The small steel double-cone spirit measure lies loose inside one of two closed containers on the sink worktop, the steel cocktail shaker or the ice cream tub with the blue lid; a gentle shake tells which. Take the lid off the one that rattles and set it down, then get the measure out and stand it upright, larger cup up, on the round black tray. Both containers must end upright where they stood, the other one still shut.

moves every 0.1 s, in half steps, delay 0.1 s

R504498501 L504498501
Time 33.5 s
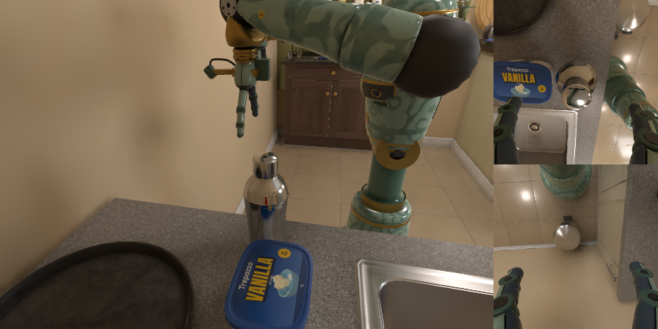C528 R507539443500600500474500404083t500451596i500549597e539504498 L499544369500600500526500596083t500550596i500451597e551516337

L496498496500498511500
L484500487499496527500
L476502471492492543500
L470504448484486554500
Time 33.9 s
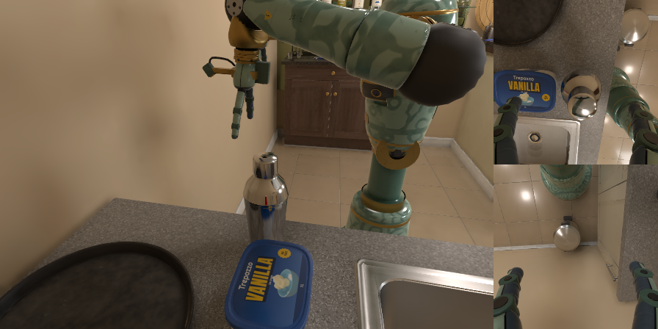C528 R507538443500600500474500404083t500451596i500549597e539504498 L495544366482598497522507597083t500550596i500451597e554520335

L475510431474486553500
L486518420461488543500
L496524418449490529500
L506528419442494516500
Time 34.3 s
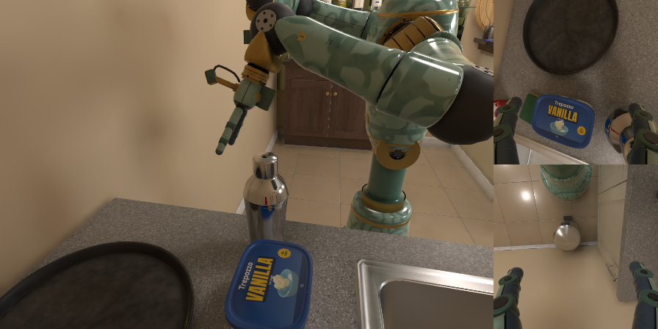C528 R508538443500600500474500404083t500451596i500549597e539504498 L490548348454583469507539592083t500550596i500451597e563530332

L516530423438498506500
L523530428434500499500
L529528436431504494500
L532526444428508488500
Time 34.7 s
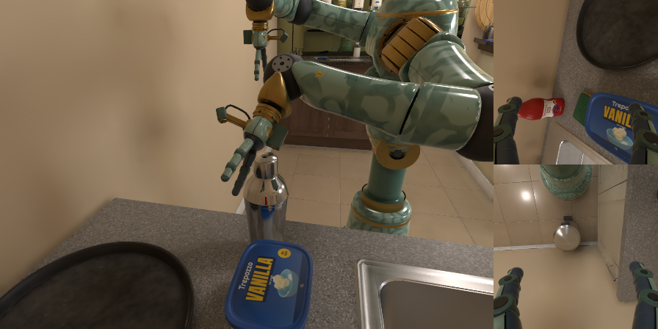C528 R507538443500600500474500404083t500451596i500549597e539504498 L494555331453558434508577563083t500550596i500451597e571534331

L535522453426514484500e533506498
L538520461426518481500e534496497
L539518474426524478500e532480495
L539516488426530475500e525472497
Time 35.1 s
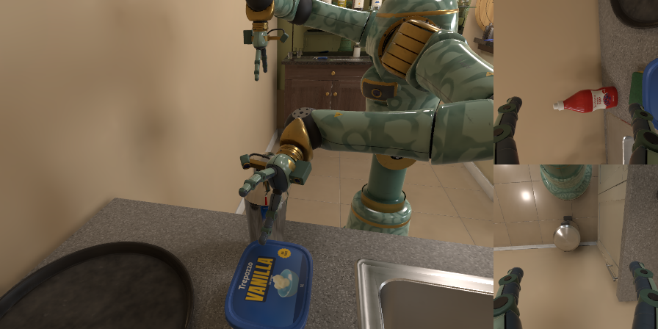C528 R507538443500600500474500404083t500451596i500549597e539504498 L502559323448523418526596510083t500550596i500451597e579533331

L540516502428534474500e521464496
L540518514430538474500e511462497
L543520525436540474500e507462496
L544522535440542472500e497460500
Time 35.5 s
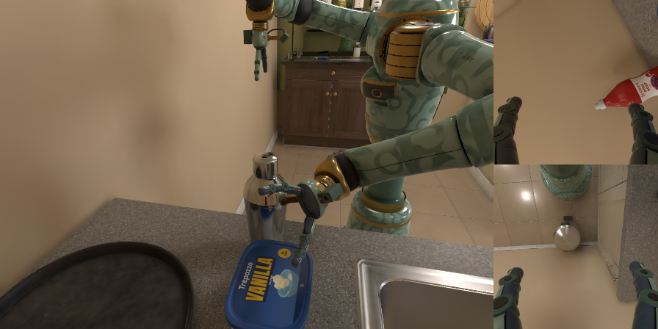C528 R507538443500600500474500404083t500451596i500549597e539504498 L510563325428495431540579454083t500550596i500451597e583525330

L546524542446546472500e489458500
L549526548452548472500e482462502
L552526553457548475500e479468502
L554528556462548476500e469478503
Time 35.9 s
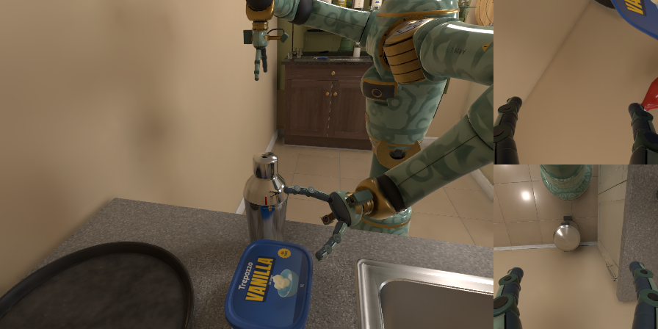C528 R507538443500600500474500404083t500450596i500549597e539504498 L519569336407492463529547417083t500550596i500451597e579517330

L554530559463548478500e473486502
L553532563466548478500e470494502
L543536567469546481500e460512503
L529546573469542483500e453526502
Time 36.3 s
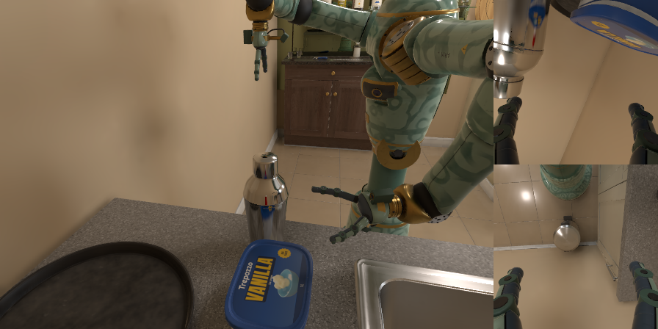C528 R508538443500600500474500404083t500450596i500549597e539504498 L530577350400504499502521402083t500550596i500451597e572516331

L504550571472532489500
L477550564476518496500
L465542550482506499500
L469530534489500500500
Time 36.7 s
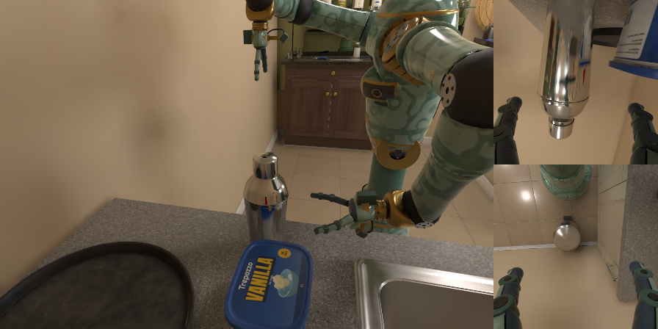C528 R507538443500600500474500404083t500450596i500549597e539504498 L526588364401510513487503401083t500550596i500451597e564526332

L482516521494498500500
hold
hold
hold
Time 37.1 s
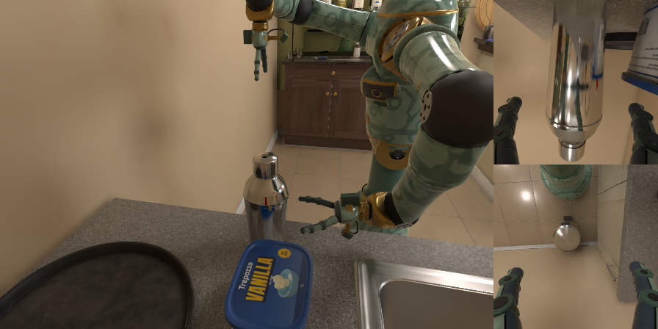C528 R508538443500600500474500404083t500451596i500549597e539504498 L524590366401511512488500401083t500550596i500451597e561530333

L501498501
hold
L503498503
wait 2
L501498501
L487504504
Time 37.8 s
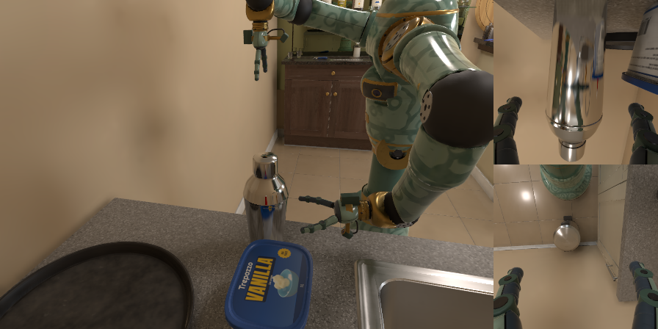C528 R507538443500600500474500404083t500450596i500549597e539504498 L524590366401511512488500401083t500550596i500451597e561530333

L468510507
L451516510
L441520512
L444518512
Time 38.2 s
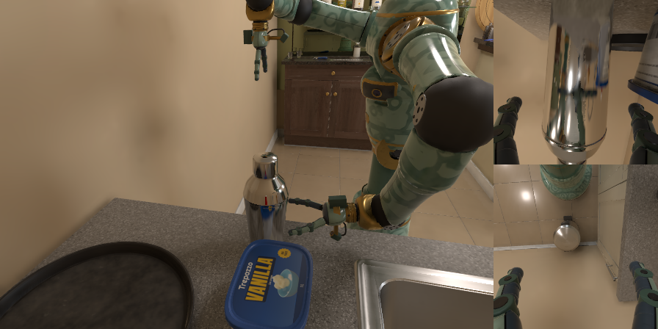C528 R507538443500600500474500404083t500451596i500549597e539504498 L515593368401511512488500401083t500550596i500451597e558533334

L453512508
L468506505
L480502506
L492500503
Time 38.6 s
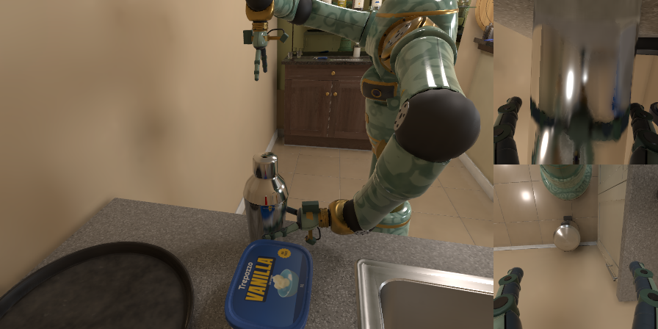C528 R507538443500600500474500404083t500450596i500549597e539504498 L505596369401511512488500401083t500550596i500451597e555536335

L499498501
hold
Lt500496500i500505500
Lt500495500
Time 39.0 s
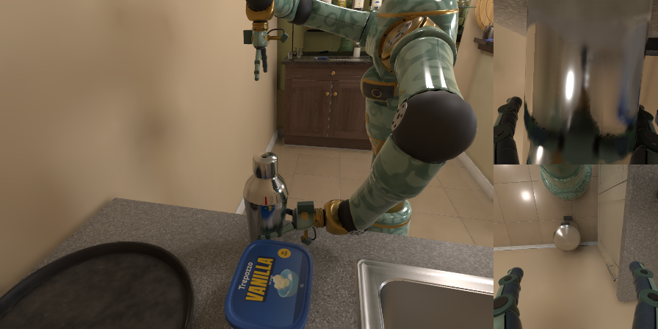C528 R507538443500600500474500404083t500450596i500549597e539504498 L504596369401511512488500401079t500546596i500455597e555536335

Lt500495500i500505500
Lt500496500i500504500
Lt500496500i500504500
Li500504500
Lt500502500i500504500
Li500504500
Li500504500
Li500504500
Lt500491502i500510501
Lt500476501i500530497
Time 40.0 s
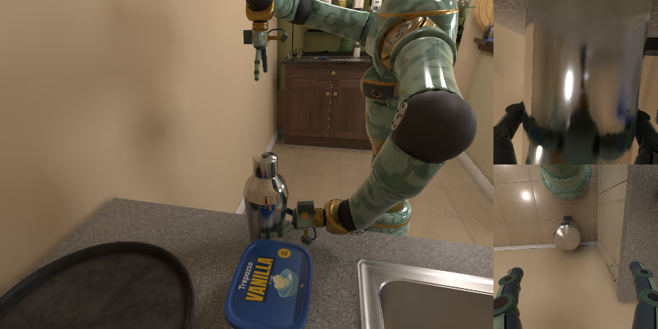C528 R507538443500600500474500404083t500450596i500549597e539504498 L504596369401511512488500401071t500544597i500463597e555536335

Lt500464497i500546486
Lt500463495i500550481
Lt500465494i500551479
hold
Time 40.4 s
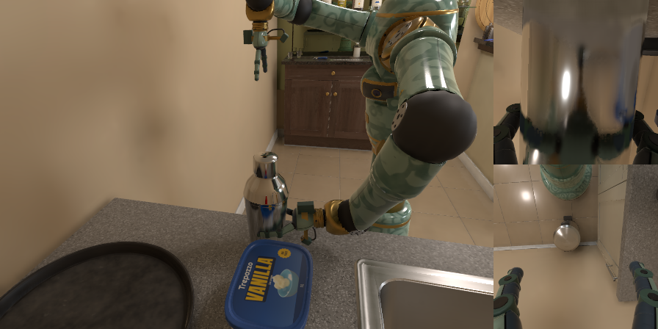C528 R507538443500600500474500404083t500450596i500549597e539504498 L504596369401511512488500401065t500539597i500463597e555536335

Li500550481
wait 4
L504498501
hold
hold
R504500493496508499500 L504488501
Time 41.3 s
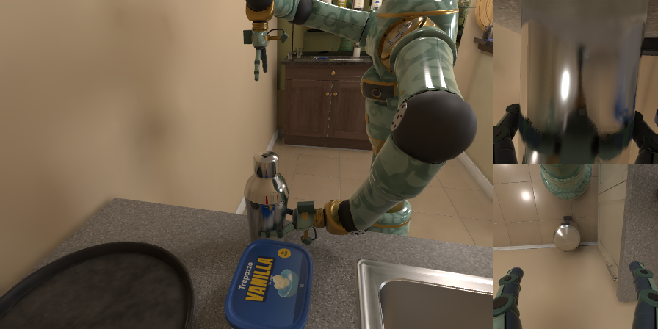C528 R507538443500600500474500404083t500450596i500549597e539504498 L505596369401511512488500401065t500539596i500463597e555536335

R508502483487518496500t500501500i500499500 L506478503
R512504470482528493500t500506502i500491503 L510468510
R515504462477536492500t500502500i500498500 L519462518
R515504459476538490500t500507502i500489503 L534466528
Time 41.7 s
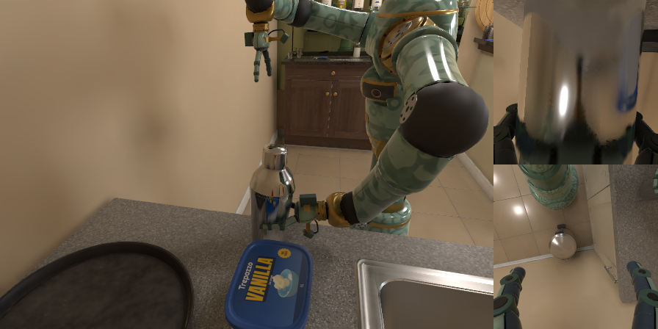C528 R509539435504599485452489413080t500454597i500544598e538507497 L507589372401511512488500401063t500537596i500463597e558532334

R515504459474540489500t500500499i500501499 L543472536
R514506457473540490500t500506502i500491502 L539480532t500470496
R514506457473540490500t500498499i500504498 L529486522497502500500
R515506459476540490500t500506501i500492501e499510501 L513492501490502502500
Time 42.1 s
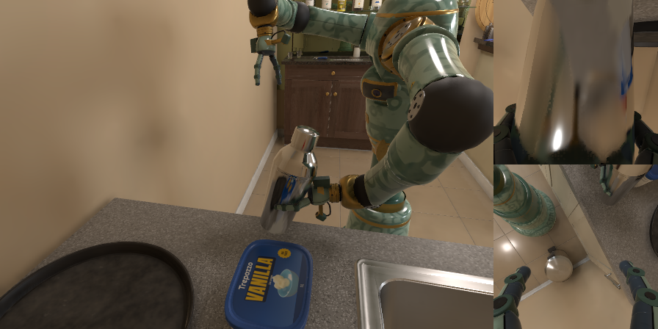C528 R512541426505594467430480432071t500458598i500540599e537511497 L514586377401511513487499401062t500536596i500463597e559531334

R516506457476540490500t500498498i500504498 L506496489487502502500
R516504457473540490500t500507501i500490501 L506498514510498498500
R516506457473538490500t500497498i500505498 L508498541530496495500
R515506459474538492500t500498499i500504498 L503496506503500500500
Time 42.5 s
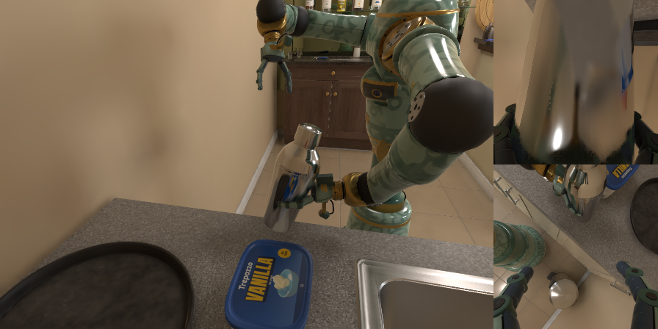C528 R514542416499586449412475460065t500461598i500536599e537513497 L515586380401511512488506401062t500536596i500463597e558533334

R516506457476540490500t500498498i500505498 L498498462470504505500
R518506456474540489500t500500499 L503498491494500500500
R516506457474540489500t500502500 L508498538530496495500
R515506459474540489500t500501500i500499500 L503496511506500500500
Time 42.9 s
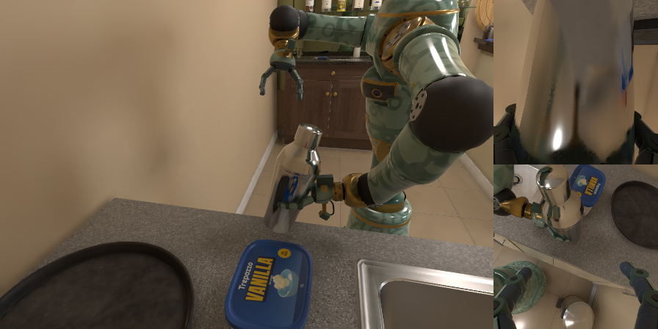C528 R517544406488576436403479493072t500459596i500541597e536515496 L515586379401511512488506401062t500536596i500463597e558533334

R515506459474540492500t500502500 L497496463469504503500
R516506455474540492500t500507501i500491501 L501498487490502502500
R519506455474540489500t500501500i500498500 L507498532525498497500
R515506459474540489500t500508501i500487501 L505496527517498497500
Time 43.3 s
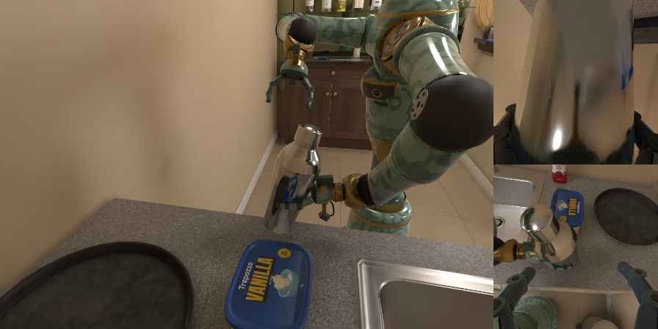C528 R520545396473564428404488526062t500463597i500536598e534518490 L515586379401511513487504401062t500536596i500463597e558532334

R514504460476540490500t500497500i500502500 L501496496494500500500
R514502466479532493500t500502500i500494500e495534462 L503498489490500502500
R511500474483524495500t500496499i500506499 L503498494
R507500490
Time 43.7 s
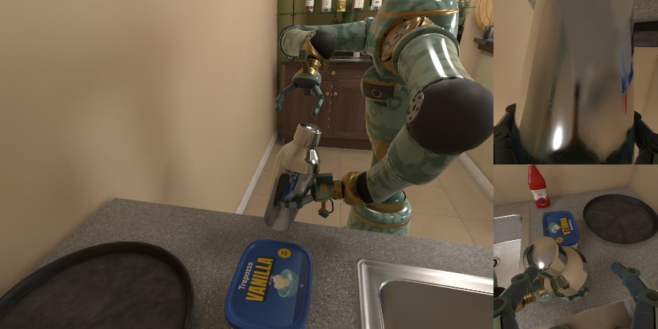C528 R522546388459555427413499549059t500464597i500533598e533526482 L514586378401511512488500401062t500536596i500463597e558532334

R504498499499504499500
hold
hold
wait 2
R504498504
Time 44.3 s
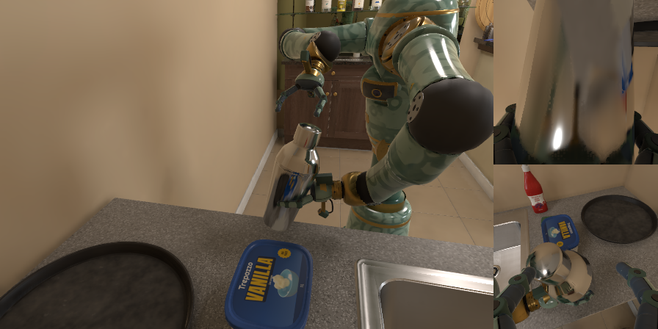C528 R522546388458555428414500550066t500461596i500538597e533526482 L514586378401511512488500401062t500536596i500463597e559532334

hold
R506498503
hold
hold
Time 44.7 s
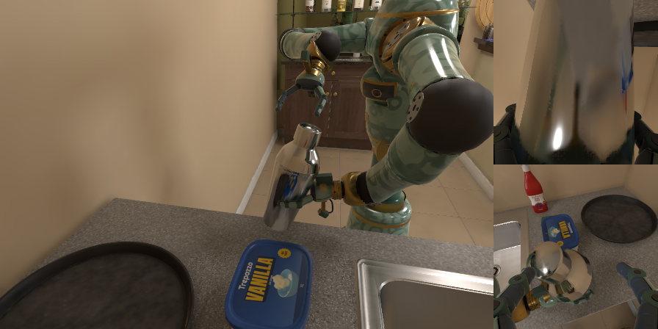C528 R522546388458555428414500550066t500461596i500538597e533526482 L514586378401511512488500401062t500536596i500463597e559532334

hold
L503500500499504496500
L500502500497508489500
L499506499496512484500
L499508499496516482500
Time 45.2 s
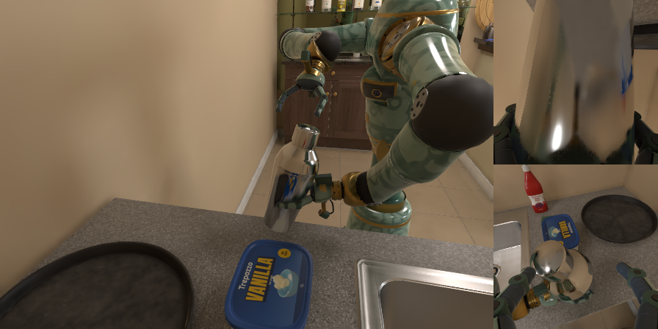C528 R522546388458555428414500550066t500461596i500538597e533526482 L514587377403516516484500401062t500536596i500463597e560529333

L496508499496516479500
L496508499496516479500
L499506499496514482500
L500504500497510486500
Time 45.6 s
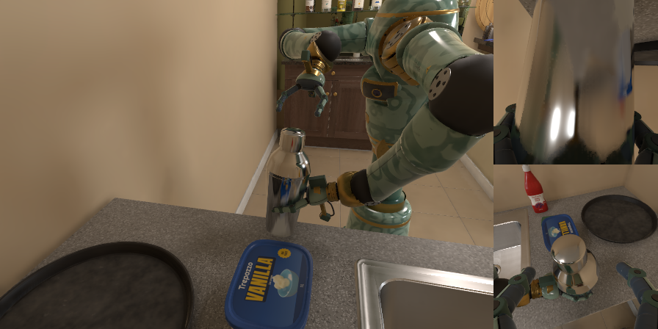C528 R522546388458555428414500550066t500461596i500538597e533526482 L513590377409531527472500404062t500536596i500463597e563524332

hold
hold
hold
R497508494t500501500i500499500
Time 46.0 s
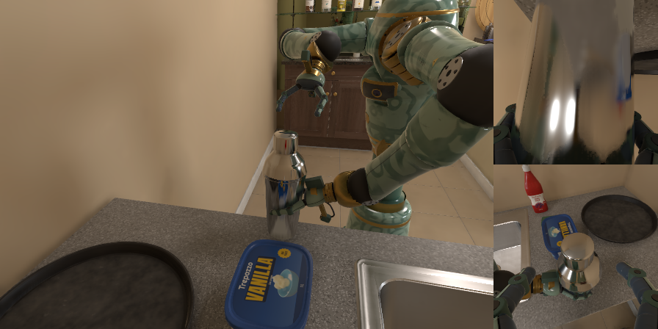C528 R522546388458555428414500550066t500461596i500538597e533526482 L512590377411536529469500405062t500536596i500463597e564523332

R490520485t500503500i500500499
R486530475t500507501i500492501
R481534471t500504500i500496500
R481532471t500509500i500485500
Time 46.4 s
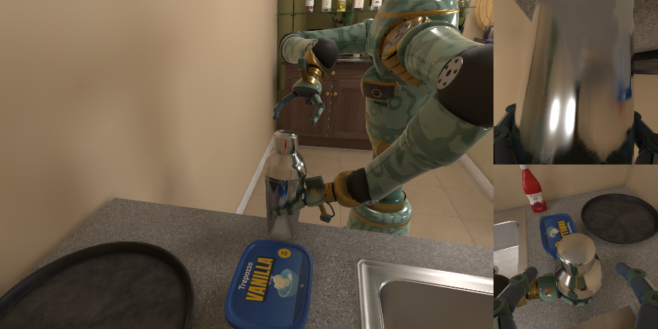C528 R519551384458555428414500550059t500466597i500535597e534530477 L512590377411536529469500405062t500536596i500463597e564523332

R487524476t500500499i500498500
R491514483t500501500i500494499e501502479
R496508490t500497500i500504500
hold
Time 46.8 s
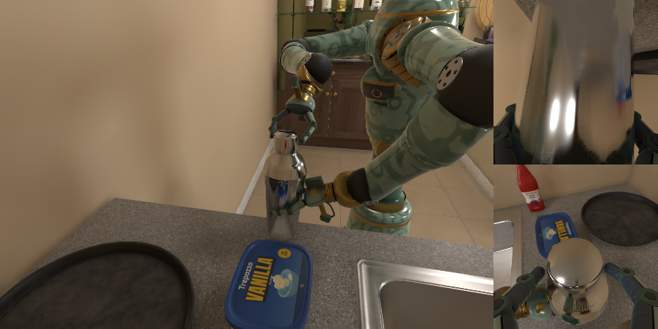C528 R516556379458555428414500550049t500468596i500528597e534532473 L513590377411536529469500405062t500536596i500463597e564523332

R503500500
Rt500505500i500495500
Rt500506500i500496500
Ri500496500
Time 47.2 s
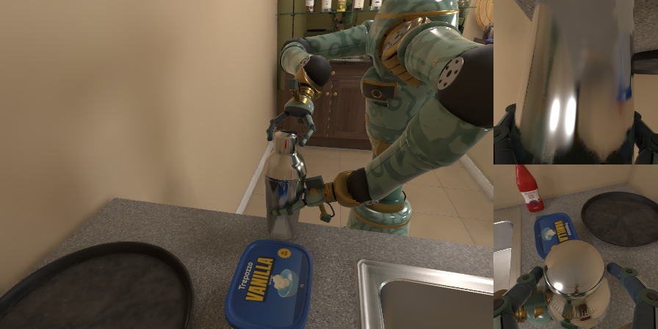C528 R516556378458555428414500550046t500471596i500528597e534532473 L513590377411535529469500405062t500536596i500463597e564523332

Rt500503500i500495500
Rt500504500
Rt500499500i500495500
Rt500512498i500483496
Rt500524492i500467486
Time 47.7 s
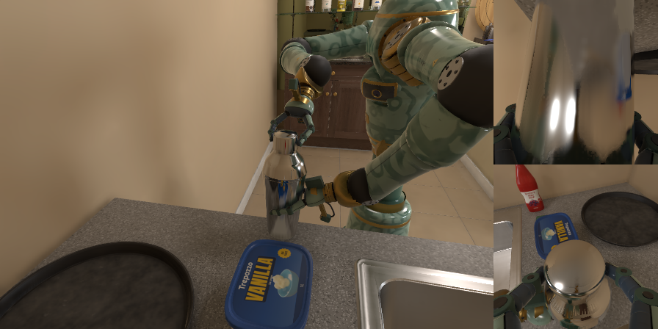C528 R516556378458555428414500550039t500474596i500524597e534532473 L513590377411535529469500405062t500536596i500463597e564523332

Rt500534485i500459474
Ri500459475
Rt500533485i500458474
Ri500458473
hold
R504496501
R504490501
R503484503
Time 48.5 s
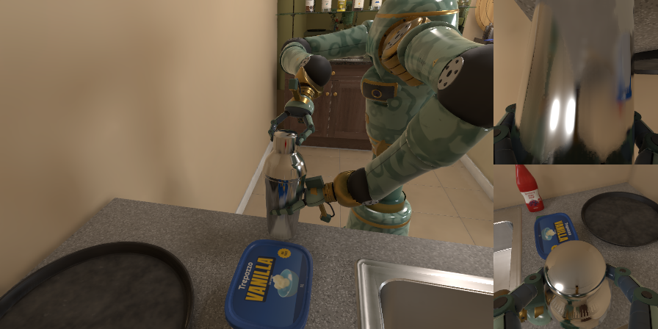C528 R516555378458555428414500550038t500475596i500524597e534532472 L513590377411535529469500405062t500536596i500463597e564523332

R500472503
R494462506
R472466514
R448480525e497478514
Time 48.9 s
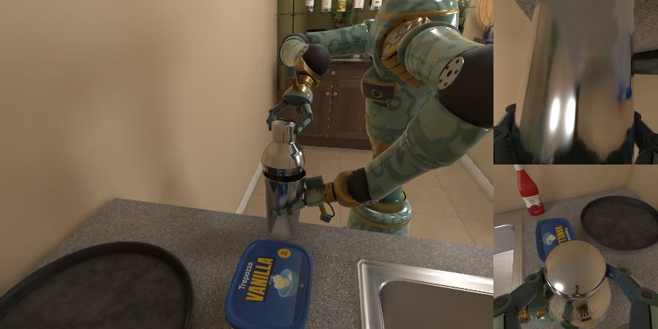C528 R513550379458555428414500550038t500475596i500524597e534528474 L513590377411535529469500405062t500536596i500463597e564523332

R428490533e499480524
R421496538e499486516
R435498532e500492508 Le504502499
R455498523e500498503
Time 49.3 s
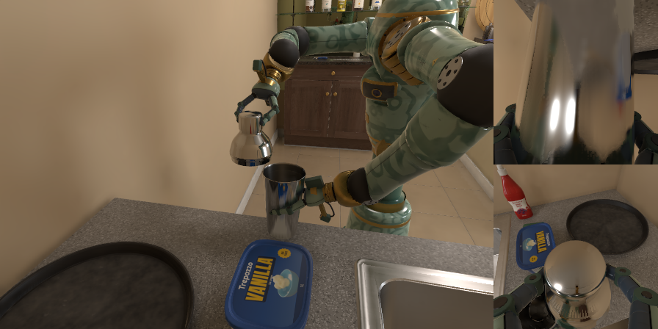C528 R497549386458555428414500550038t500475596i500524597e533524478 L512590377411536529469500405062t500536596i500463597e564523332

R479498513
hold
R503498503
R503498503
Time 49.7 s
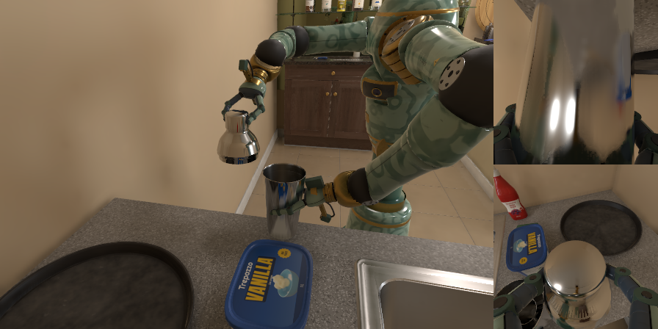C528 R493549387458555428414500550038t500475596i500524597e533524478 L513590377411536529469500405062t500536596i500463597e564523331

hold
R503502503
R500516506
R494534509
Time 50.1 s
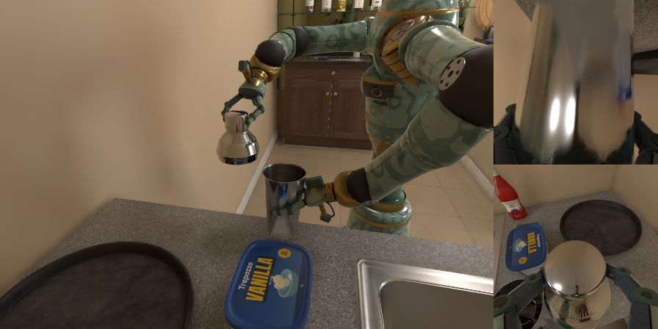C528 R493550388458555428414500550038t500475596i500524597e533526478 L513590377411535529469500405062t500536596i500463597e564523331

R489556514
R486576517e504542501
R493586513e507546499
R503590506e508552489
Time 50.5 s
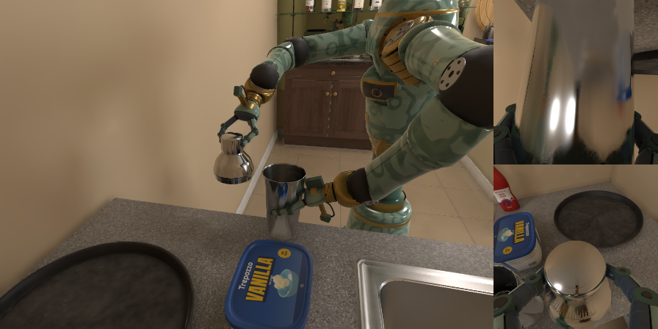C528 R490566390458555428414500550038t500475596i500524597e534535479 L512590377411536529469500405062t500536596i500463597e565523331

R510590501e513556487
R511590500e517554486
R514584500e518552481
R518576498e518548481
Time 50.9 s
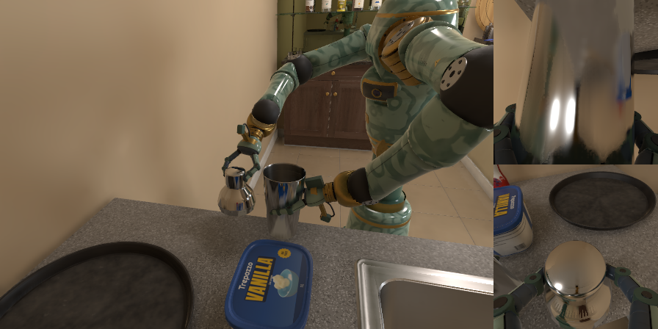C528 R491586390458555428414500550038t500475596i500524597e538547476 L512590377411535529469500405062t500536596i500463597e565523331

R516558498
R511538500
R507522501
R504512501t500526491i500465483
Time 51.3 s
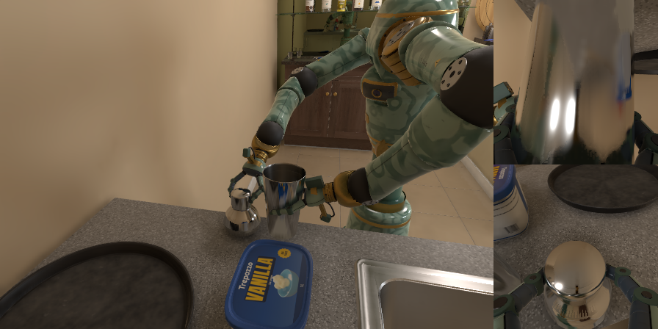C528 R493596389458555428414500550038t500475596i500524597e540553474 L513590377411536529469500405062t500536596i500463597e565523331

Rt500509498i500486497
Rt500499500i500501500
Rt500497500i500503500
R503500503t500495500i500504500
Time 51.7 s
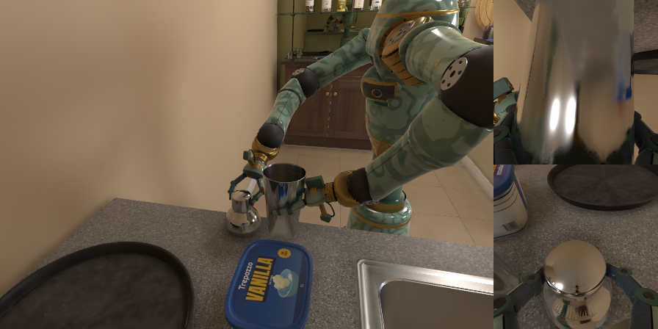C528 R493597389458555428414500550043t500473596i500526597e540553473 L513590377411536529469500405062t500536596i500463597e565523331

Rt500488500i500513500
Ri500511500
Rt500494501i500508500
Ri500502500
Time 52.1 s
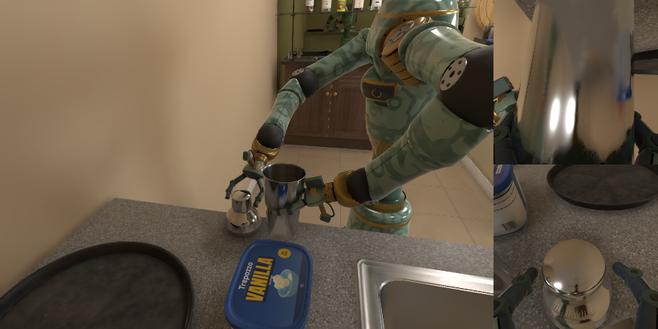C528 R493597390458555428414500550065t500462597i500537597e540553474 L513590377411535529469500405062t500536596i500463597e565523331

Rt500501500
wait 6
L501494499
L494480494500498500500
R506496503t500498500i500502500 L486460486501494499500
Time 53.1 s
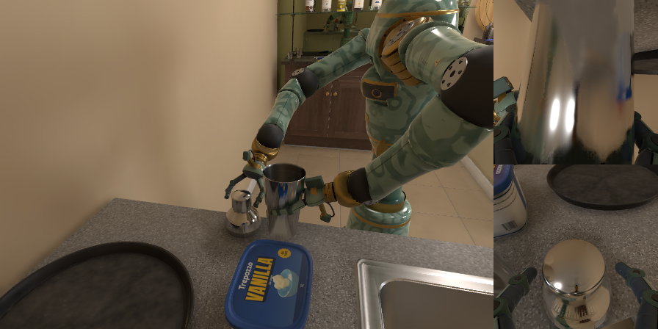C528 R493597390458555428414500550064t500463596i500537597e540553474 L512590376411536529469501405062t500536596i500463597e566522331

R510490510 L476436476501490499500
R514482520t500494500i500506500 L466420469503486497500
R520470534 L459420474506484497500
R527460544t500496500i500505499 L453430482510482496500
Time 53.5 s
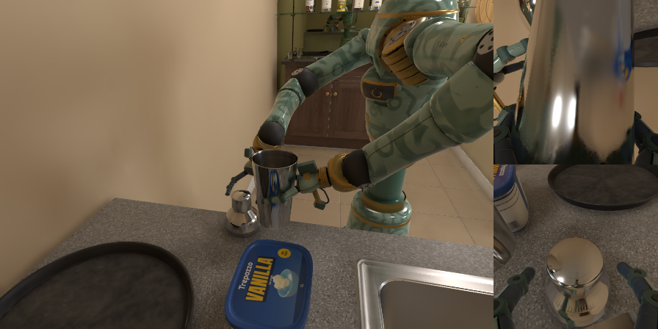C528 R495594392458555428414500550071t500459596i500541597e540554480 L505576371410537522478503403062t500536596i500463597e575512331

R532448556499500501500t500495500i500505499 L443450501518474490500
R535438567494502503500i500504500e508486586 L434472519527468484500
R531434583487502507500t500496500i500504500 L427484529532466481500
R528432594479504513500i500503500 L427488532534466480500
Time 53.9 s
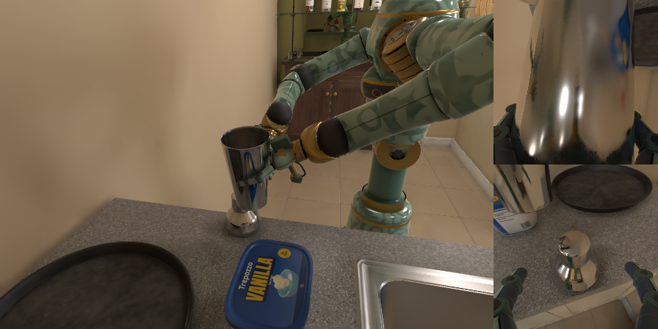C528 R501583405456552427414500551083t500453596i500547596e543552499 L491567371410542510498520402062t500536596i500463597e567515331

R525432600476504516500t500498500 L433492538534466480500
R524436599476504516500 L440498539535466478500
R519448580479504513500 L452510543537470477500
R515462556485502510500 L465520550538474476500
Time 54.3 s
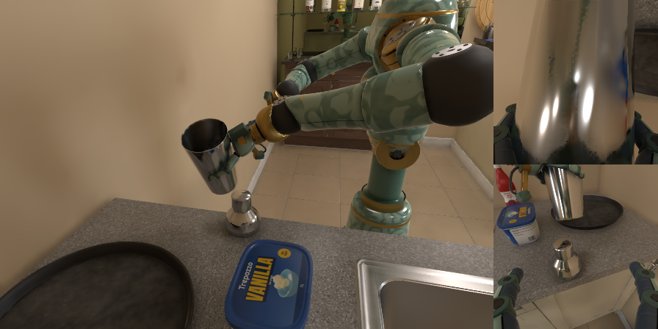C528 R505568427449533421416500554083t500451596i500549596e555553519 L476567379416555501527542413062t500536596i500463597e553527335

R510478530 L471526553539476477500
R504492510 L472526554539476477500
L472528551539476477500
L472528551539478477500e454532542
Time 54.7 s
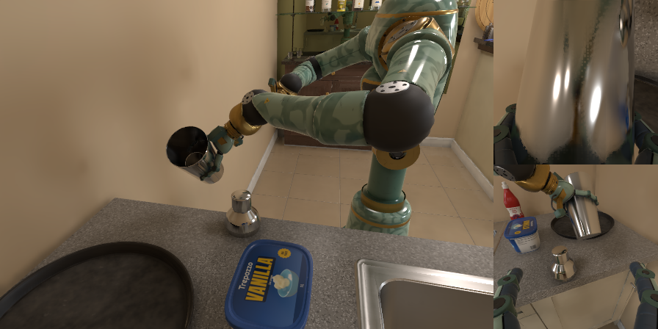C528 R506565432448528420416500555083t500450596i500549596e558552523 L469573390427568505550558436062t500536596i500463597e542537343

L474528553539478477500e455526543
L477530553538476476500
L484542545539476474500
L493558538539476474500
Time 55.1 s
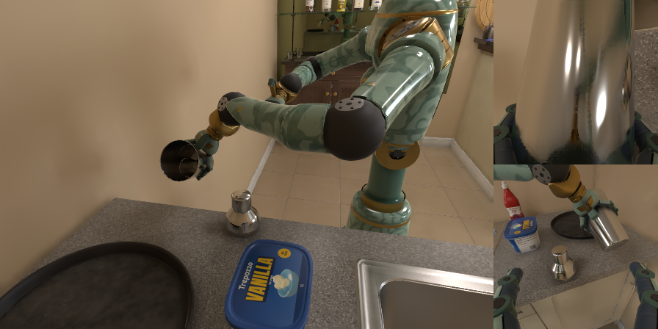C528 R506565432448528420416500554083t500450596i500549596e558552523 L463581402439578514570562465062t500536596i500463597e534543352

L502572533538476473500
L507576527536476474500
L509564523529482478500
L507546515521488484500
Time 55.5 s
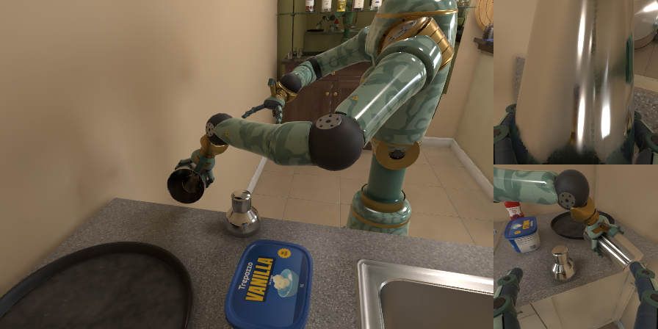C528 R506565432448528420416500554083t500450596i500549596e558552523 L463599409453583529587550498062t500536596i500463597e532551357

L506522508511492491500
hold
hold
hold
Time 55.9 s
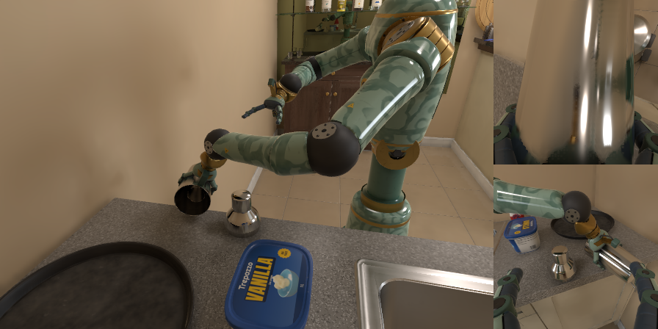C528 R506565432448528420416500554083t500450596i500549596e558552523 L463602410455584531588547503062t500536596i500463597e532553358

L503500500506502500500
L503504497513500501500
L503504494516500501500
L504502493517500500500
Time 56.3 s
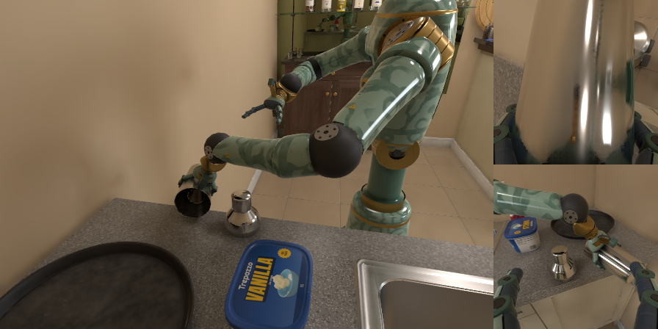C528 R506565432448528420416500554083t500450596i500549596e558552523 L463603409455581538588547506062t500536596i500463597e534554357

L503500494517500500500
L504498496514500503500
L504498496513500501500
L503496497513500501500
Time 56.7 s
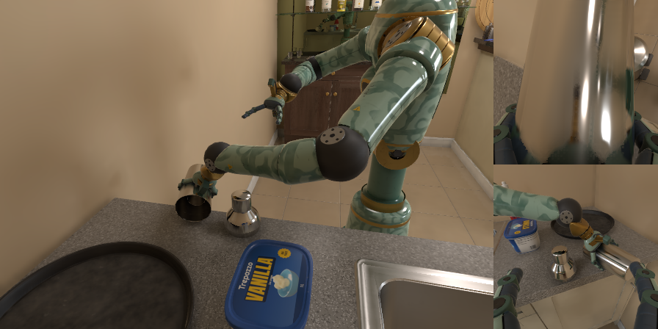C528 R506565432448528420416500554083t500450596i500549596e558552523 L463603408454576547588546512062t500536596i500463597e535554356

L503494497511500500500
L503494494511500500500
L503494494514500500500
L504492493516500501500
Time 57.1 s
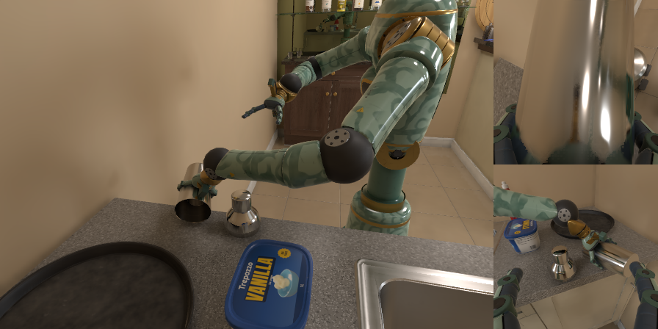C528 R506565432448528420416500554083t500450596i500549596e558552523 L463603407454571554588545516062t500536596i500463597e537554355

L504490493518500501500
L504490490521500501500
L503490489523500503500
L503488491521500501500
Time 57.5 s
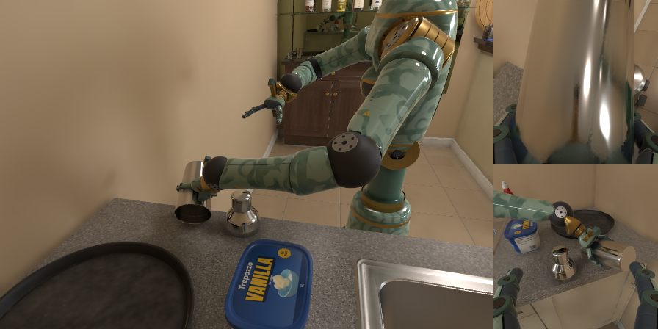C528 R506565432448528420416500554083t500450596i500549596e558552523 L463601405453561564588543523062t500536596i500463597e540556353

L503490503517500500500
R503498503 L503494517511500500500
L503494528506500500500
L502494535503500500500
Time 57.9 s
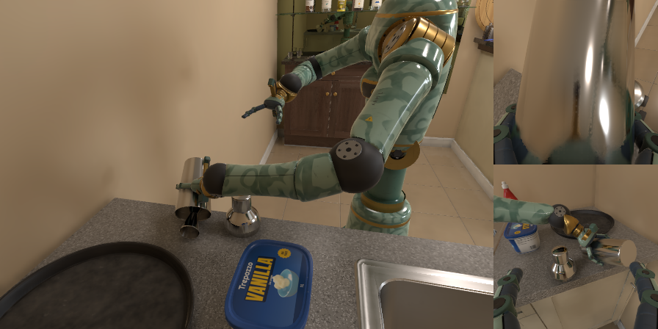C528 R506565432448528420416500554083t500450596i500549596e558552523 L463600408454555569588540527062t500536596i500463597e540559355

L502494538e485500516
L503494540501500501500e483498514
L503492540
L503488540497500500500
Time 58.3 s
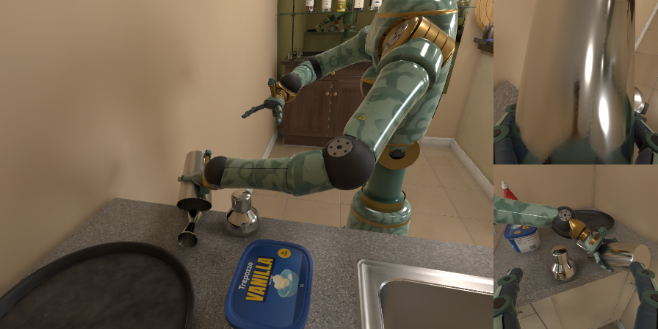C528 R506565432448528420416500554083t500450596i500549596e558552523 L463599416453554570587540527062t500536596i500463597e538558357

L502470541487500499500
L502454541476500499500
L502452533473500499500
L503462523479500499500
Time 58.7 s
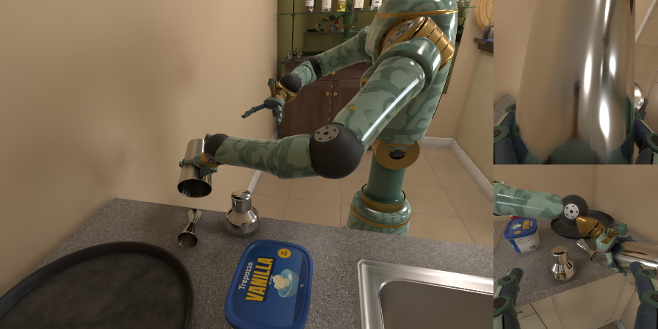C528 R506565432448528420416500554083t500450596i500549596e558552523 L463592424454564562588543521062t500536596i500463597e532552359

L504478513489500500500
hold
hold
hold
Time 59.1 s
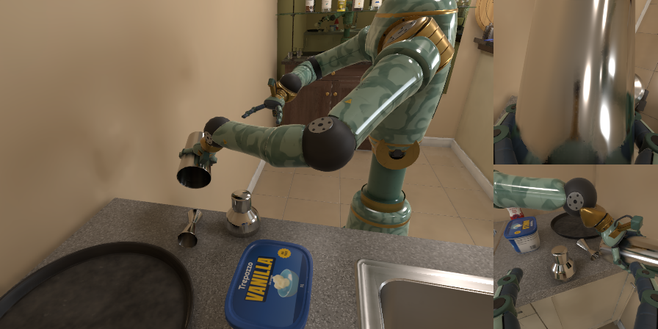C528 R506565432448528420416500554083t500450596i500549596e558552523 L463589425454567558588544519062t500536596i500463597e531551359

L503484489490504507500
L503470477478510514500
L504456462463518523500
L502446452457522530500
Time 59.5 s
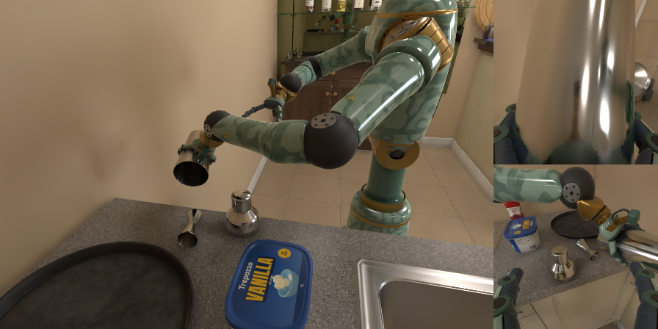C528 R506565432448528420416500554083t500450596i500549596e558552523 L463584420451571551584555504062t500536596i500463597e531547356

L504442448451524533500
L505442446451524533500
L513448440449522532500
L522458435448520533500
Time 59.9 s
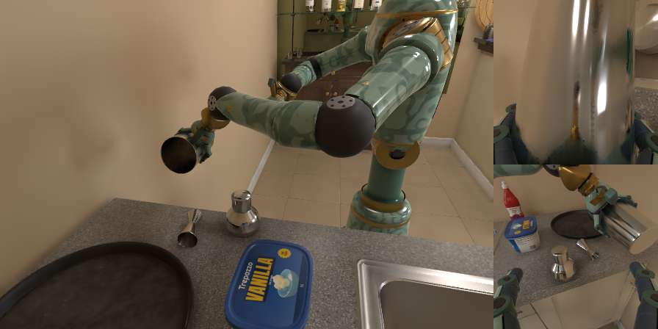C528 R506565432448528420416500554083t500450596i500549596e558552523 L464572407441573533566568467062t500536596i500463597e535539349

L533468429447518532500
L542476423447514532500
L544480420447514532500
L547480420447516532500
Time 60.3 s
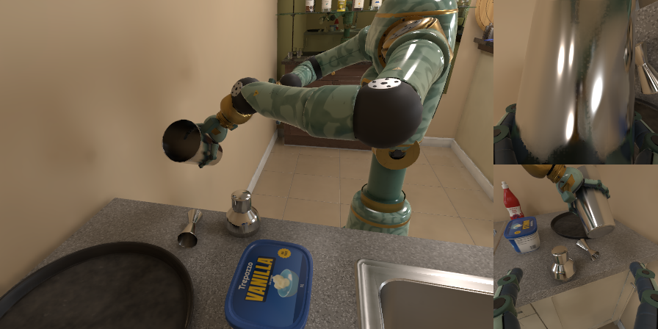C528 R506565432448528420416500554083t500450596i500549596e558552523 L471567390426566512543561433062t500536596i500463597e546531339

L550484426448516530500
L556490431448520530500
L567500445449526529500
L580508458452532529500
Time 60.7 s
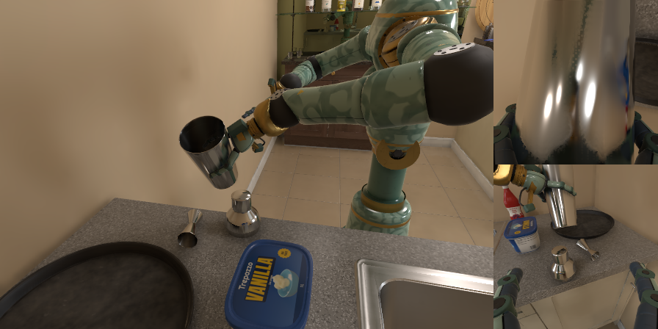C528 R506565432448528420416500554083t500450596i500549596e558552523 L483565375414550502519536409062t500536596i500463597e562520332

L583512464454534527500e569458489
L582514468455534526500e561466495
L569530478463528520500e535486498
L552550489475520514500
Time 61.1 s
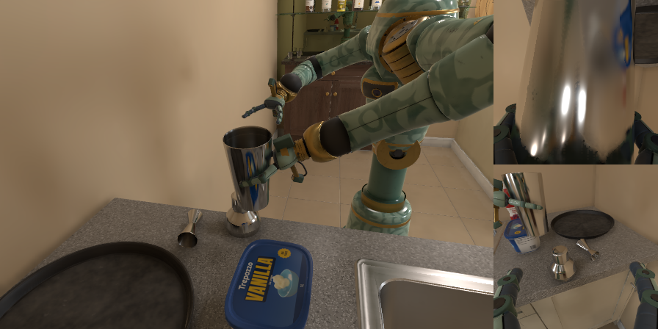C528 R507565432448528420416500554083t500450596i500549596e558552523 L500570368407536510492506401062t500536596i500463597e574512331

L531566500487510510500
L517576508
L507576510
L500570508
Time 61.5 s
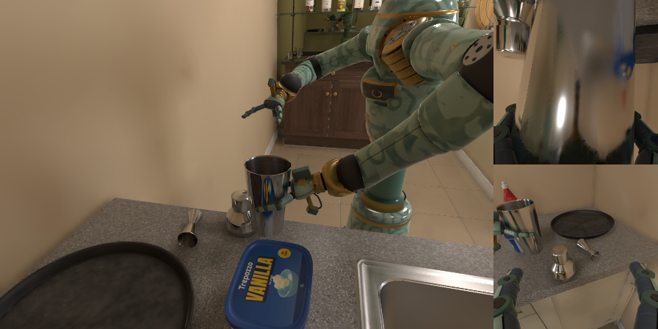C528 R506565432448528420416500554083t500450596i500549596e558552523 L504586369406533512487501401062t500536596i500463597e566522331

L500558506
L501544504
L503528503
L501514501t500477498i500540490
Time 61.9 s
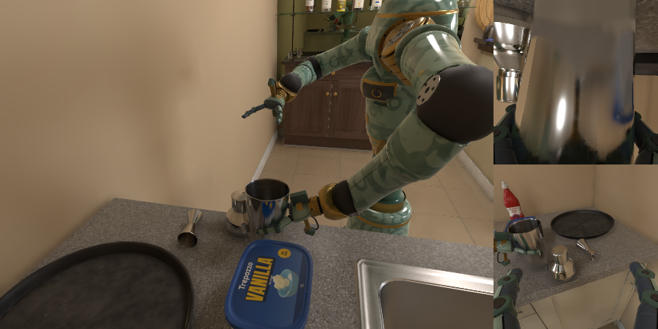C528 R506565432448528420416500554083t500450596i500549596e558552523 L504596369406533512487501401062t500536596i500463597e559529333

Lt500492500i500515500
Lt500501500i500499500
Lt500503500i500497500
L503498503t500504501i500496501
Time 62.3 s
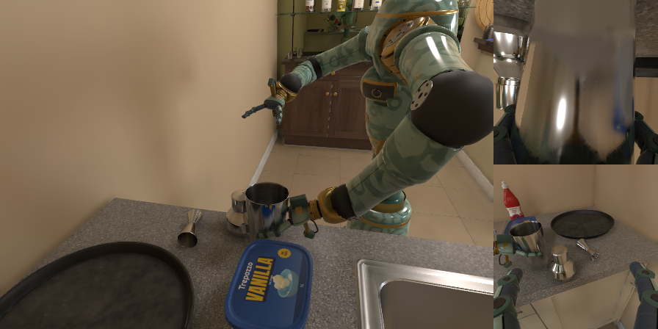C528 R506565432448528420416500554083t500450596i500549596e558552523 L503597369406533512488501401068t500539596i500460596e559530333

Lt500510501i500489500
Lt500510500
Lt500508499i500494499
Lt500502500
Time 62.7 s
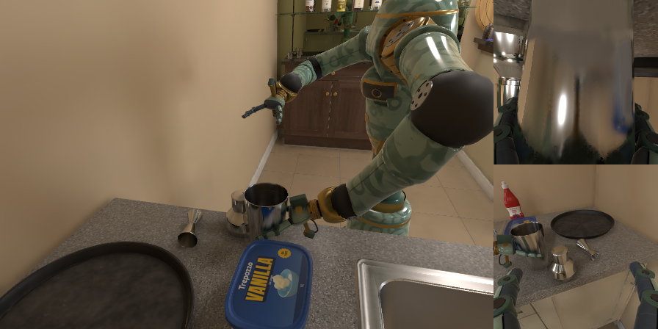C528 R506565432448528420416500554083t500450596i500549596e558552523 L504597369406533512488501401083t500550596i500450596e559530333

Li500501500
hold
hold
L528488497
L556476494
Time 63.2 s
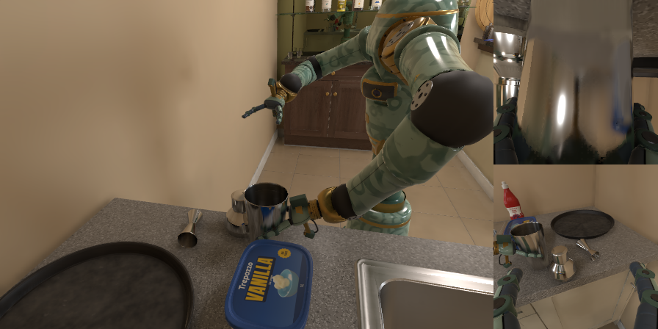C528 R506565432448528420416500554083t500450596i500549596e558552523 L506596369406533512488501401083t500550597i500451596e560529333

L578460489499502501500
L585444485496504504500t500499500i500502501
L563436470489516514500i500501501
L536436454479528524500t500498500i500502501
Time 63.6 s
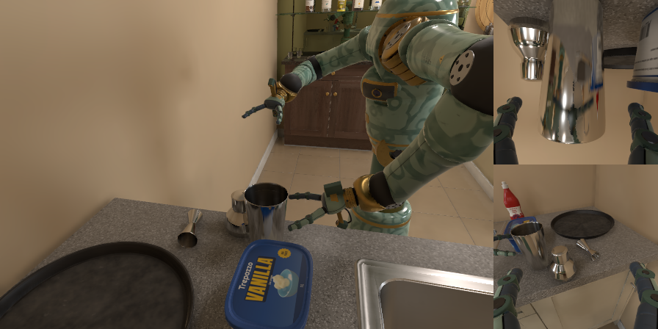C528 R507565432448528420416500554083t500450596i500549596e558552523 L521585365406529516482496402083t500549597i500452597e570516331

L529442447472536526500t500493502i500511503
L536448449466538520500t500498500i500503500e541440509
L539454449458534517500t500495501i500508502e536446512
L531460449451528519500t500485502i500522502e527456512
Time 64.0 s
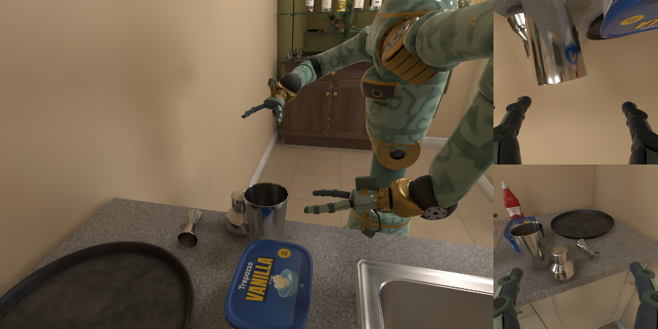C528 R506565432448528420416500554083t500450596i500549596e558552523 L528574353408521535460467414076t500545598i500458598e578503333

L499464455449514523500t500499500i500501500
L467464462452498532500t500491501i500514500
L442464474462486536500t500507497i500488496
L428466482469478534500t500495499i500504499
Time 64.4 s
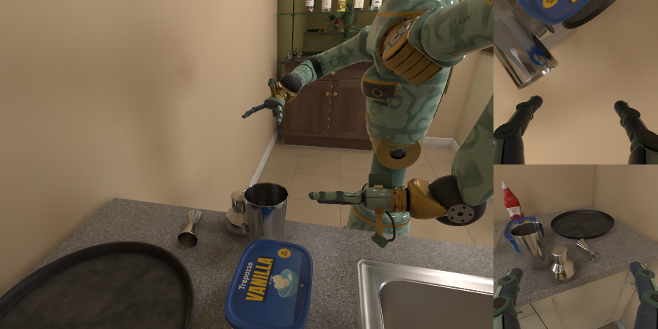C528 R506565432448528420416500554083t500450596i500549596e558552523 L522566345405513530470432433056t500536599i500469600e582501334

L421468490475472531500t500506498i500489497
L418468495479468527500t500503499i500494498
L414472500482462521500
L410478504483460512500t500500499i500498499
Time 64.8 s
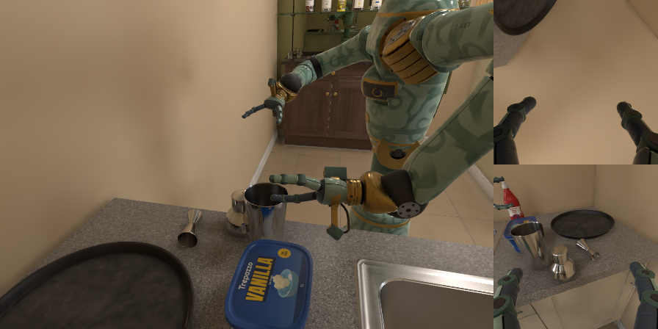C528 R506565432448528420416500554083t500450596i500549596e558552523 L503560342400496505500418442070t500541597i500460597e580508331

L410486512484460499500
L413496524487462487500i500501500
L418508538488468475500
L426518548490476465500t500499500i500501500
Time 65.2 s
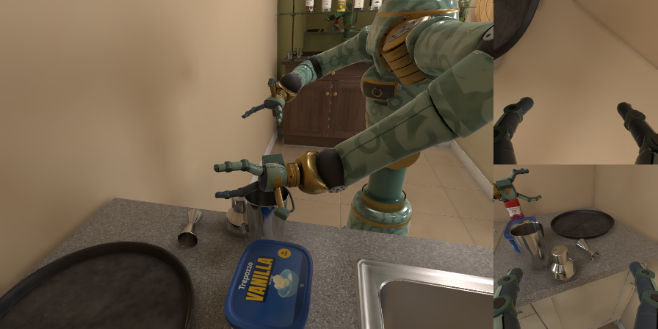C528 R506565432448528420416500554083t500450596i500549596e558552523 L483559346402503479507412453069t500540596i500460597e568518331

L438526557490488456500t500493501i500509501
L450532566490496451500t500499500i500501500
L460534567489502448500t500492501i500513501
L468538567489508448500t500502500i500499500
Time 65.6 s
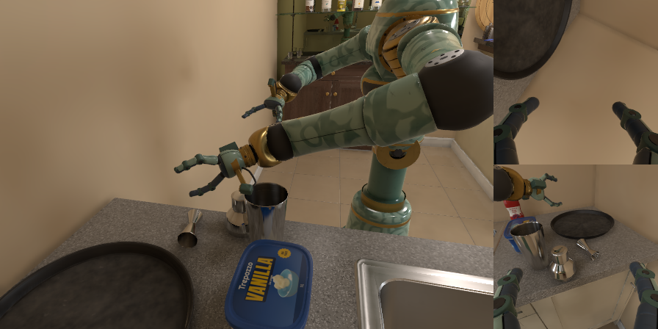C528 R506565432448528420416500554083t500450596i500549596e558552523 L471566360410535473478411459060t500536597i500465598e555526335

L475540565487514448500t500497500i500508500
L481544562485516446500t500502499i500495499
L485546558485516446500
L489548551484518445500i500496499
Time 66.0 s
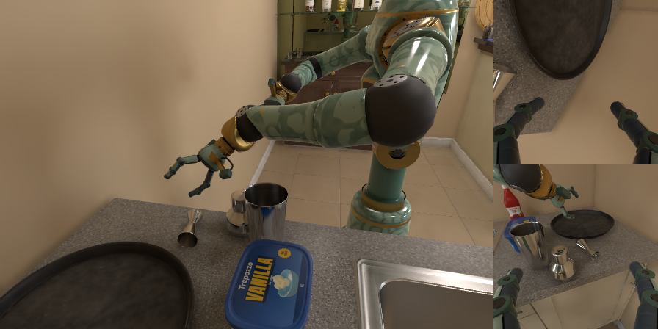C528 R506565432448528420416500554083t500450596i500549596e558552523 L466577373428565477441424472058t500535596i500467597e542533342

L493550544482518441500e440516550
L498552537481516439500t500498500
L499552527478516439500t500498500i500501500
L500550517477514438500t500497500
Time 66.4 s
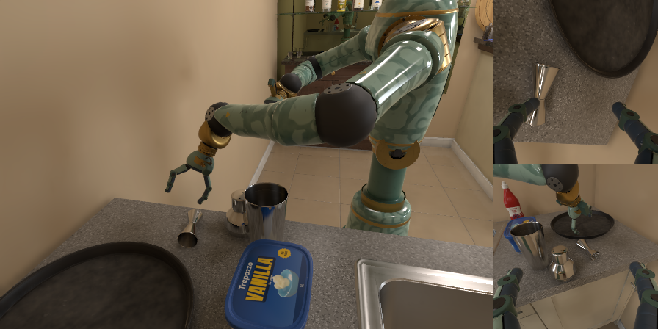C528 R506565432448528420416500554083t500450596i500549596e558552523 L464589381460588473411456490058t500535596i500465597e530537353

L503540508478510442500t500493500i500509500
L503526503481508448500t500499500i500502500
L501514501484506459500t500493500i500513499
L500504503490502470500t500502500i500498500
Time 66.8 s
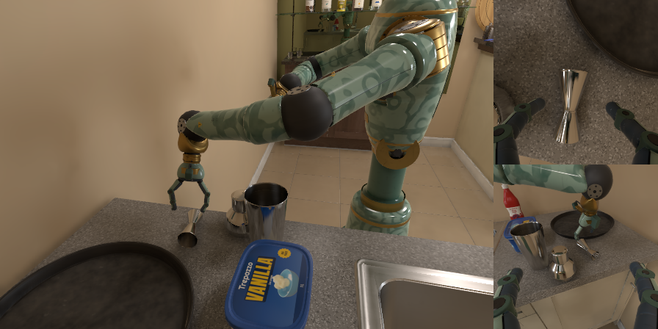C528 R506565432448528420416500554083t500450596i500549596e558552523 L465596382494592461400493500048t500530596i500471597e521540367

L501498501496500484500i500497500
Lt500504500
hold
L503498500499500501500
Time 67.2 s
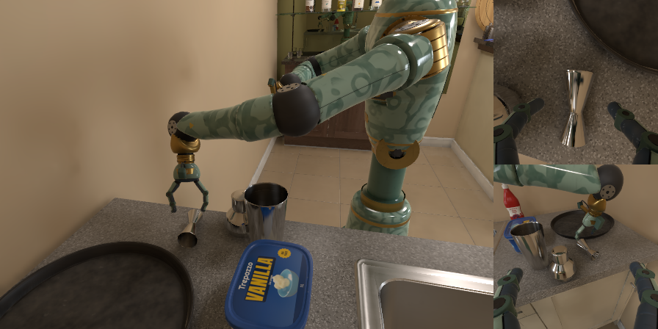C528 R506565432448528420416500554083t500450596i500549596e558552523 L465596382500592460400500500053t500532596i500469597e519540371

L501500499
L503510494506502500500
L503522489511504500500t500499500
L501534482516504501500
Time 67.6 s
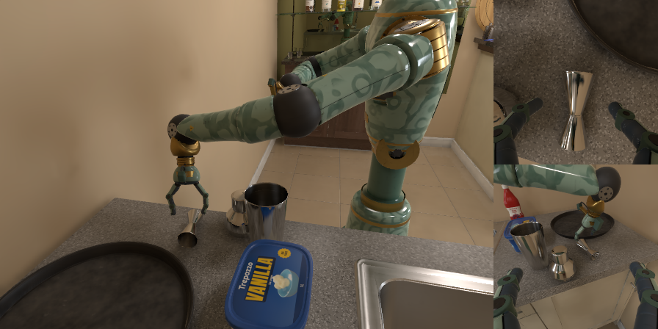C528 R506565432448528420416500554083t500450596i500549596e558552523 L464599380500593463400500502053t500532596i500468597e520541370

L501542476517504500500i500501500
L501538482514504500500t500494500i500509500
L503532489t500498500i500503500
L503522494t500496500i500506500
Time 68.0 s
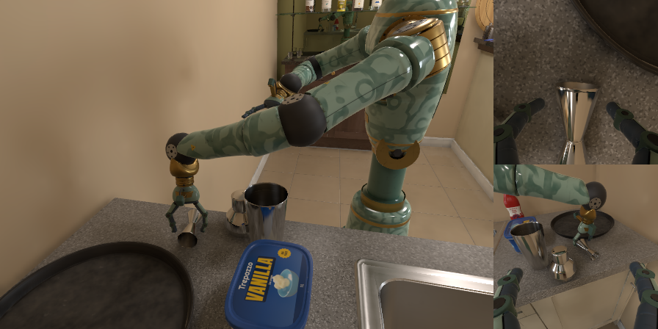C528 R506565432448528420416500554083t500450596i500549596e558552523 L464608376499596472400500504044t500528596i500473597e521545369

L503512497t500501500i500498500
L503506497
hold
Li500499500
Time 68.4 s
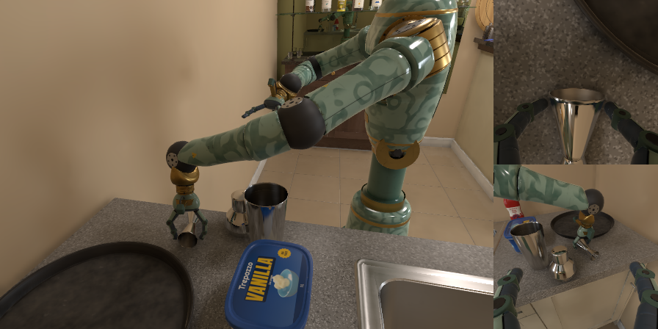C528 R506565432448528420416500554083t500450596i500549596e558552523 L464610376499596472400500504047t500529596i500471597e521546370

L504496501
hold
Lt500495500i500505500
hold
Lt500495500i500505500
Lt500495500i500505500
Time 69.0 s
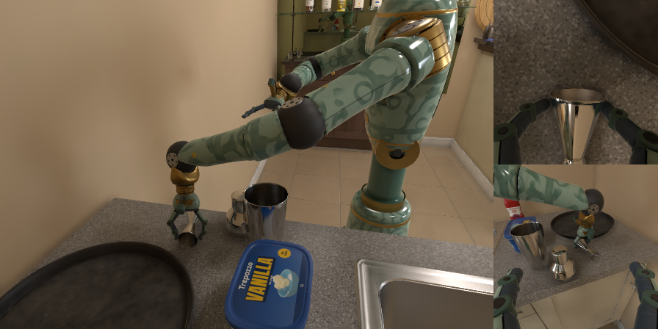C528 R506565432448528420416500554083t500450596i500549596e558552523 L464610376499596472400500504038t500525596i500476597e521546370

Lt500495500i500505500
Lt500495500i500505500
Lt500497499i500504499
Lt500495499i500509498
hold
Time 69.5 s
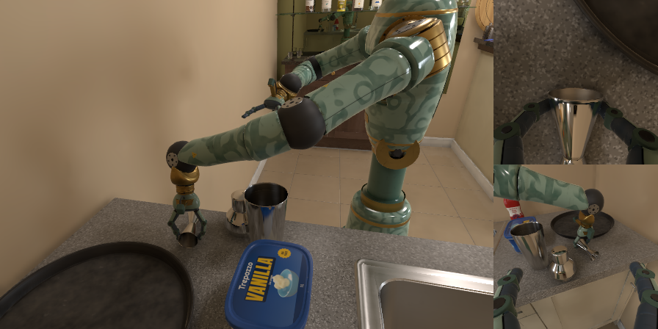C528 R506565432448528420416500554083t500450596i500549596e558552523 L464610376499596472400500504033t500522596i500478597e521546370

Lt500494499i500509498
hold
hold
L503488503492500500500i500509498
L504476504482500502500
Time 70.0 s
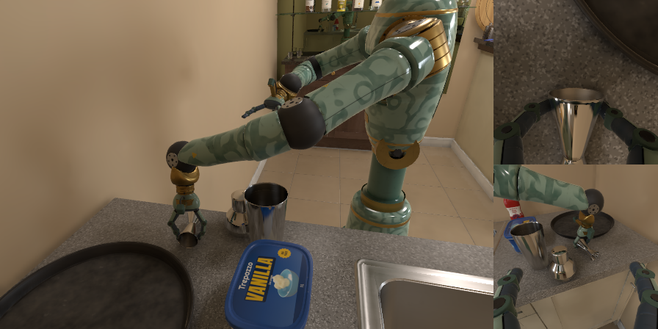C528 R506565432448528420416500554083t500450596i500549596e558552523 L464609376499595470400500504033t500522596i500478597e521546370

L504462507470500502500
L503454508459500502500
L503456511455500503500
L504460513455500503500
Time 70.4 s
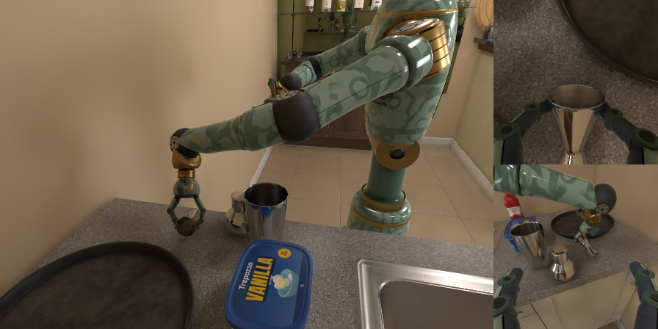C528 R506565432448528420416500554083t500450596i500549596e558552523 L464600377497583445400500504032t500522596i500479596e519543374

L504460510459500502500
L501458504465498502500
L500454497475500500500
L500452489483502500500t500493499e492476503
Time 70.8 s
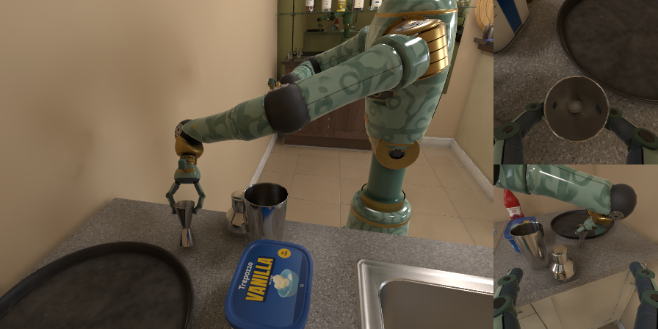C528 R506565432448528420416500554083t500450596i500549596e558552523 L463590377497565424400500504030t500521596i500480596e516541379

L494462472489508500500
L488474455493514501500
L485486441497522500500
L482494429499528499500
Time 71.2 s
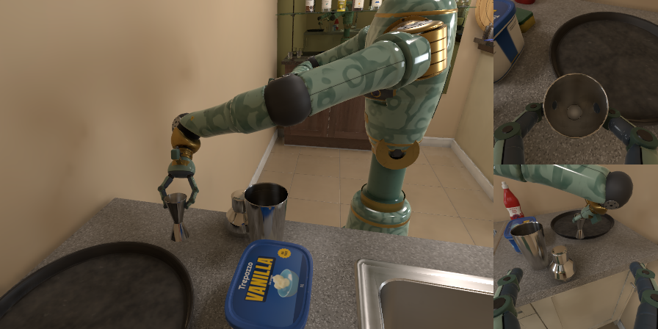C528 R506565432448528420416500554083t500450596i500549596e558552523 L460586368489562422401500515029t500520597i500480596e518537372

L479498427500530500500
L478498428500530503500
L481504434499528501500
L484510442500524500500
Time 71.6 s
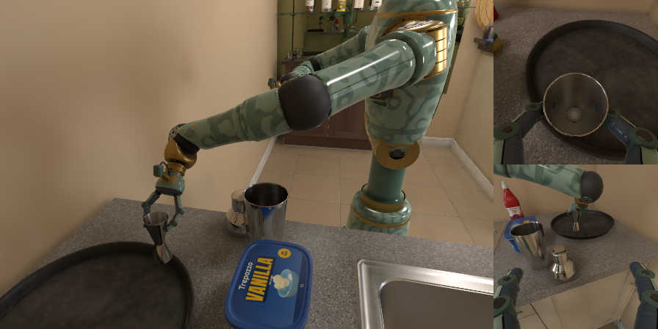C528 R506565432448528420416500554083t500450596i500549596e558552523 L455586352472561426407500536030t500520597i500479596e522535363

L487518451500520500500
L490524459500516500500
L493520468500512500500
L497512477500508500500
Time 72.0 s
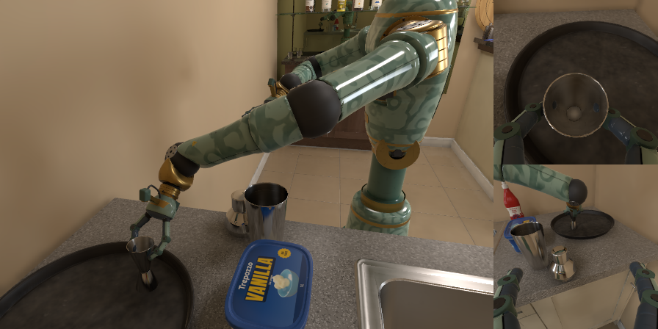C528 R506565432448528420416500554083t500450596i500549596e558552523 L452591343463562430412500547030t500520597i500479596e524537361

L501504490
hold
L503498503
hold
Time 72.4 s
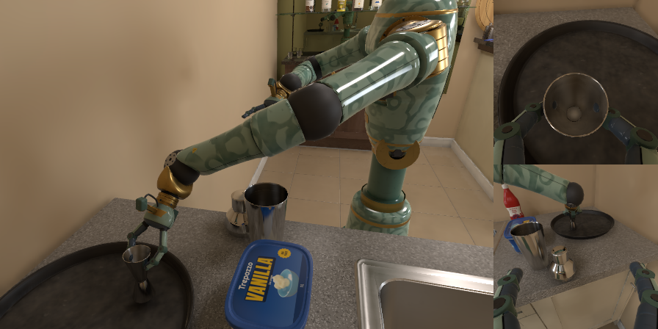C528 R506565432448528420416500554083t500450596i500549596e558552523 L451592341462562431413500549030t500520597i500479596e524538360

hold
L501502499504500499500
L501508496508500497500
L501512496508500497500
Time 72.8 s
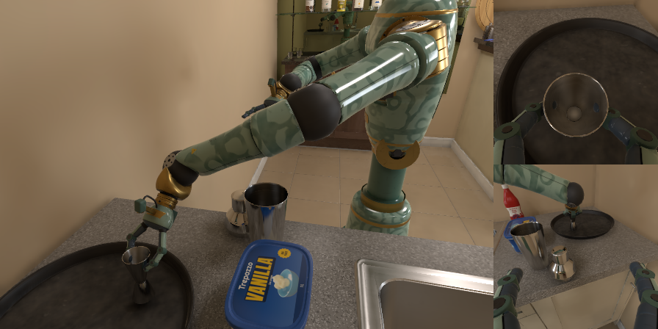C528 R506565432448528420416500554083t500450596i500549596e558552523 L451593341463564433413500549030t500520597i500479596e524538361

L501514499
L501510501501500499500
L504506501t500496498i500506499
Lt500499500i500502500
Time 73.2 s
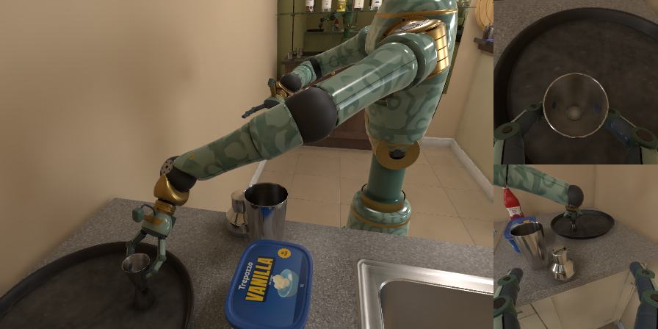C528 R506565432448528420416500554083t500450596i500549596e558552523 L451596340464566434413500549030t500520597i500479596e523540363

L504498501t500501500i500499500
Lt500503500i500497500
Lt500505500i500495500
Lt500513500i500487500
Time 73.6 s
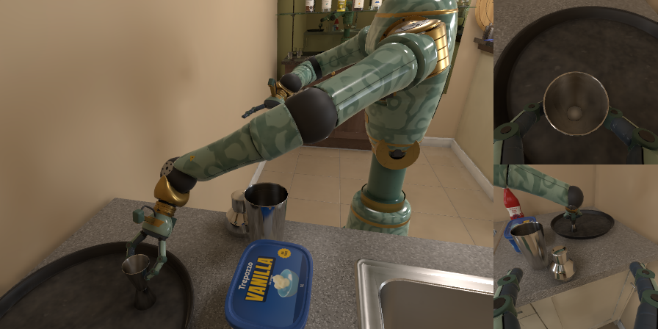C528 R506565432448528420416500554083t500450596i500549596e558552523 L451597340464566434413500549035t500523596i500477597e523540363

Lt500511500i500490500
hold
hold
hold
hold
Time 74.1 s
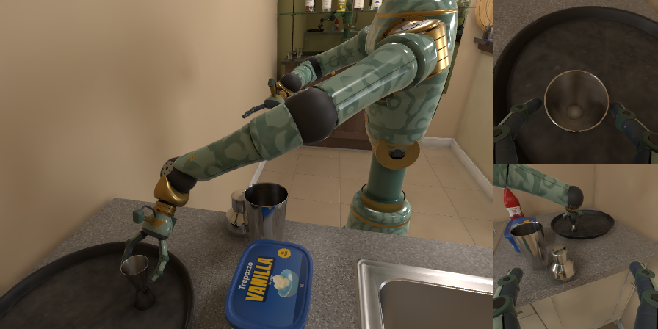C528 R506565432448528420416500554083t500450596i500549596e558552523 L451596340464566434413500549056t500534597i500467597e523540363

hold
L507492507t500502500i500497500
L511484514t500505500i500495500
L514474520t500506500i500493500
L517464525t500504500i500495500
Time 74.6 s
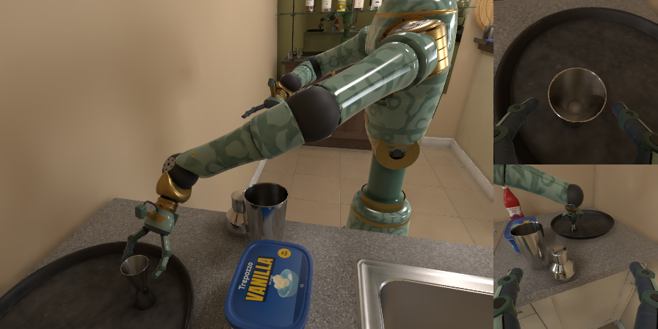C528 R506565432448528420416500554083t500450596i500549596e558552523 L452594343464566434413500549064t500538597i500463597e524538360

L517448528t500506500i500493500
L517434528t500503500i500496500
L517426528t500507500i500493500
L519424527t500503500i500496500
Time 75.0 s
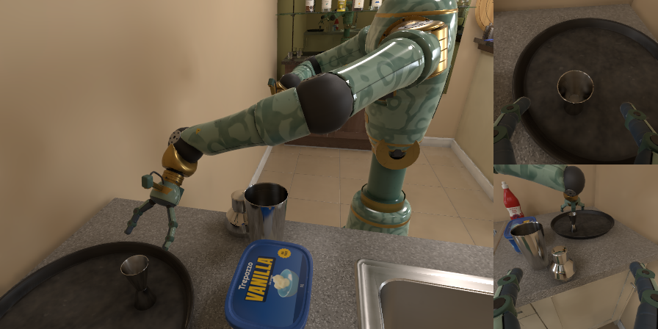C528 R506565432448528420416500554083t500450596i500549596e558552523 L455581348464566434413500549076t500544597i500456597e527532355

L516436521t500506500i500494500e504470490
Re497496500 L511456514i500497500
L506476508
hold
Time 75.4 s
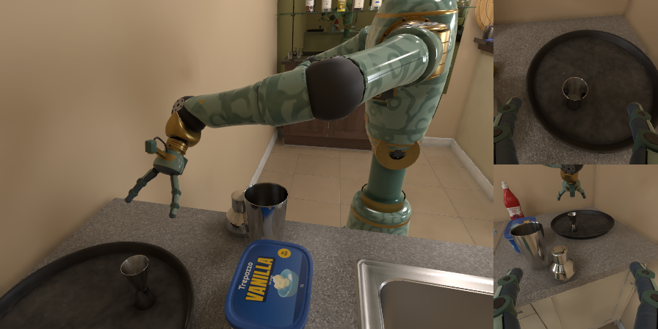C528 R506565432448528420416500554083t500450596i500549596e558552523 L457571352464566434413500549083t500550597i500451597e528527353

hold
L504498501
hold
hold
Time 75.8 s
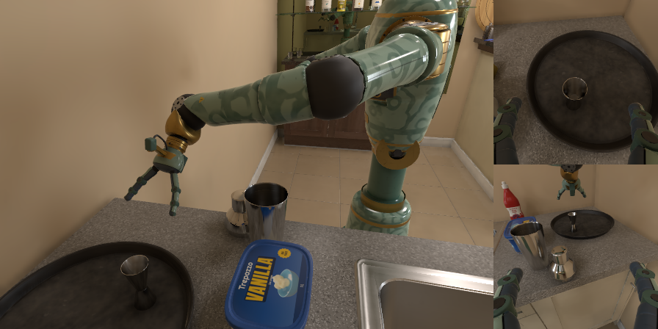C528 R506565432448528420416500554083t500450596i500549596e558552523 L457571352464566434413500549083t500550597i500451597e528527353

hold
hold
hold
hold
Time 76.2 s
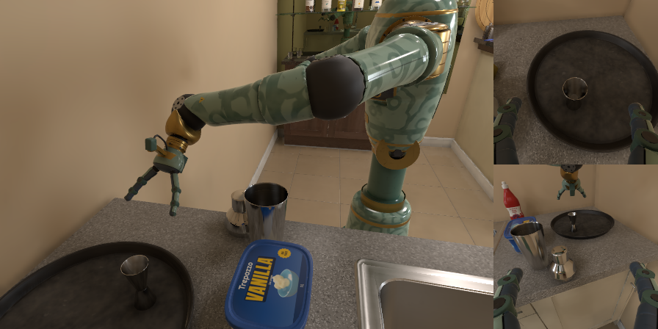C528 R506565432448528420416500554083t500450596i500549596e558552523 L457571352464566434413500549083t500550597i500451597e528527353

done
